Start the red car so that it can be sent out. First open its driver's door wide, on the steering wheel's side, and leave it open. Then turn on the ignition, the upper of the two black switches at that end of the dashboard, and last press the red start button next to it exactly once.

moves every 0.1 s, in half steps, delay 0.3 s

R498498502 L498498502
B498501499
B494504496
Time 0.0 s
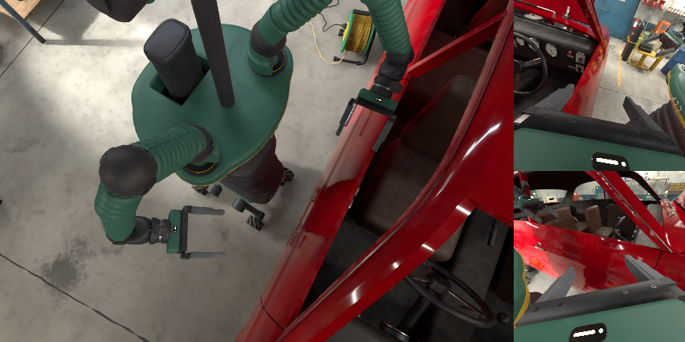C575 R472723264592540499506483402110e440627286 L571724332463550422409497542110e548631402

B489509491
B483513486
B478517482
R498492514 B473521478
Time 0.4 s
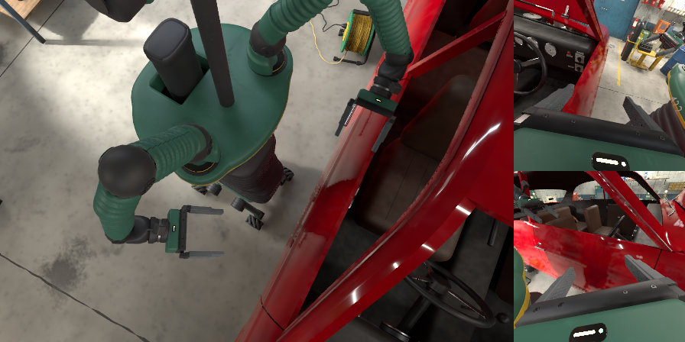C575 R470723265592540498506483402110e439627287 L570724332462550422409497542110e548631403

B467525474
B462528470
B459532467
B456535464
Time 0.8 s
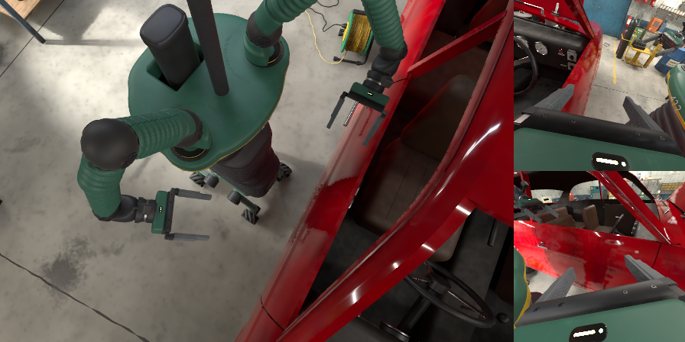C575 R459723278591540493500483401110e431627300 L563724338457550425412497548110e545631410

B452538461
B449540459
L501496508 B447542457
B445543455
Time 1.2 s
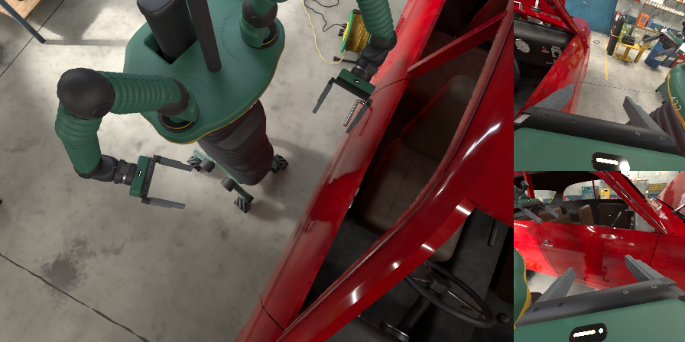C575 R442723301590540483489483402110e417627325 L552724351450550429418497557110e542631423

B444544454
B444545454
B444545454
B444544454
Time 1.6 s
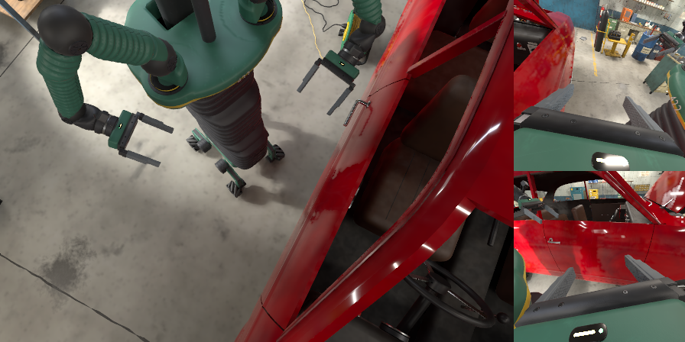C575 R423723334587540471476483404110e402627360 L539724368441550437426497567110e539631440

B445543455
B447542457
B449541459
B451538461
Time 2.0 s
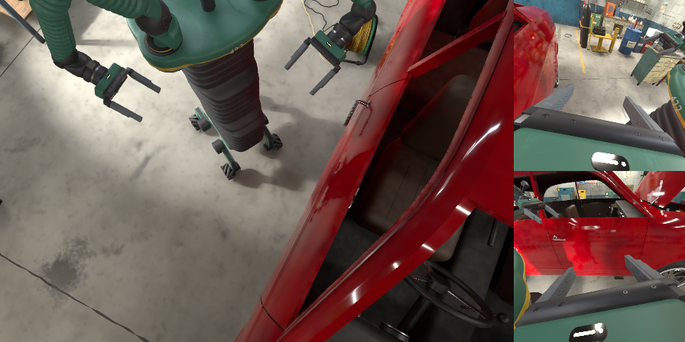C575 R409723370582540459463483409110e392627398 L528724388433550446436497577110e538631459

B455536463
B458533466
B462529469
B467525473
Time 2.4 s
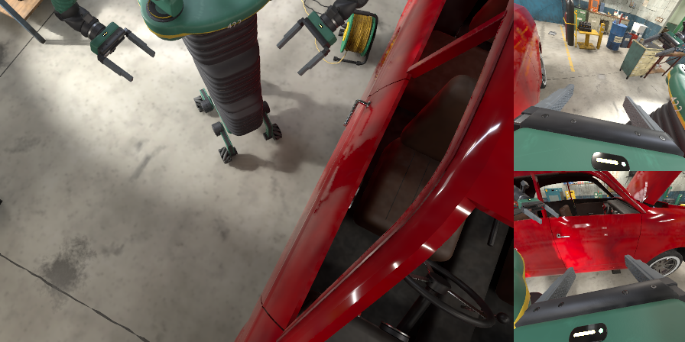C575 R401723404577540449452483414110e387627434 L521724407426550454446497584110e539631476

B472522477
B476518481
B481514485
B487509490
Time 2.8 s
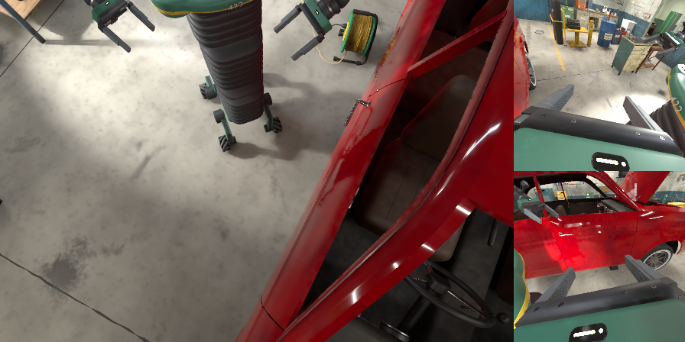C575 R398722429572540443445482419110e386627462 L518724421422550461454497589110e542631489

B494505495
hold
hold
hold
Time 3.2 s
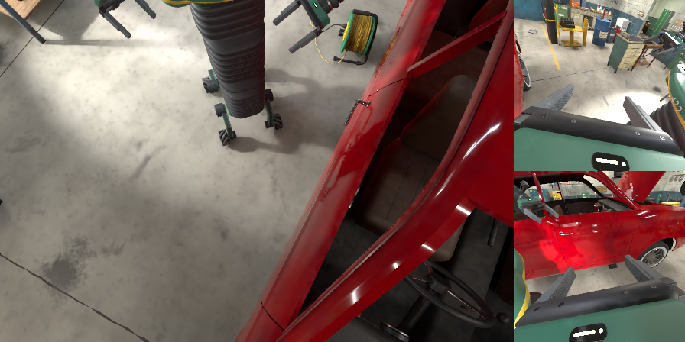C575 R397722440569540440442482421110e387627475 L517724428421550464457497590110e544631495

hold
hold
hold
hold
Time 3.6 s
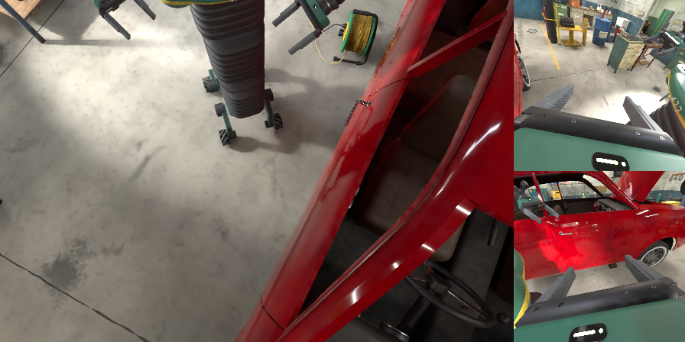C575 R397723439569540440441483421110e387627476 L516724426421550464457497590110e544631496

hold
hold
hold
hold
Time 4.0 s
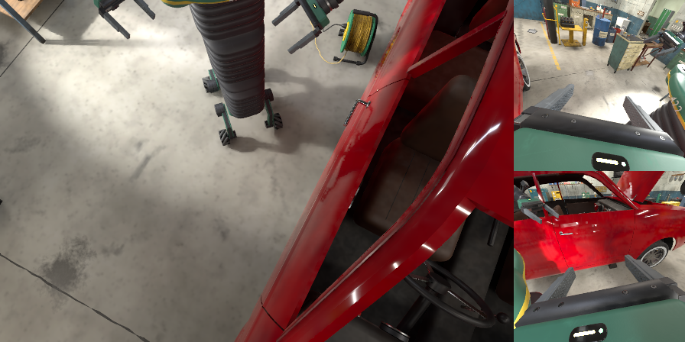C575 R396723439569540440441483421110e387627476 L516724427421550464457497590110e544631496

R501502504 L501502504
R501510504e500514500 L501510504e500514500
R501522504e502526502 L501522504e498526500
R500532502e502536502 L500532502e498538502
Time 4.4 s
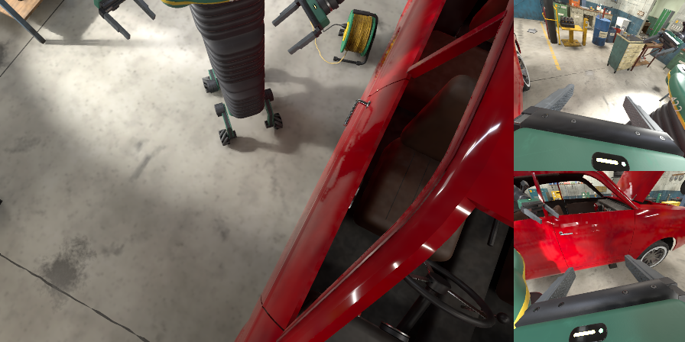C575 R396723439569540440442483421110e387627476 L516724427421550464457497590110e544631495

R500542502e498542498 L500542502e502544498
R500550502e491550493 L500550502e505548495
R501550504e493548495 L501550504e505546495
R501544504e498544498 L501542504e502544500
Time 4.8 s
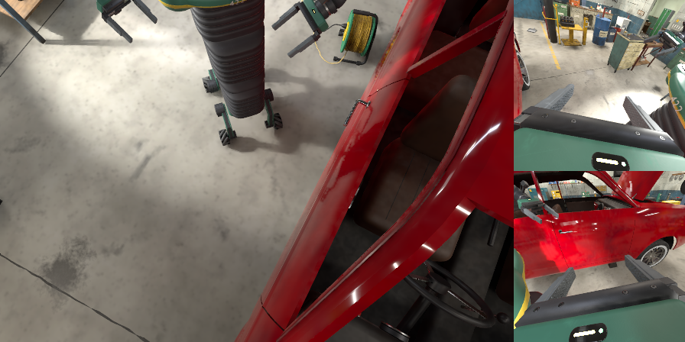C575 R396729439569540440442483421110e386632476 L516730427421550464457497590110e544636495

R501540504e502542502 L503540504e500542500
R501538504e502542500 L503540504e500542500
R501536504e502540502 L500538502e498542500
R500538502e502542500 L500538502e500542500
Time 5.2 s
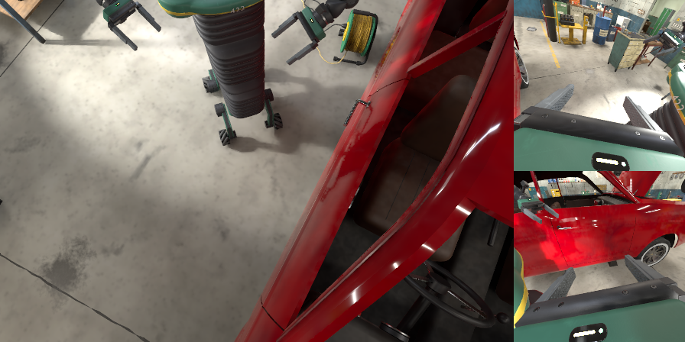C575 R396740439569540440441483421110e385642475 L516741427421550464457497590110e545645495

R500542502e500544498 L500540502e500544500
R502540502e500542500 L501540504e500544500
R500540502e500542502 L500540502e500542500
R501538504e502540502 L500538502e498542500
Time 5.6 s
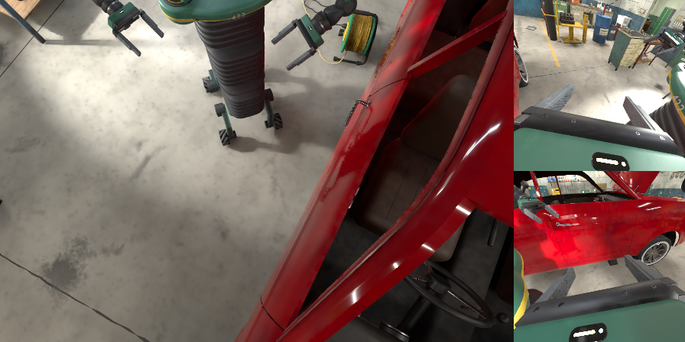C575 R396748439569540440442483421110e385651475 L516749427421550464457497590110e545654495

R501538504e502542500 L503538504e498542500
R502538502e502542500 L503538504e500542500
R500542502e498544500 L500542502e502544500
R500542502e500544500 L500542502e502544500
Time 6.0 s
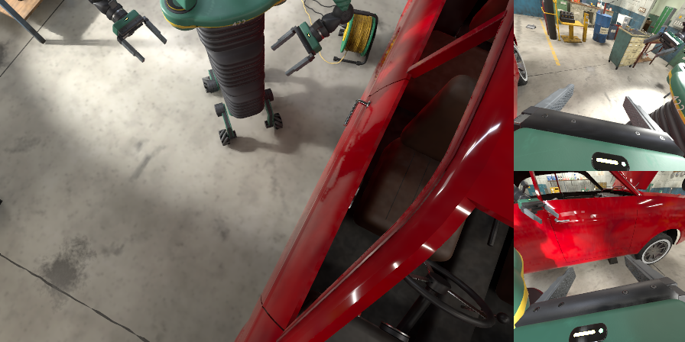C575 R396757439569540440441483421110e385660475 L516758427421550464457497590110e545663495

R501540504e502542500 L500540502e500544500
R501540504e502542500 L501540504e500542500
R500540502e500542500 L501540504e500542500
R500534502e505540503 L500536502e498540502
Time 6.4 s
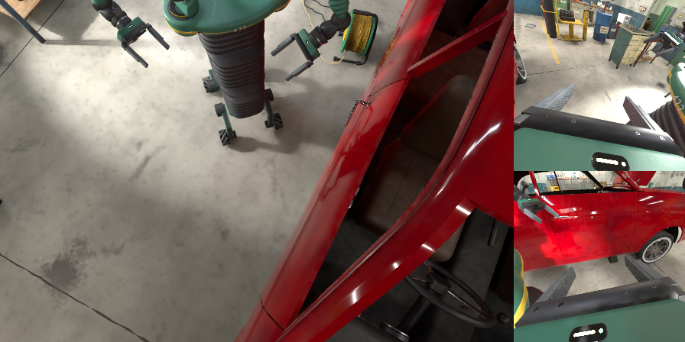C575 R396766439569540440442483421110e385669475 L516767427421550464457497590110e545672495

R500524502e513534508 L500526502e493536505
R501514504e511522506 L502514502e495524505
hold
L501498504
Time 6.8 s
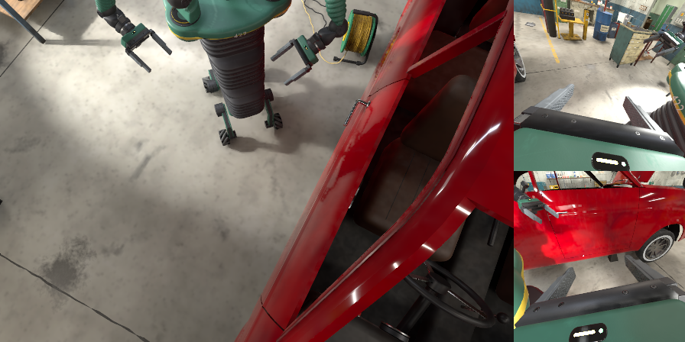C575 R396775439569540440441483421110e385678475 L516776427421550464457497590110e545681495

hold
hold
hold
R502498502
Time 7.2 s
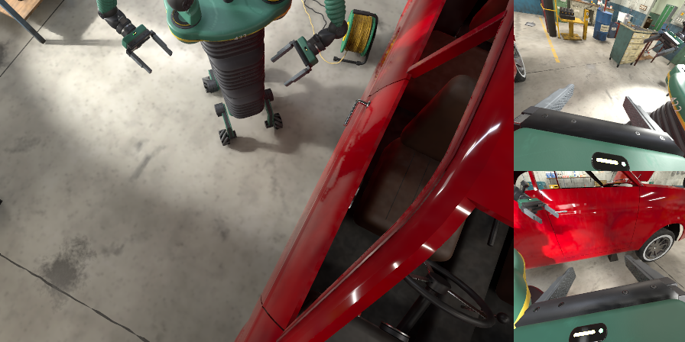C575 R396776439569540440442483421110e387680476 L516777427421550464457497590110e544684496

L503502495498498498500
L512512482495496493500
R500498502 L521522465490490487500e518508501
L531530449485486482500e531512505
L545532435480480477500e536516509
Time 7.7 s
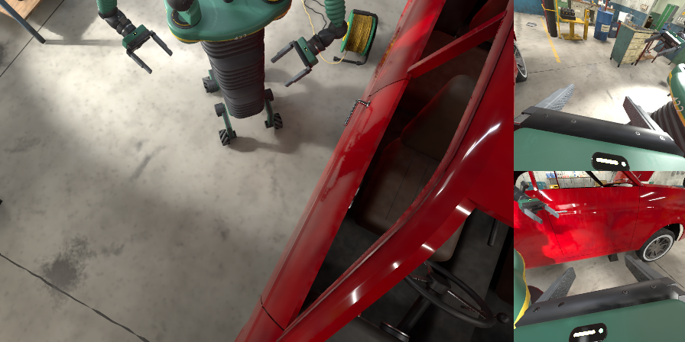C575 R397776439569540440442483421110e387680476 L517778426422550463457499590110e544684496

L560532424479476471500e540518512
L575528418479470467500e545520518
L591516418478466463500e548522525
L604504424482464462500e549524533
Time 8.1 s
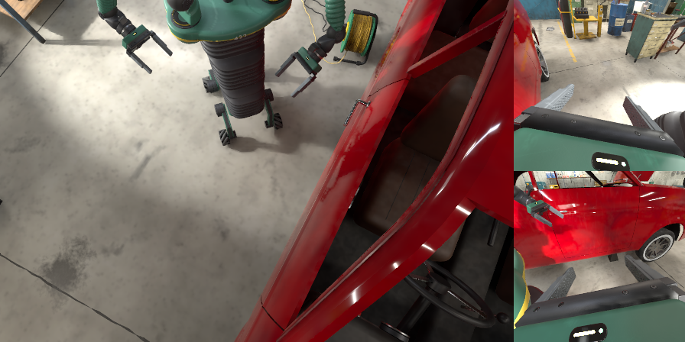C575 R396776439569540440442483421110e387680476 L524784414434556450448515584110e549687496

L616490434486460462500e550524539
L624476451488458463500e549524545
L627466471493460465500
L626460489497462468500
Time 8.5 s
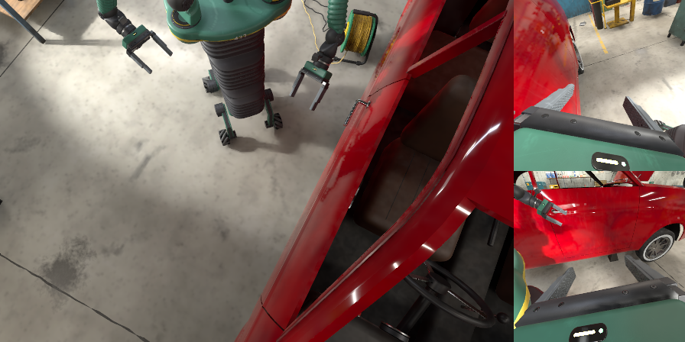C575 R396776439569540440442483421110e387681476 L543788397463561430438539568110e559692500

L616456505500464474500e542528552
L603454515503466479500e538528549
L586458522504472483500e528522540
L564468523504480489500e519516532
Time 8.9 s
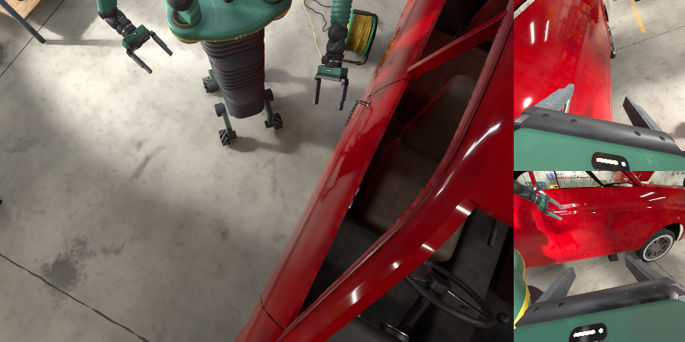C575 R397776439569540440442483421110e387680476 L568782391498563422433557548110e567696509

L541478516503488493500e511510519
L518488510501494496500
hold
L500498502
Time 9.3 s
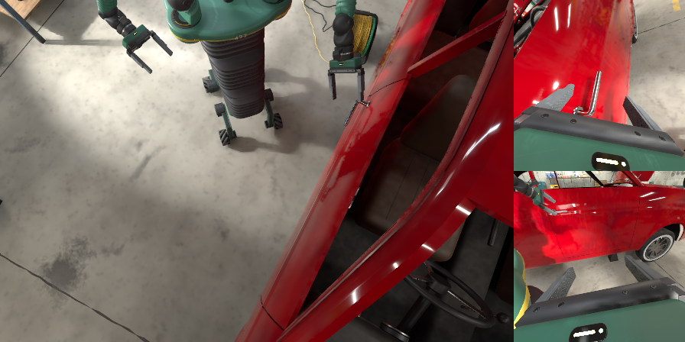C575 R397776439569540440442483421110e387680476 L584775395517565426432562538110e573700518

hold
hold
hold
hold
L499496504
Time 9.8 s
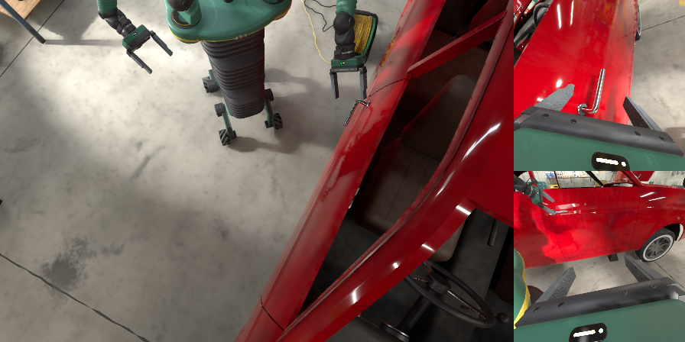C575 R397776439569540440442483421110e387680476 L586774396520565426432563537110e574700519

L499494504
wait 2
L500498500500500500460
L502508490500500500460
L505520477498500500460
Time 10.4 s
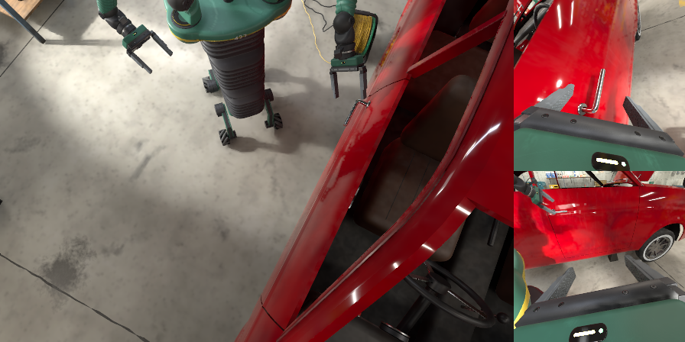C575 R397776439569540440442483421110e387680476 L585774396520565426432563537110e573700519

L509532462498500500460
L512538456500500500466
L512534458
L509528464
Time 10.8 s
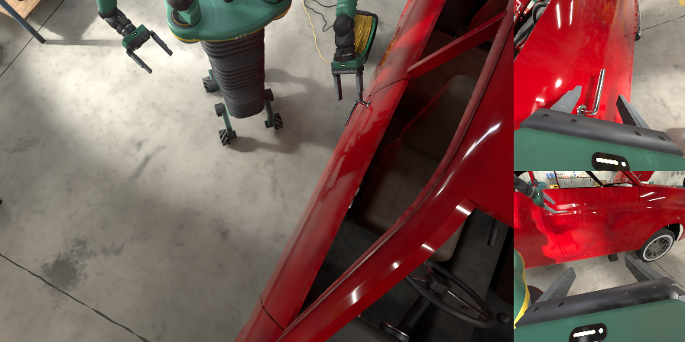C575 R396776439569540440441483421110e387680476 L586776394519564426432563537072e575702516

L506522473
L505516479
L504508487
hold
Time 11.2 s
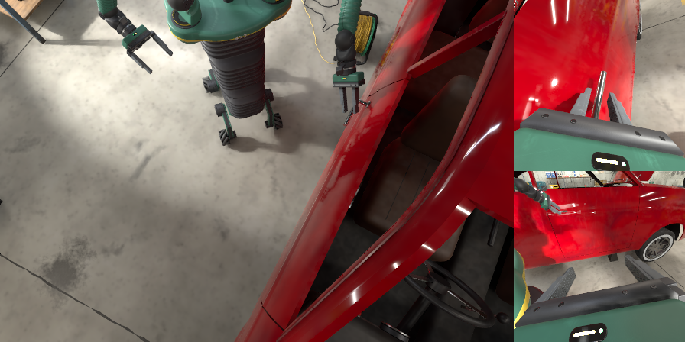C575 R397776439569540440442483421110e387680476 L588784385519565426432563537038e578710507

hold
L499496504498500500473
hold
hold
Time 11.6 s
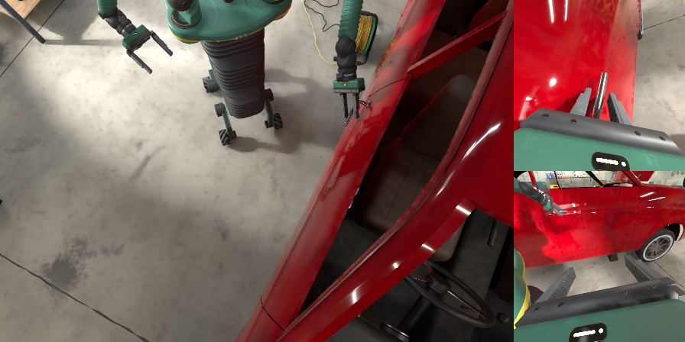C575 R397776439569540440442483421110e387680476 L589787381519565426432563537038e578713504

hold
hold
hold
L500498500500498500500
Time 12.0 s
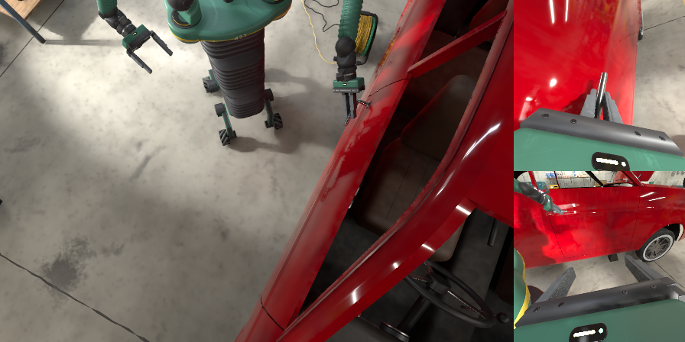C575 R397776439569540440442483421110e387680476 L589787381519564426432563537016e579713504

L500502502504498497500
L500506502509498495500
L503512504519498489500
L503518506526498486500
L503522508530500483500
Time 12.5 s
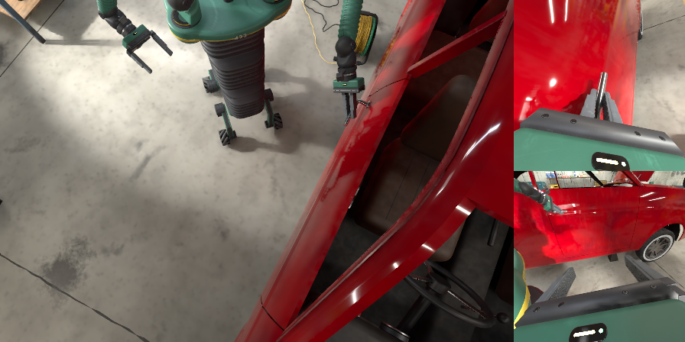C575 R397776439569540440442483421110e387680476 L589787381519565426432563537016e578713504

L506524511534500481500
L508526513536500481500
L508524515536500481500
L509522517534500481500
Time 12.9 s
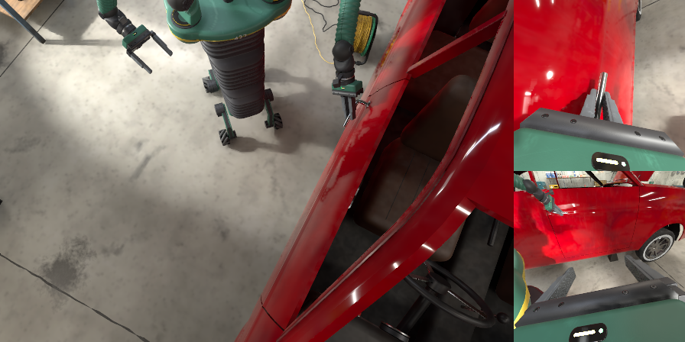C575 R397776439569540440441483421110e387680476 L589790382526574438437562548016e574710497

L505520519530500483500
L493516523523498489500
L478510528515496494500
L456506533508492497500
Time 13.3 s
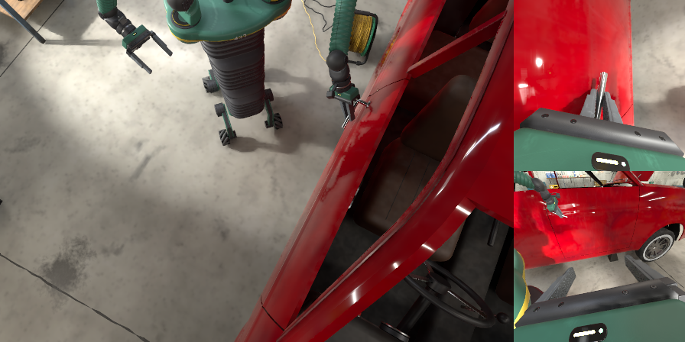C575 R396776439569540440441483421110e387680476 L591795384537582457446557562016e569711487

L439502537502490502500e486482502
L417496541493488507500e486470512
L401492541483486511500e483460519
L388488539477486511500e474456516
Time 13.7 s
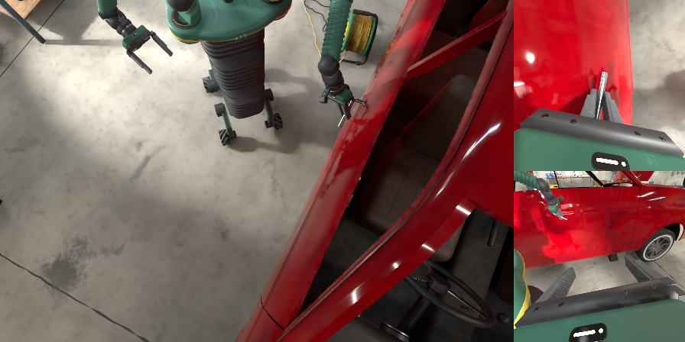C575 R397776439569540440441483421110e387680476 L586797388543584467447553566016e564710483

L384488537477486511500e469462511
L384486533475484512500e466468503
L385486529475484510500
L384484525475486510500
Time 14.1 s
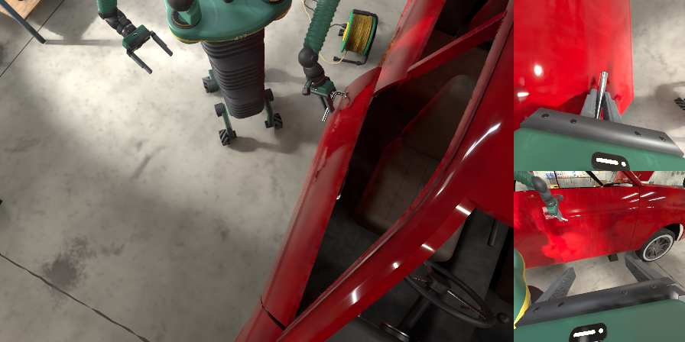C575 R397776439569540440442483421110e387680476 L567795394543582462438557554016e560701486

L384484523475486510500
L384484519473486508500
L383484517473486506500e449504459
L389486512477488506500
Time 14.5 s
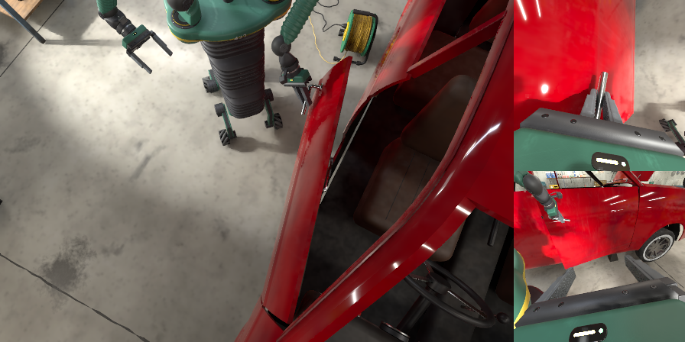C575 R396776439569540440442483421110e387681476 L544792400543577453429562535016e552695485

L400490511482488505500
L426494507490492503500
L452498505496496503522
L480500503
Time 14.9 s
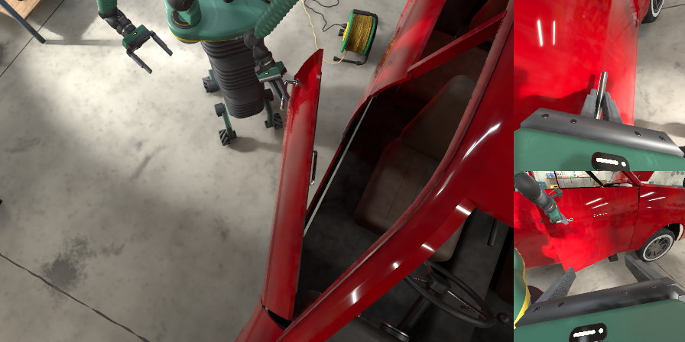C575 R396776439569540440441483421110e387681476 L521788403547569444425564515016e541695477

hold
hold
hold
L498494502
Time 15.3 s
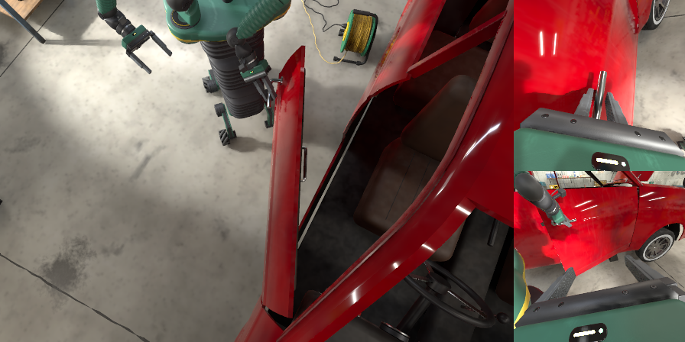C575 R396776439569540440441483421110e387681476 L509788404549567444423563509035e533697472

L497494505
L492484511
L485472522
L477446534500500502500
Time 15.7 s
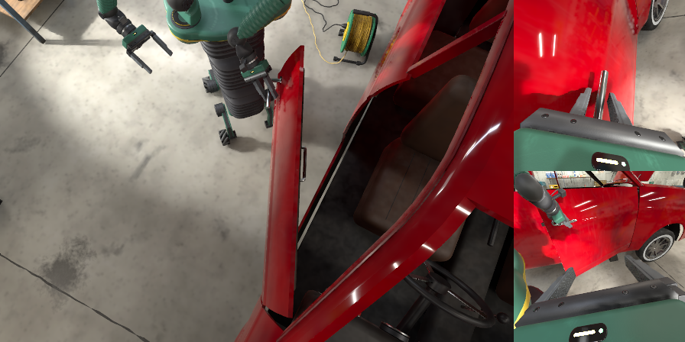C575 R396776439569540440442483421110e387680476 L510788404548567443423563509038e534697472

L473422538499502506500e502454552
L488402526500508512500e524446579
L507392509501512518500e545450598
L520388497501514520500e557466599
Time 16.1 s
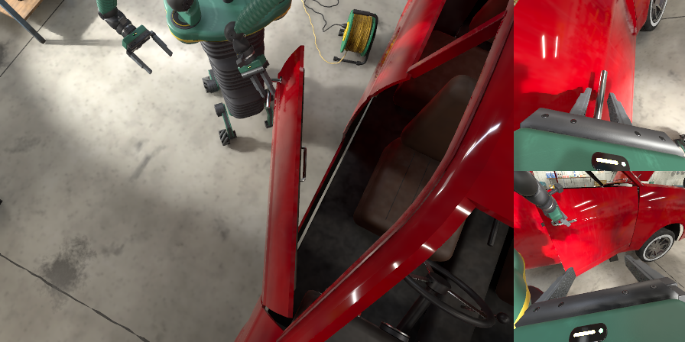C575 R396776439569540440442483421110e387681476 L506782407548567443423563509038e532693476

L525388492499514520500e567490583
L531388489499516522500e580512565
L539392490500516524462e590532549
L557402490498518527500
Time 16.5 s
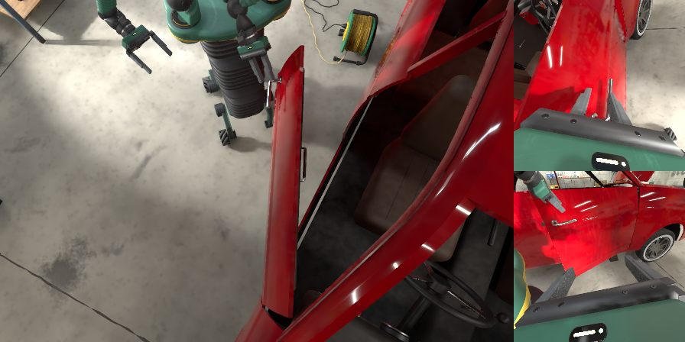C575 R396776439570540440442483421110e387680476 L505761410535572440417554516038e540683494

L575416489498518527500
L593440488498518527500
L604462491498518527500
L612482491498518525500
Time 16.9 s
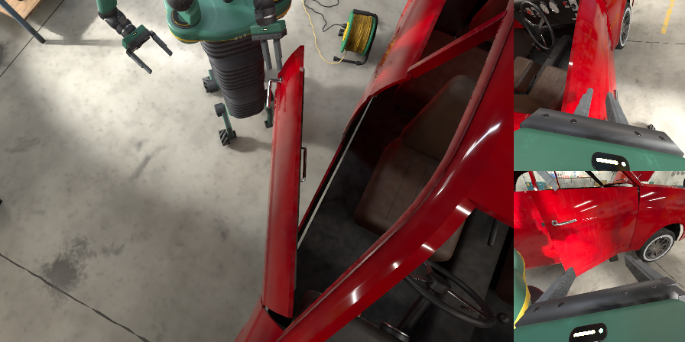C575 R396776439570540440442483421110e387681476 L513739408515576437412539526023e559689506

L610498492500516524500
L594528494500518526500
L568558498498518527500
L531582502498516525500
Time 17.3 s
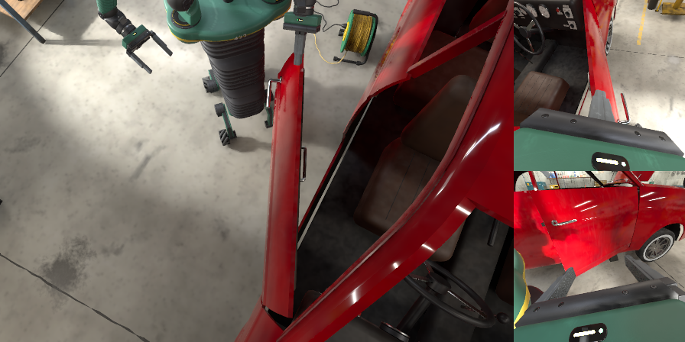C575 R396776439570540440442483421110e387681476 L533731406492576435410522538000e576706513

L498590502499512518500
L484574504500510512500
L484548504499506508500
L490522503
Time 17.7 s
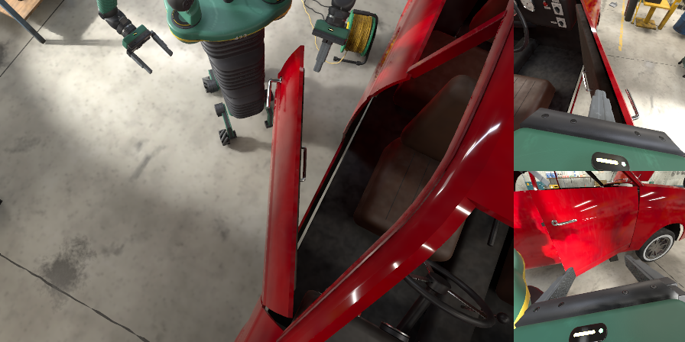C575 R397776439569540440442483421110e387681476 L548742405470572437413506549000e587726515

L496506503500500502500
hold
hold
L484496504502500500500
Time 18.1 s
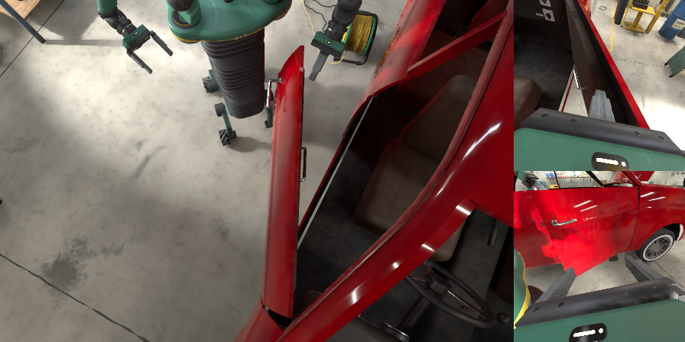C575 R397776439569540440442483421110e387681476 L545754405462569439415500553000e589736517

L468496505
L458496506
L453496509
L449496512
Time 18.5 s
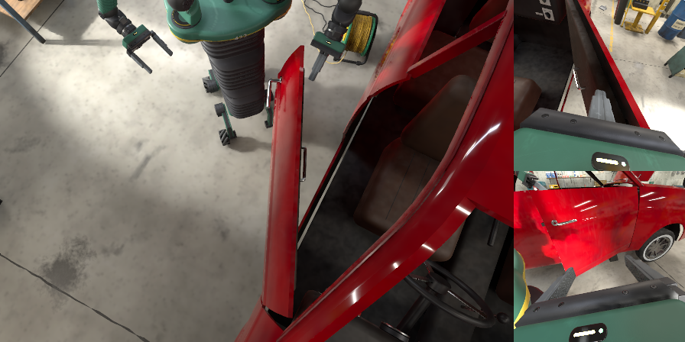C575 R397776439569540440442483421110e387681476 L545754405462569439415500553000e589736516

L444496514
L428496517498500500500
L419496516
L405494516
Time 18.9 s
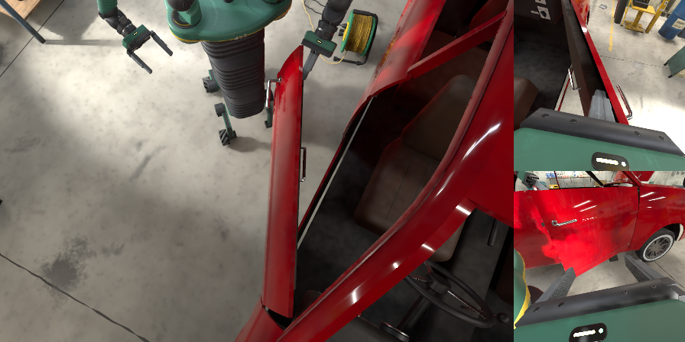C575 R397776439569540440442483421110e387681476 L536754406462570439415499553000e589733516

L395494516500500502500
L385494513498498502500
L378494512
L376494508498500502500e461448443
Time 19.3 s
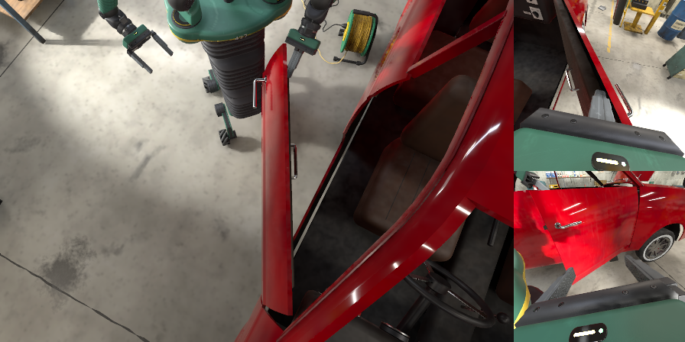C575 R397776439569540440442482421110e387681476 L521754409463569438414500552000e587727514

L376494506e452450436
L379496502498500502500e441448432
L380496498
L380494494498500502500
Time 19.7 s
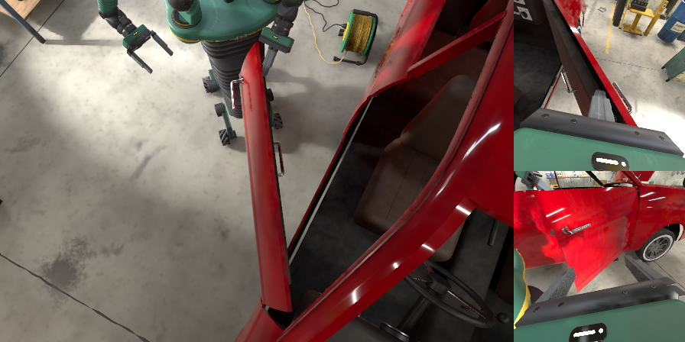C575 R397776439569540440441482421110e387680476 L498754410464568437413500550000e580715505

L379494490498500502500
L381494487496498503500
L383494485
L384494481496500503500
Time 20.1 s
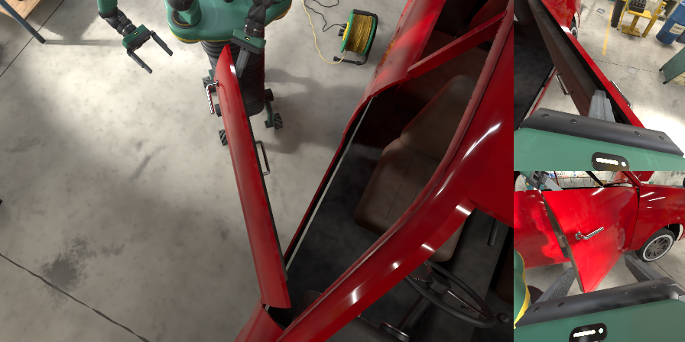C575 R397776439569540440441483421110e387680476 L474754409464568436413500549000e566704490

L383494477496500503500e402498440
L385492473e400508442
L388492470498498502500e399514448
L394492469
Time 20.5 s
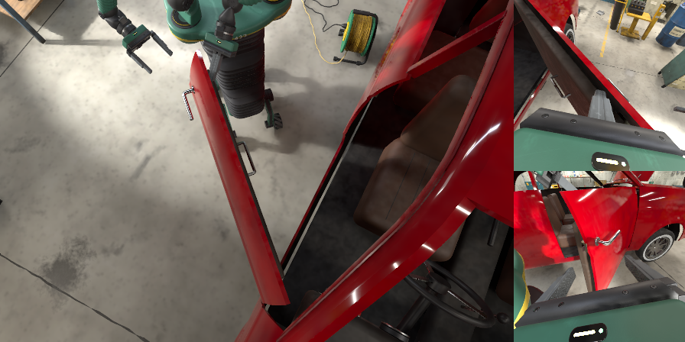C575 R397776439569540440441483421110e387680476 L450754405465567435412500547000e545697477

L400494468497498505500
L413494470
L425494473496500503500
L440494475
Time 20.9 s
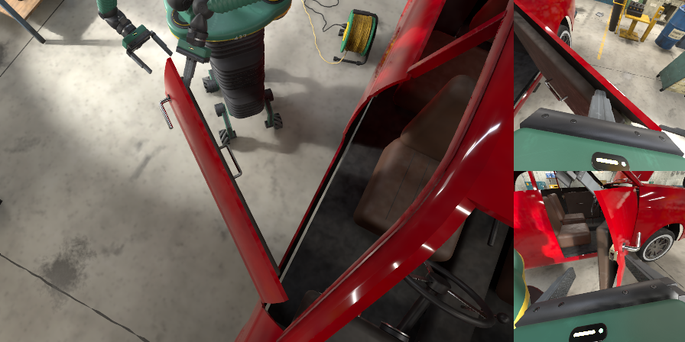C575 R396776439569540440441483421110e387680476 L426754399466567434411500546000e524700467

L452496479
L465496485496498503500
L480496491496498503540
L510494501498496500540
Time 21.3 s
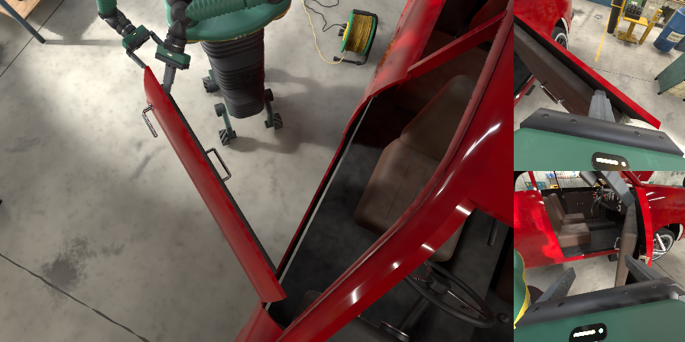C575 R396776439569540440441483421110e387680476 L410753392466566433411500545000e508705462

L542492510498496500540
L578494509496490501540
L604496507496486501527
L618496507498484500500e578474523
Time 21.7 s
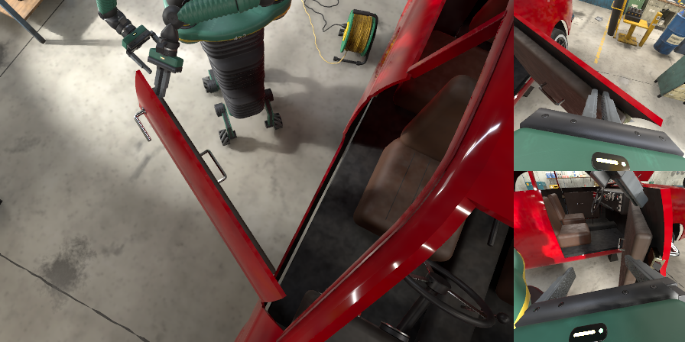C575 R396776439569540440441483421110e387680476 L406753390467565432410500544019e503707461

L622496506498484500500
L622498506498482500500
L622498506498482498500
L623498508498482498500
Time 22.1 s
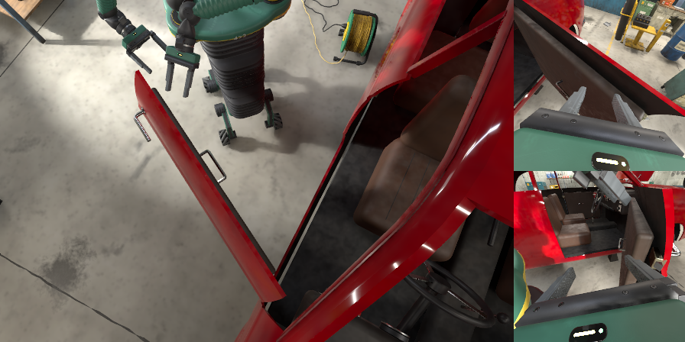C575 R396776439570540440442483421110e387680476 L424753392472563427407500536060e518700465

L623496508498482498500
L622496506498480500500e563486545
L622498506498480500500e561492545
L622498506498482498500e560494550
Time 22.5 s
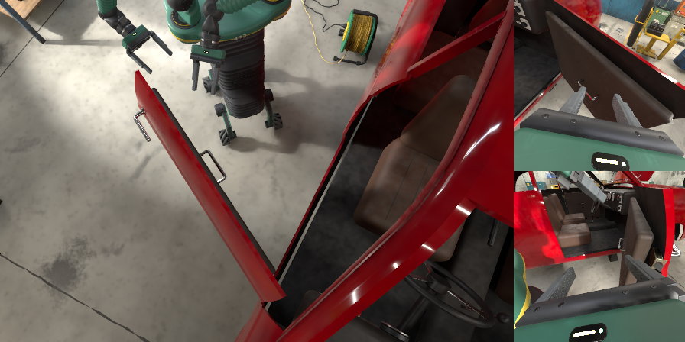C575 R396776439570540440442483421110e387680476 L449753393481561423403501525060e533694474

L624498508496482499500
L624496508496482499500
L623496508498482500500
L623496508498482500500
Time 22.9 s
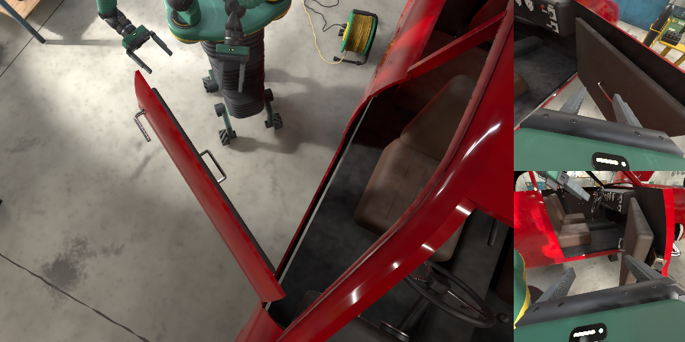C575 R396776439570540440442483421110e387680476 L474753394491559420401501512060e547692485

L623498508496480501500
L623498508496480499500
L621496508496482499500
L621496508496482501500
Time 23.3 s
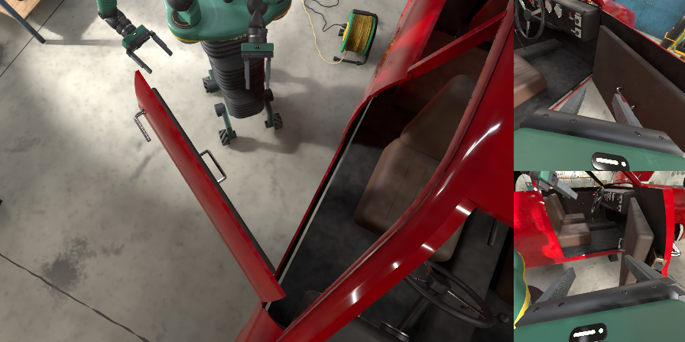C575 R396776439570540440442483421110e387681476 L499752395500557418400501500060e558692497

L621496508496482501500
L621496510498482498500
L621496510498482498500
L621496510496482501500
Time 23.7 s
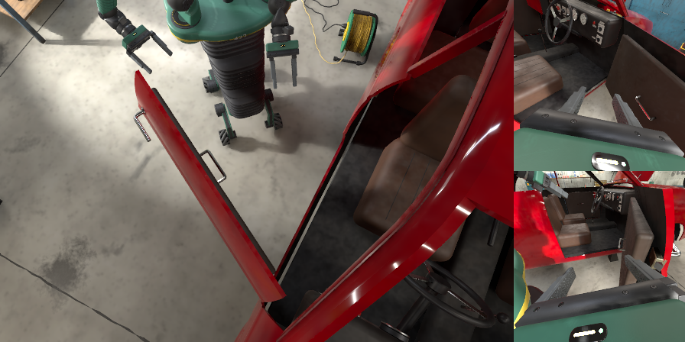C575 R396776439570540440442483421110e387681476 L524752396511555417401500487060e567695509

L619496509496482501500
L615496509496482501500
L602496509496484499500
L580496508498488498500
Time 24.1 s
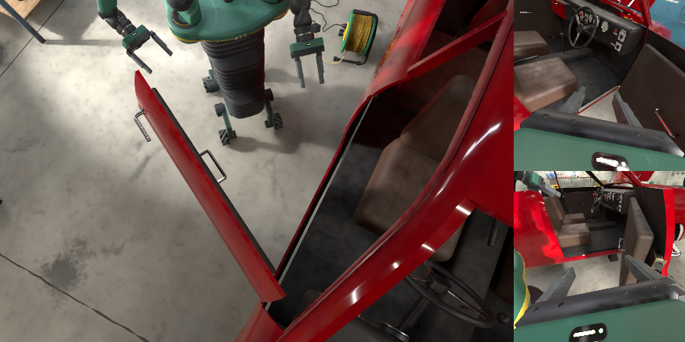C575 R396776439569540440442483421110e387681476 L549752398521553418403500475060e573699520

L553496506498492500500
L527496504498496500500
hold
hold
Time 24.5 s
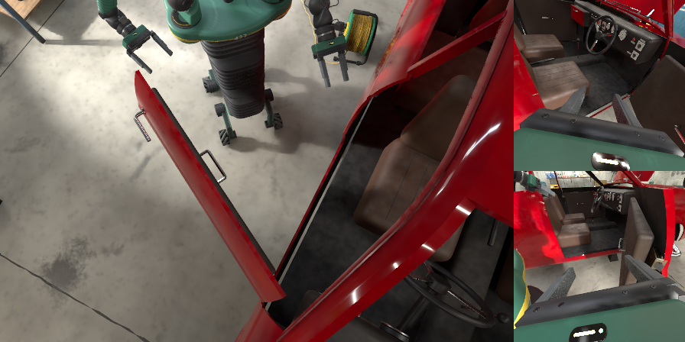C575 R397776439569540440442483421110e387681476 L570752399530552420406499465060e576702526

hold
B502501497
B507505490
B515511479
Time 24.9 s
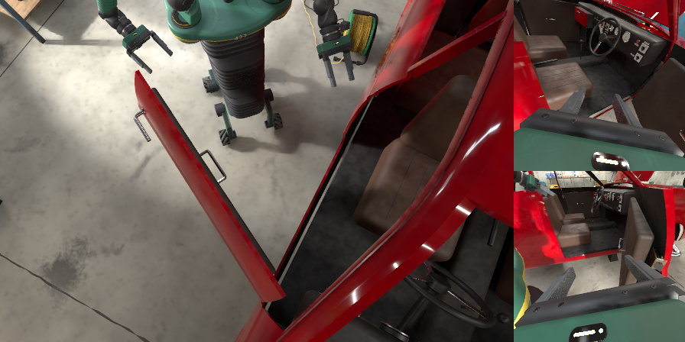C575 R397776439569540440442483421110e387681476 L574752400531551420407499463060e576703528

B523517467
B531522456
B538526447
B544530439
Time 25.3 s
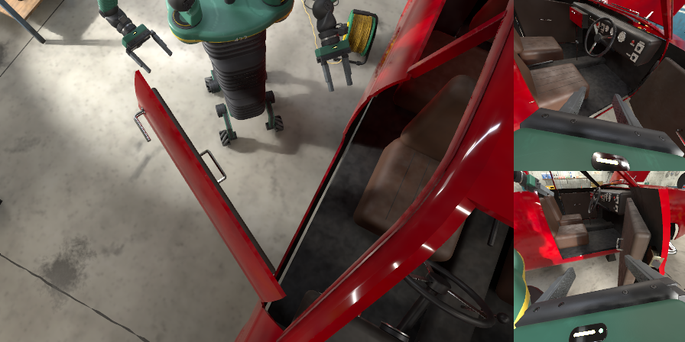C575 R396776439567539437438483424110e388681476 L571751392528551418405499467060e579703521

B548533432
B552534427
B555535424
B557537422
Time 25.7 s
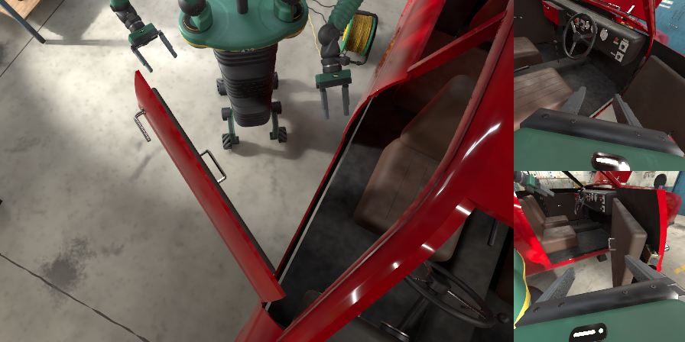C575 R400776438555540427426482435110e397680476 L564752361513551415401499484060e592703491

B557537422
B555536424
L498496502 B552534428
B548532433
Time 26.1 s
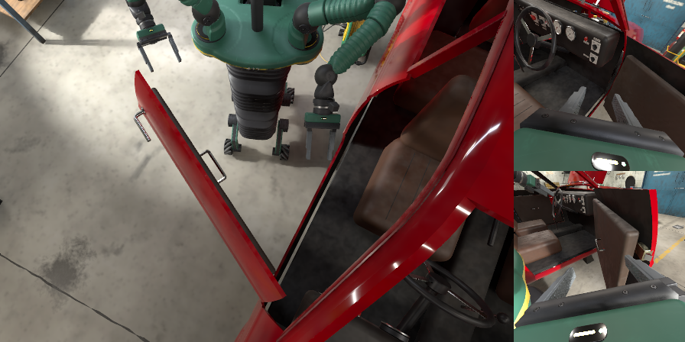C575 R402776435537540416413483454110e408681473 L545752322493551414400499507060e601703443

B543528440
B537525449
B529520458
B522515468
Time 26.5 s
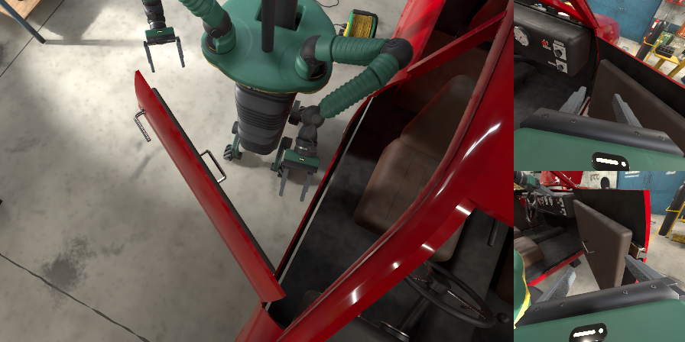C575 R404776431518540410405482473110e417681468 L520752291475551418404498528060e600703396

B514510480
B506505491
hold
hold
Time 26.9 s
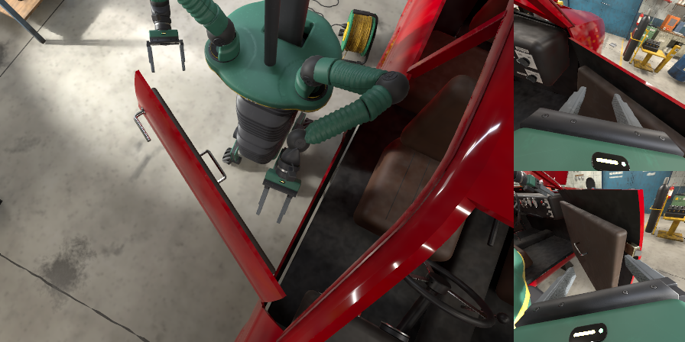C575 R404776430507540409403483485110e422681464 L503752277466551421408499539060e594703369

hold
hold
hold
hold
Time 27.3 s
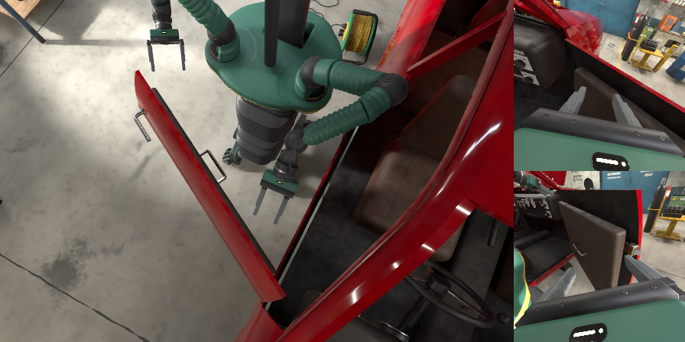C575 R404776431506540408403483486110e423681463 L501752277465551421408499540060e593703366

hold
hold
hold
hold
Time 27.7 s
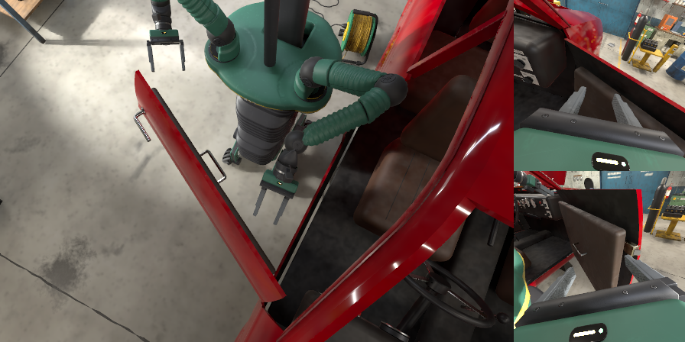C575 R404776430507540409403483485110e423681463 L501752277465551421408499540060e594703366

L513502494499500504500
L528508484498498510500
L548516469496498517500
L566522456495498523500
L579526446494496529500
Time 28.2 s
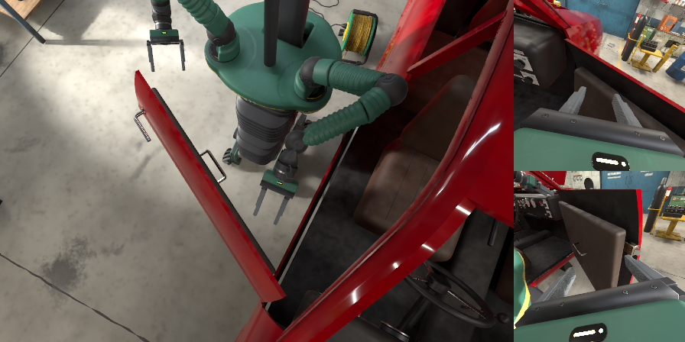C575 R404776430507540409403483485110e423681463 L502752276465550421408498540060e594704366

L583528443493496531500
L585530443493496531500
L585528443493496531500
L585528443492496529500
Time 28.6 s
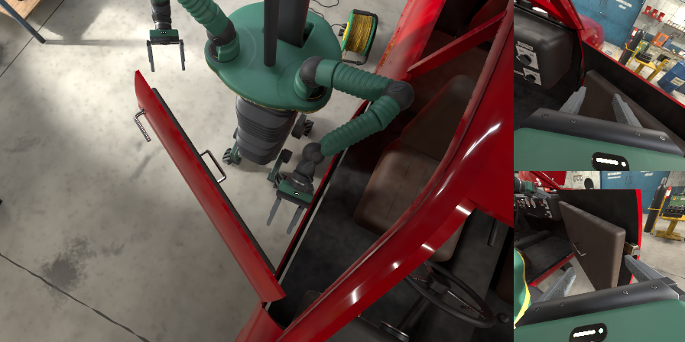C575 R404776430507540409403483485110e423681463 L514757267459542419409485538060e606717367

L585530443492496529500
L585528443493496531500
L585528443493496531500
L587528445495494531500
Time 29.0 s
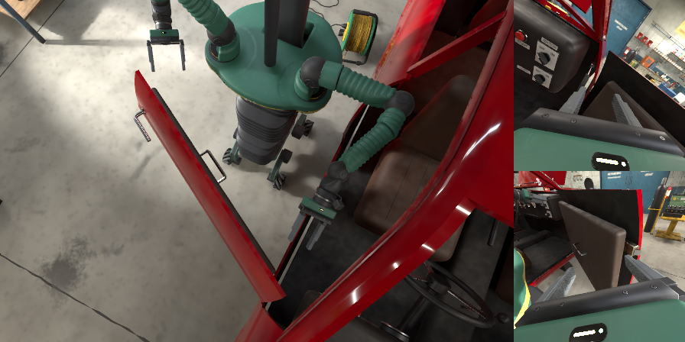C575 R404776430507540409403483485110e423681463 L532764255454529416413467537060e615738370

L585528445494494529500
L581526446492494529500
L574524451494496527500
L557518463495496519500
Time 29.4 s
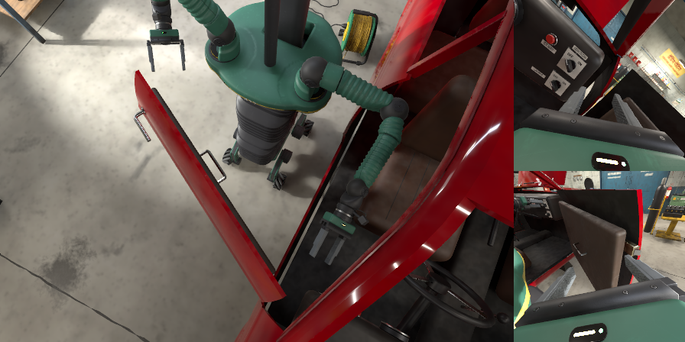C575 R404776430507540409403483485110e423681463 L550771243451514414421450536060e616752371

L537508476496496513500
L517502491
L506496499
hold
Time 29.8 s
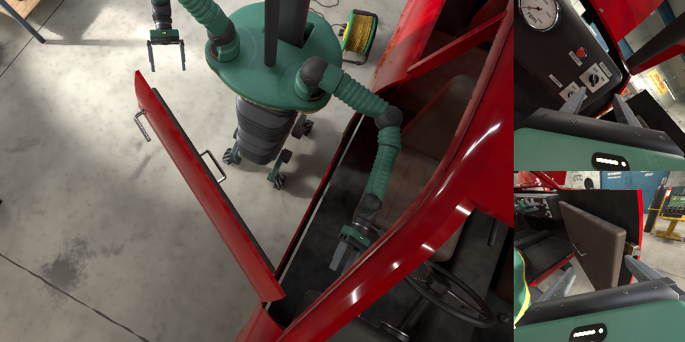C575 R405776430507540409403483485110e423681463 L565777232452502412431438537060e613758367

hold
hold
hold
hold
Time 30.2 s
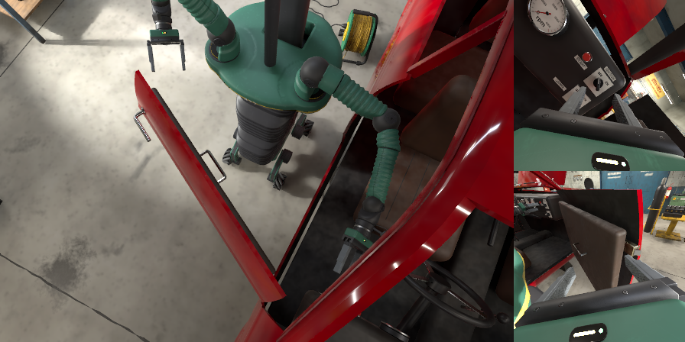C575 R404776430507540409403483485110e423681463 L567777231453500412432436536060e612759366

hold
L498494502
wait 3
L494496489503500504472
L488496473503500508500
L481496456503500510500
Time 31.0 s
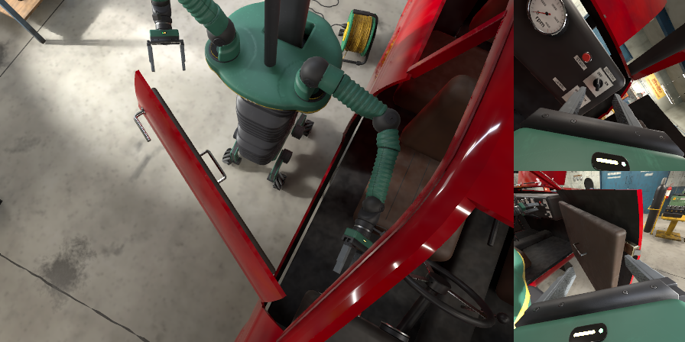C575 R404776430507540409403483485110e423681463 L567777231453500412432436536060e612759366

L478498447506500511500
L476496449505500507500
L480494459
L483494468
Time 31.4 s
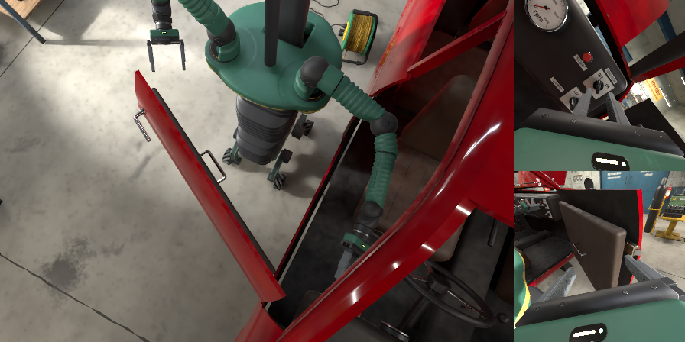C575 R405776430507540409403483485110e423681463 L565777225453500412435432535032e608758360

L486496474
L490494485
hold
L500496502
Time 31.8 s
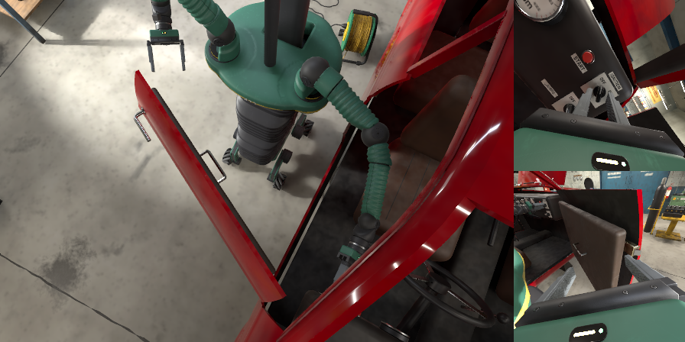C575 R404776430507540409403483485110e423681463 L561777215452500412438429534032e599757351

L501496504500500502468
hold
hold
hold
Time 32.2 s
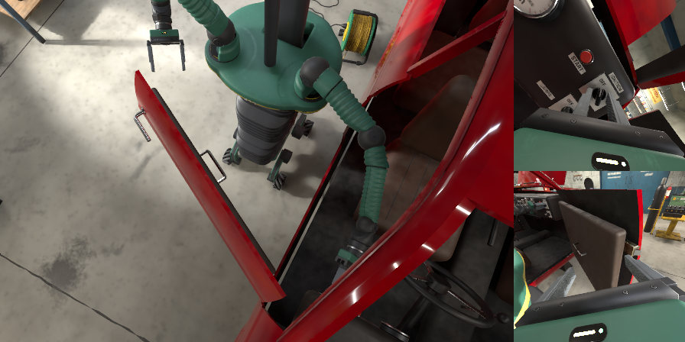C575 R404776430507540409403483485110e423681463 L560777213453500412438429533032e596757349

L500496502497500496500
L500496502486500476500
L500496502473500451500
L498496502461500427500
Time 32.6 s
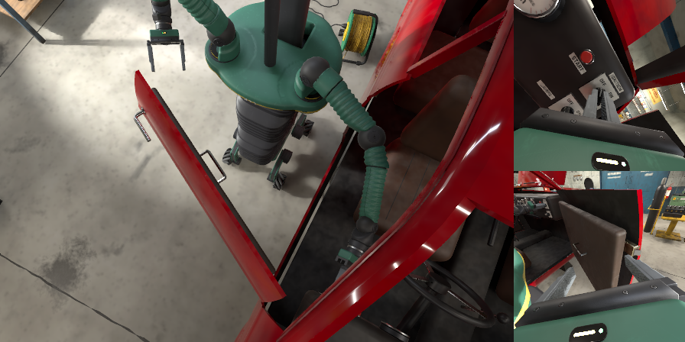C575 R405776430507540409403483485110e423681463 L560777213452500412438429534011e596757349

L498496502453500412500
L498496502447500405500
L500496502447500405500
L500496502450500408500
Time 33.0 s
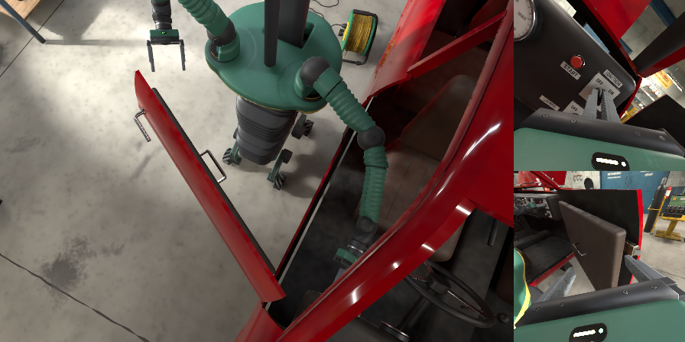C575 R404776430507540409403483485110e423681463 L560777213452500412420458543011e596758349

L500496502453500416500
L500496502462500433500
L500496502473500451500
L500496502483500470500
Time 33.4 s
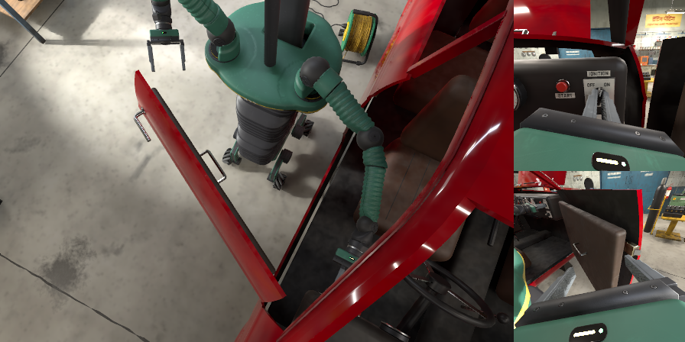C575 R404776430507540409403483485110e423681463 L560777213452501412417534545011e597762350

L500496502492500485517
hold
hold
L499496504500500502500
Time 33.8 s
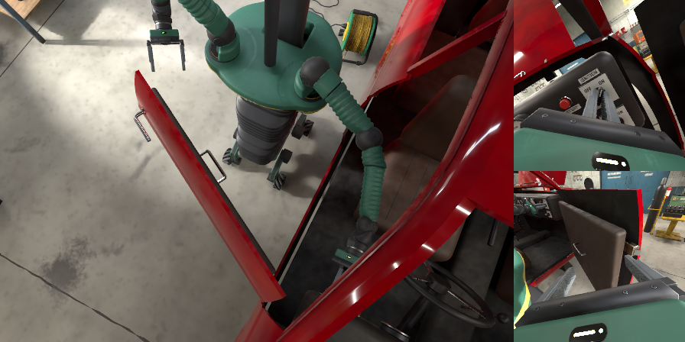C575 R404776430507540409403483485110e423681463 L560777213453501412438571534011e596764350

L501496508501500504500
L509496519e516508516
L517494530503500504472e528508528
L531492532505494507500
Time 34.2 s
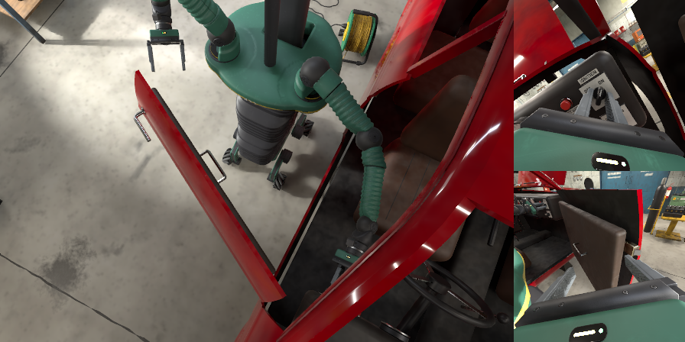C575 R404776430507540409403483485110e423681463 L560777213453501412439572533028e597764350

L546488524510486513500
L551484505513480518500
L548482485515478522500
L547482475517476522500
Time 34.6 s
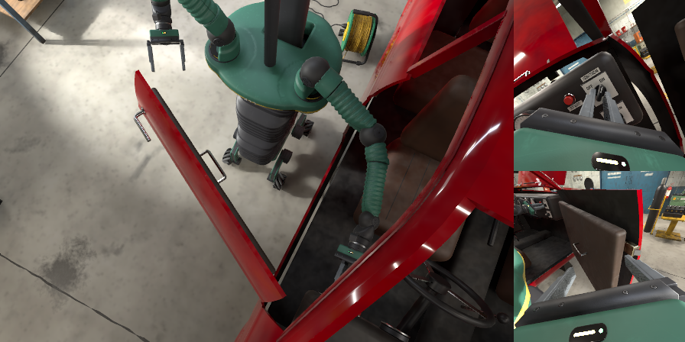C575 R404776430507540409403483485110e423680463 L563777218454501411436569533011e602765356

L545482473517476522500
L538484472515476520500
L528486468513480516500
L507488467507488509500
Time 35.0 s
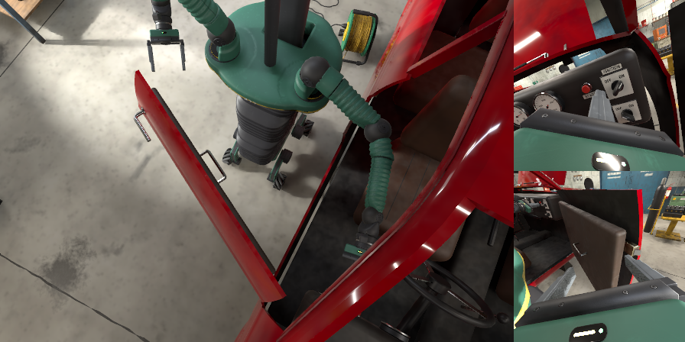C575 R404776430507540409403483485110e423680463 L574774215468505405422555529000e604762357

L492492471
L489494483
hold
hold
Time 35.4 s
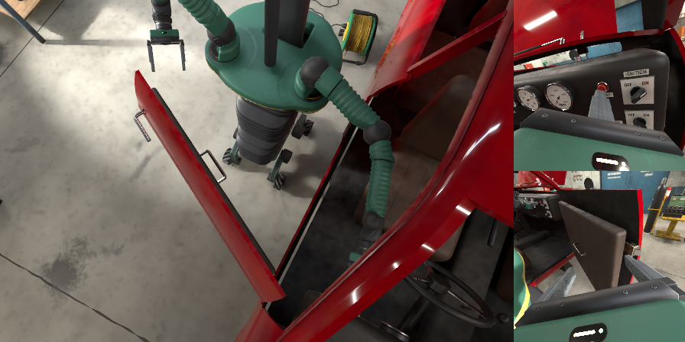C575 R405776430507540409403483485110e423680463 L580772208480511403413543523000e601756352

L501496504
hold
L498496498
L495496495
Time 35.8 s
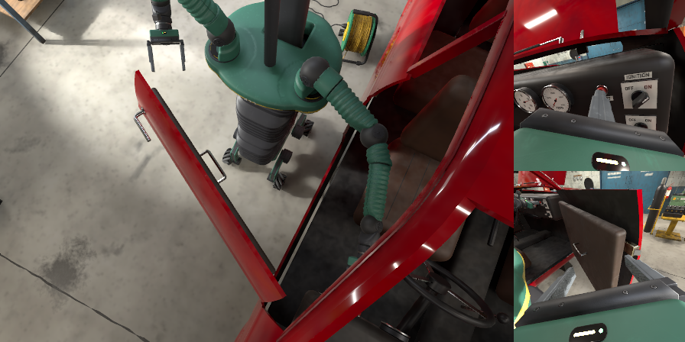C575 R404776430507540409403483485110e423680463 L578772206480511403413543522000e598755350

L495496495
L495496495
L495496493498498498500
L493496493
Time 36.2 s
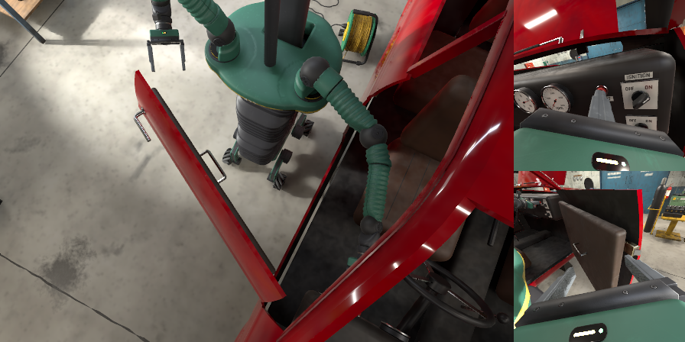C575 R404776430507540409403483485110e423680463 L578772205480511403413543522000e597755349

L495496495500500500500
L495496495
L495496495
L493496491
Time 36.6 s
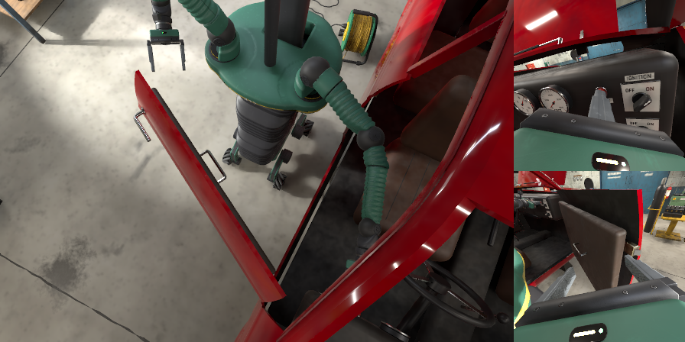C575 R405776430507540409403483485110e423680463 L577772203481510402413544521000e595756348

L498496502
hold
hold
L498498500
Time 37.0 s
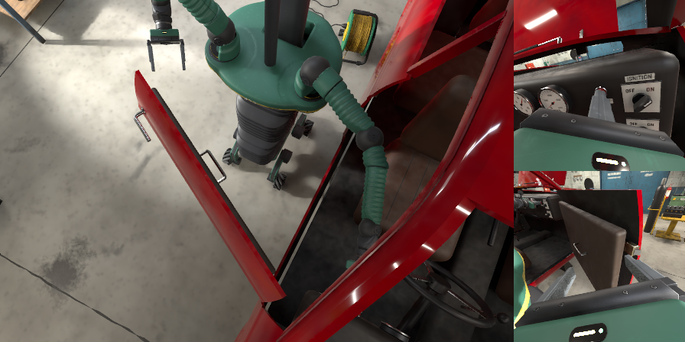C575 R405776431507540408403483485110e423680463 L577772203481511402413544522000e594755347

hold
hold
L498496498
hold
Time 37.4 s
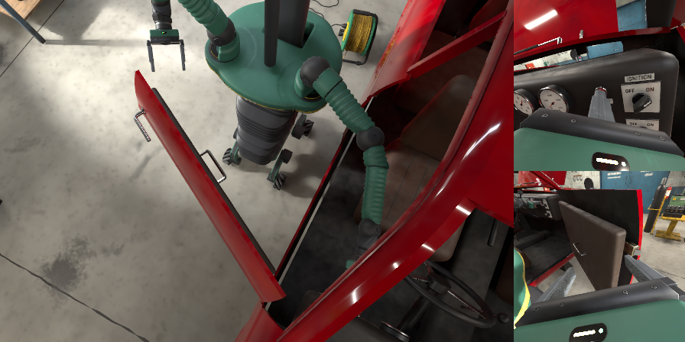C575 R404776430507540409403483485110e423680463 L577772203481510402413544522000e594755347

hold
L498496498
hold
L499498508
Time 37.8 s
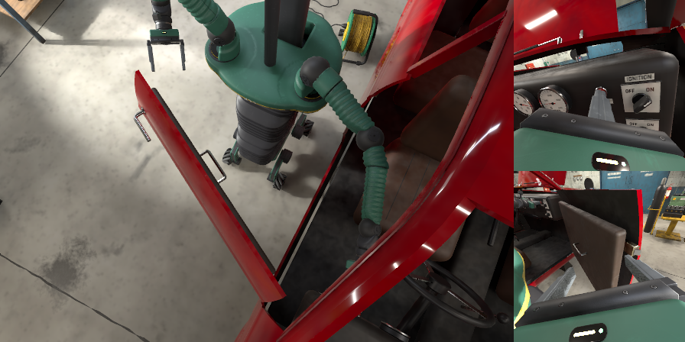C575 R405776430507540408403483485110e423680463 L577772203481511402413544522000e594755347

L504498524
L501496548502500502540
L493492578507502503540
L472488595513504504540
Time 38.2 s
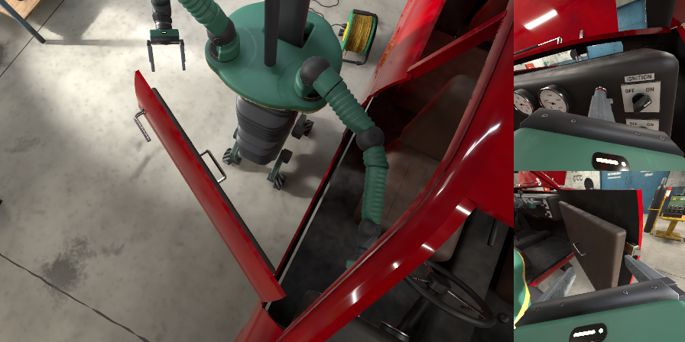C575 R404776430507540409403483485110e423680463 L577772204481511402413544522000e595756348

L448490601519506505540
L432492599525508506540
L427494596527508506540
L427494596527506506540
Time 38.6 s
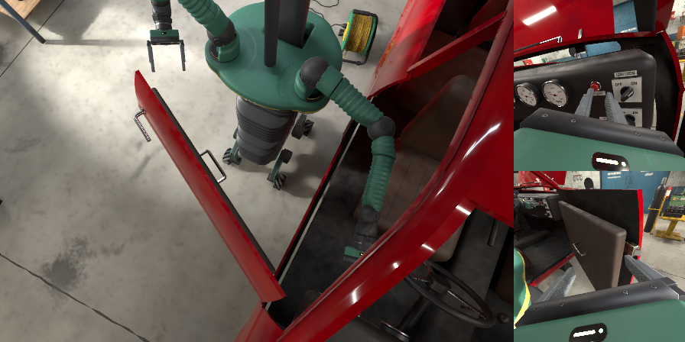C575 R405776430507540409403483485110e423680463 L575772217480515403412541524035e607756359

L428494600527506506532
L430494597527508506500
L433496593527508506500
L443496579523506505500
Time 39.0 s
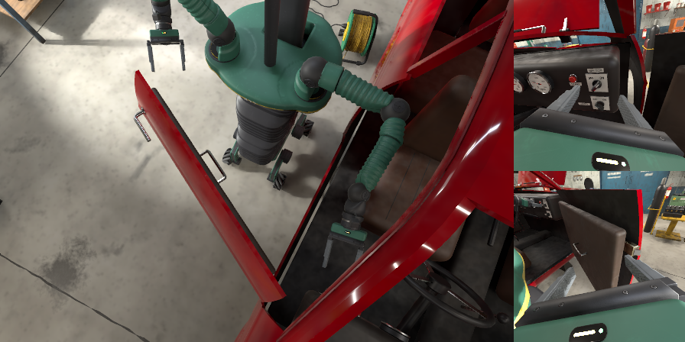C575 R404776430507540409403483485110e423680463 L561770237475529408412532534092e614741368

L458496559517504504500e494454517
L475498536510502502500
hold
L499498504
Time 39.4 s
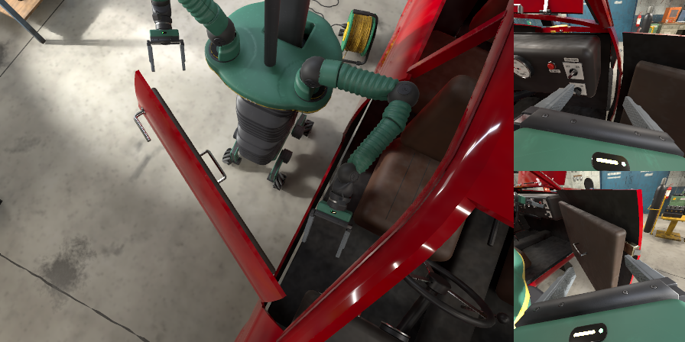C575 R404776430507540409403483485110e423680463 L547769255470543415412522542110e614726374

hold
hold
hold
hold
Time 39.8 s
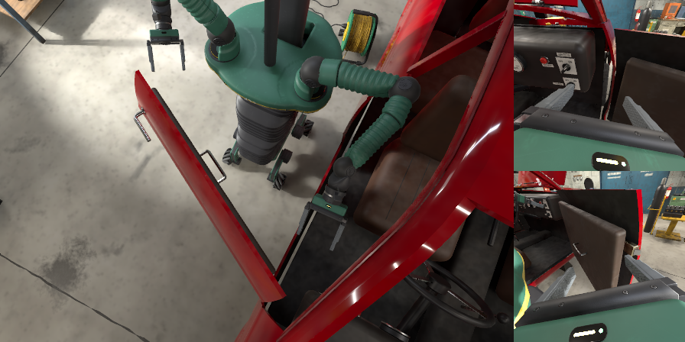C575 R404776430507540409403483485110e423680463 L544770259468547417412519544110e614723375

hold
hold
hold
hold
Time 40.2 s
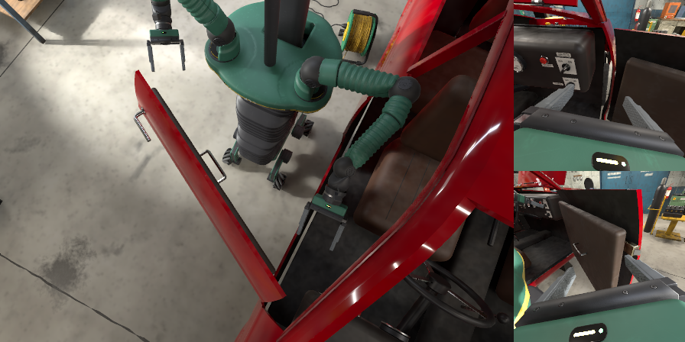C575 R404776430507540409403483485110e423680463 L544770259468547417412519544110e614723375

hold
hold
hold
hold
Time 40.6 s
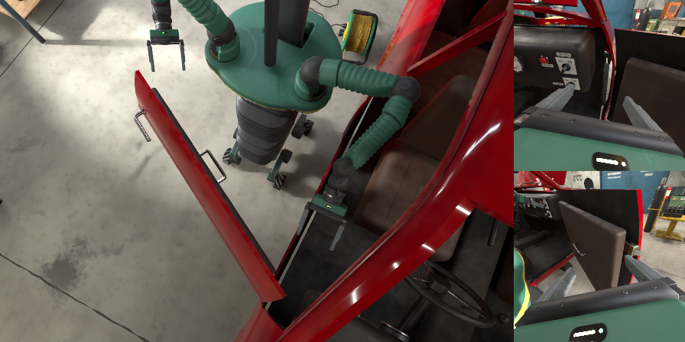C575 R404776430507540409403483485110e423680463 L544770259468547417412519544110e614723375

hold
hold
hold
hold
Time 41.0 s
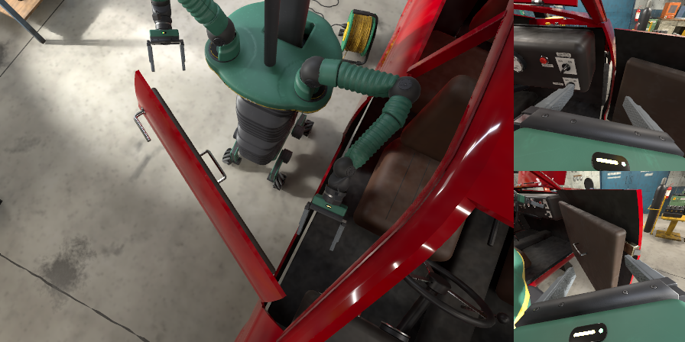C575 R404776430507540409403483485110e423680463 L544770259468547417412519544110e614723375

hold
hold
hold
hold
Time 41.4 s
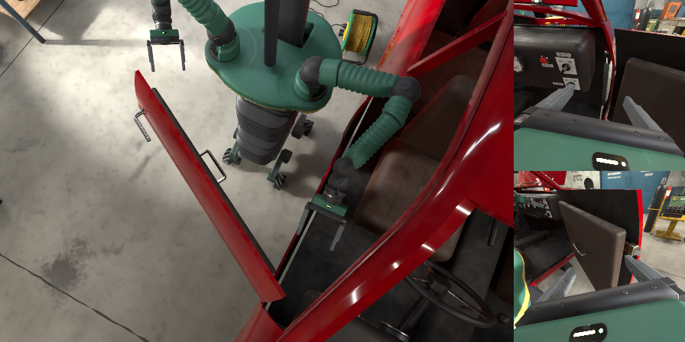C575 R404776430507540409403483485110e423680463 L544770259468547417412519544110e614723375

hold
hold
hold
hold
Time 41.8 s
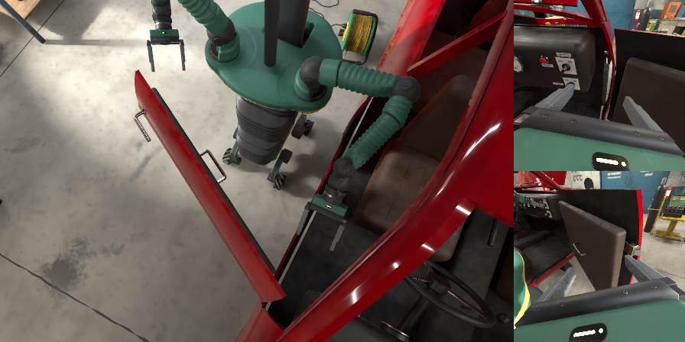C575 R404776430507540409403483485110e423680463 L544770259468547417412519544110e614723375

done
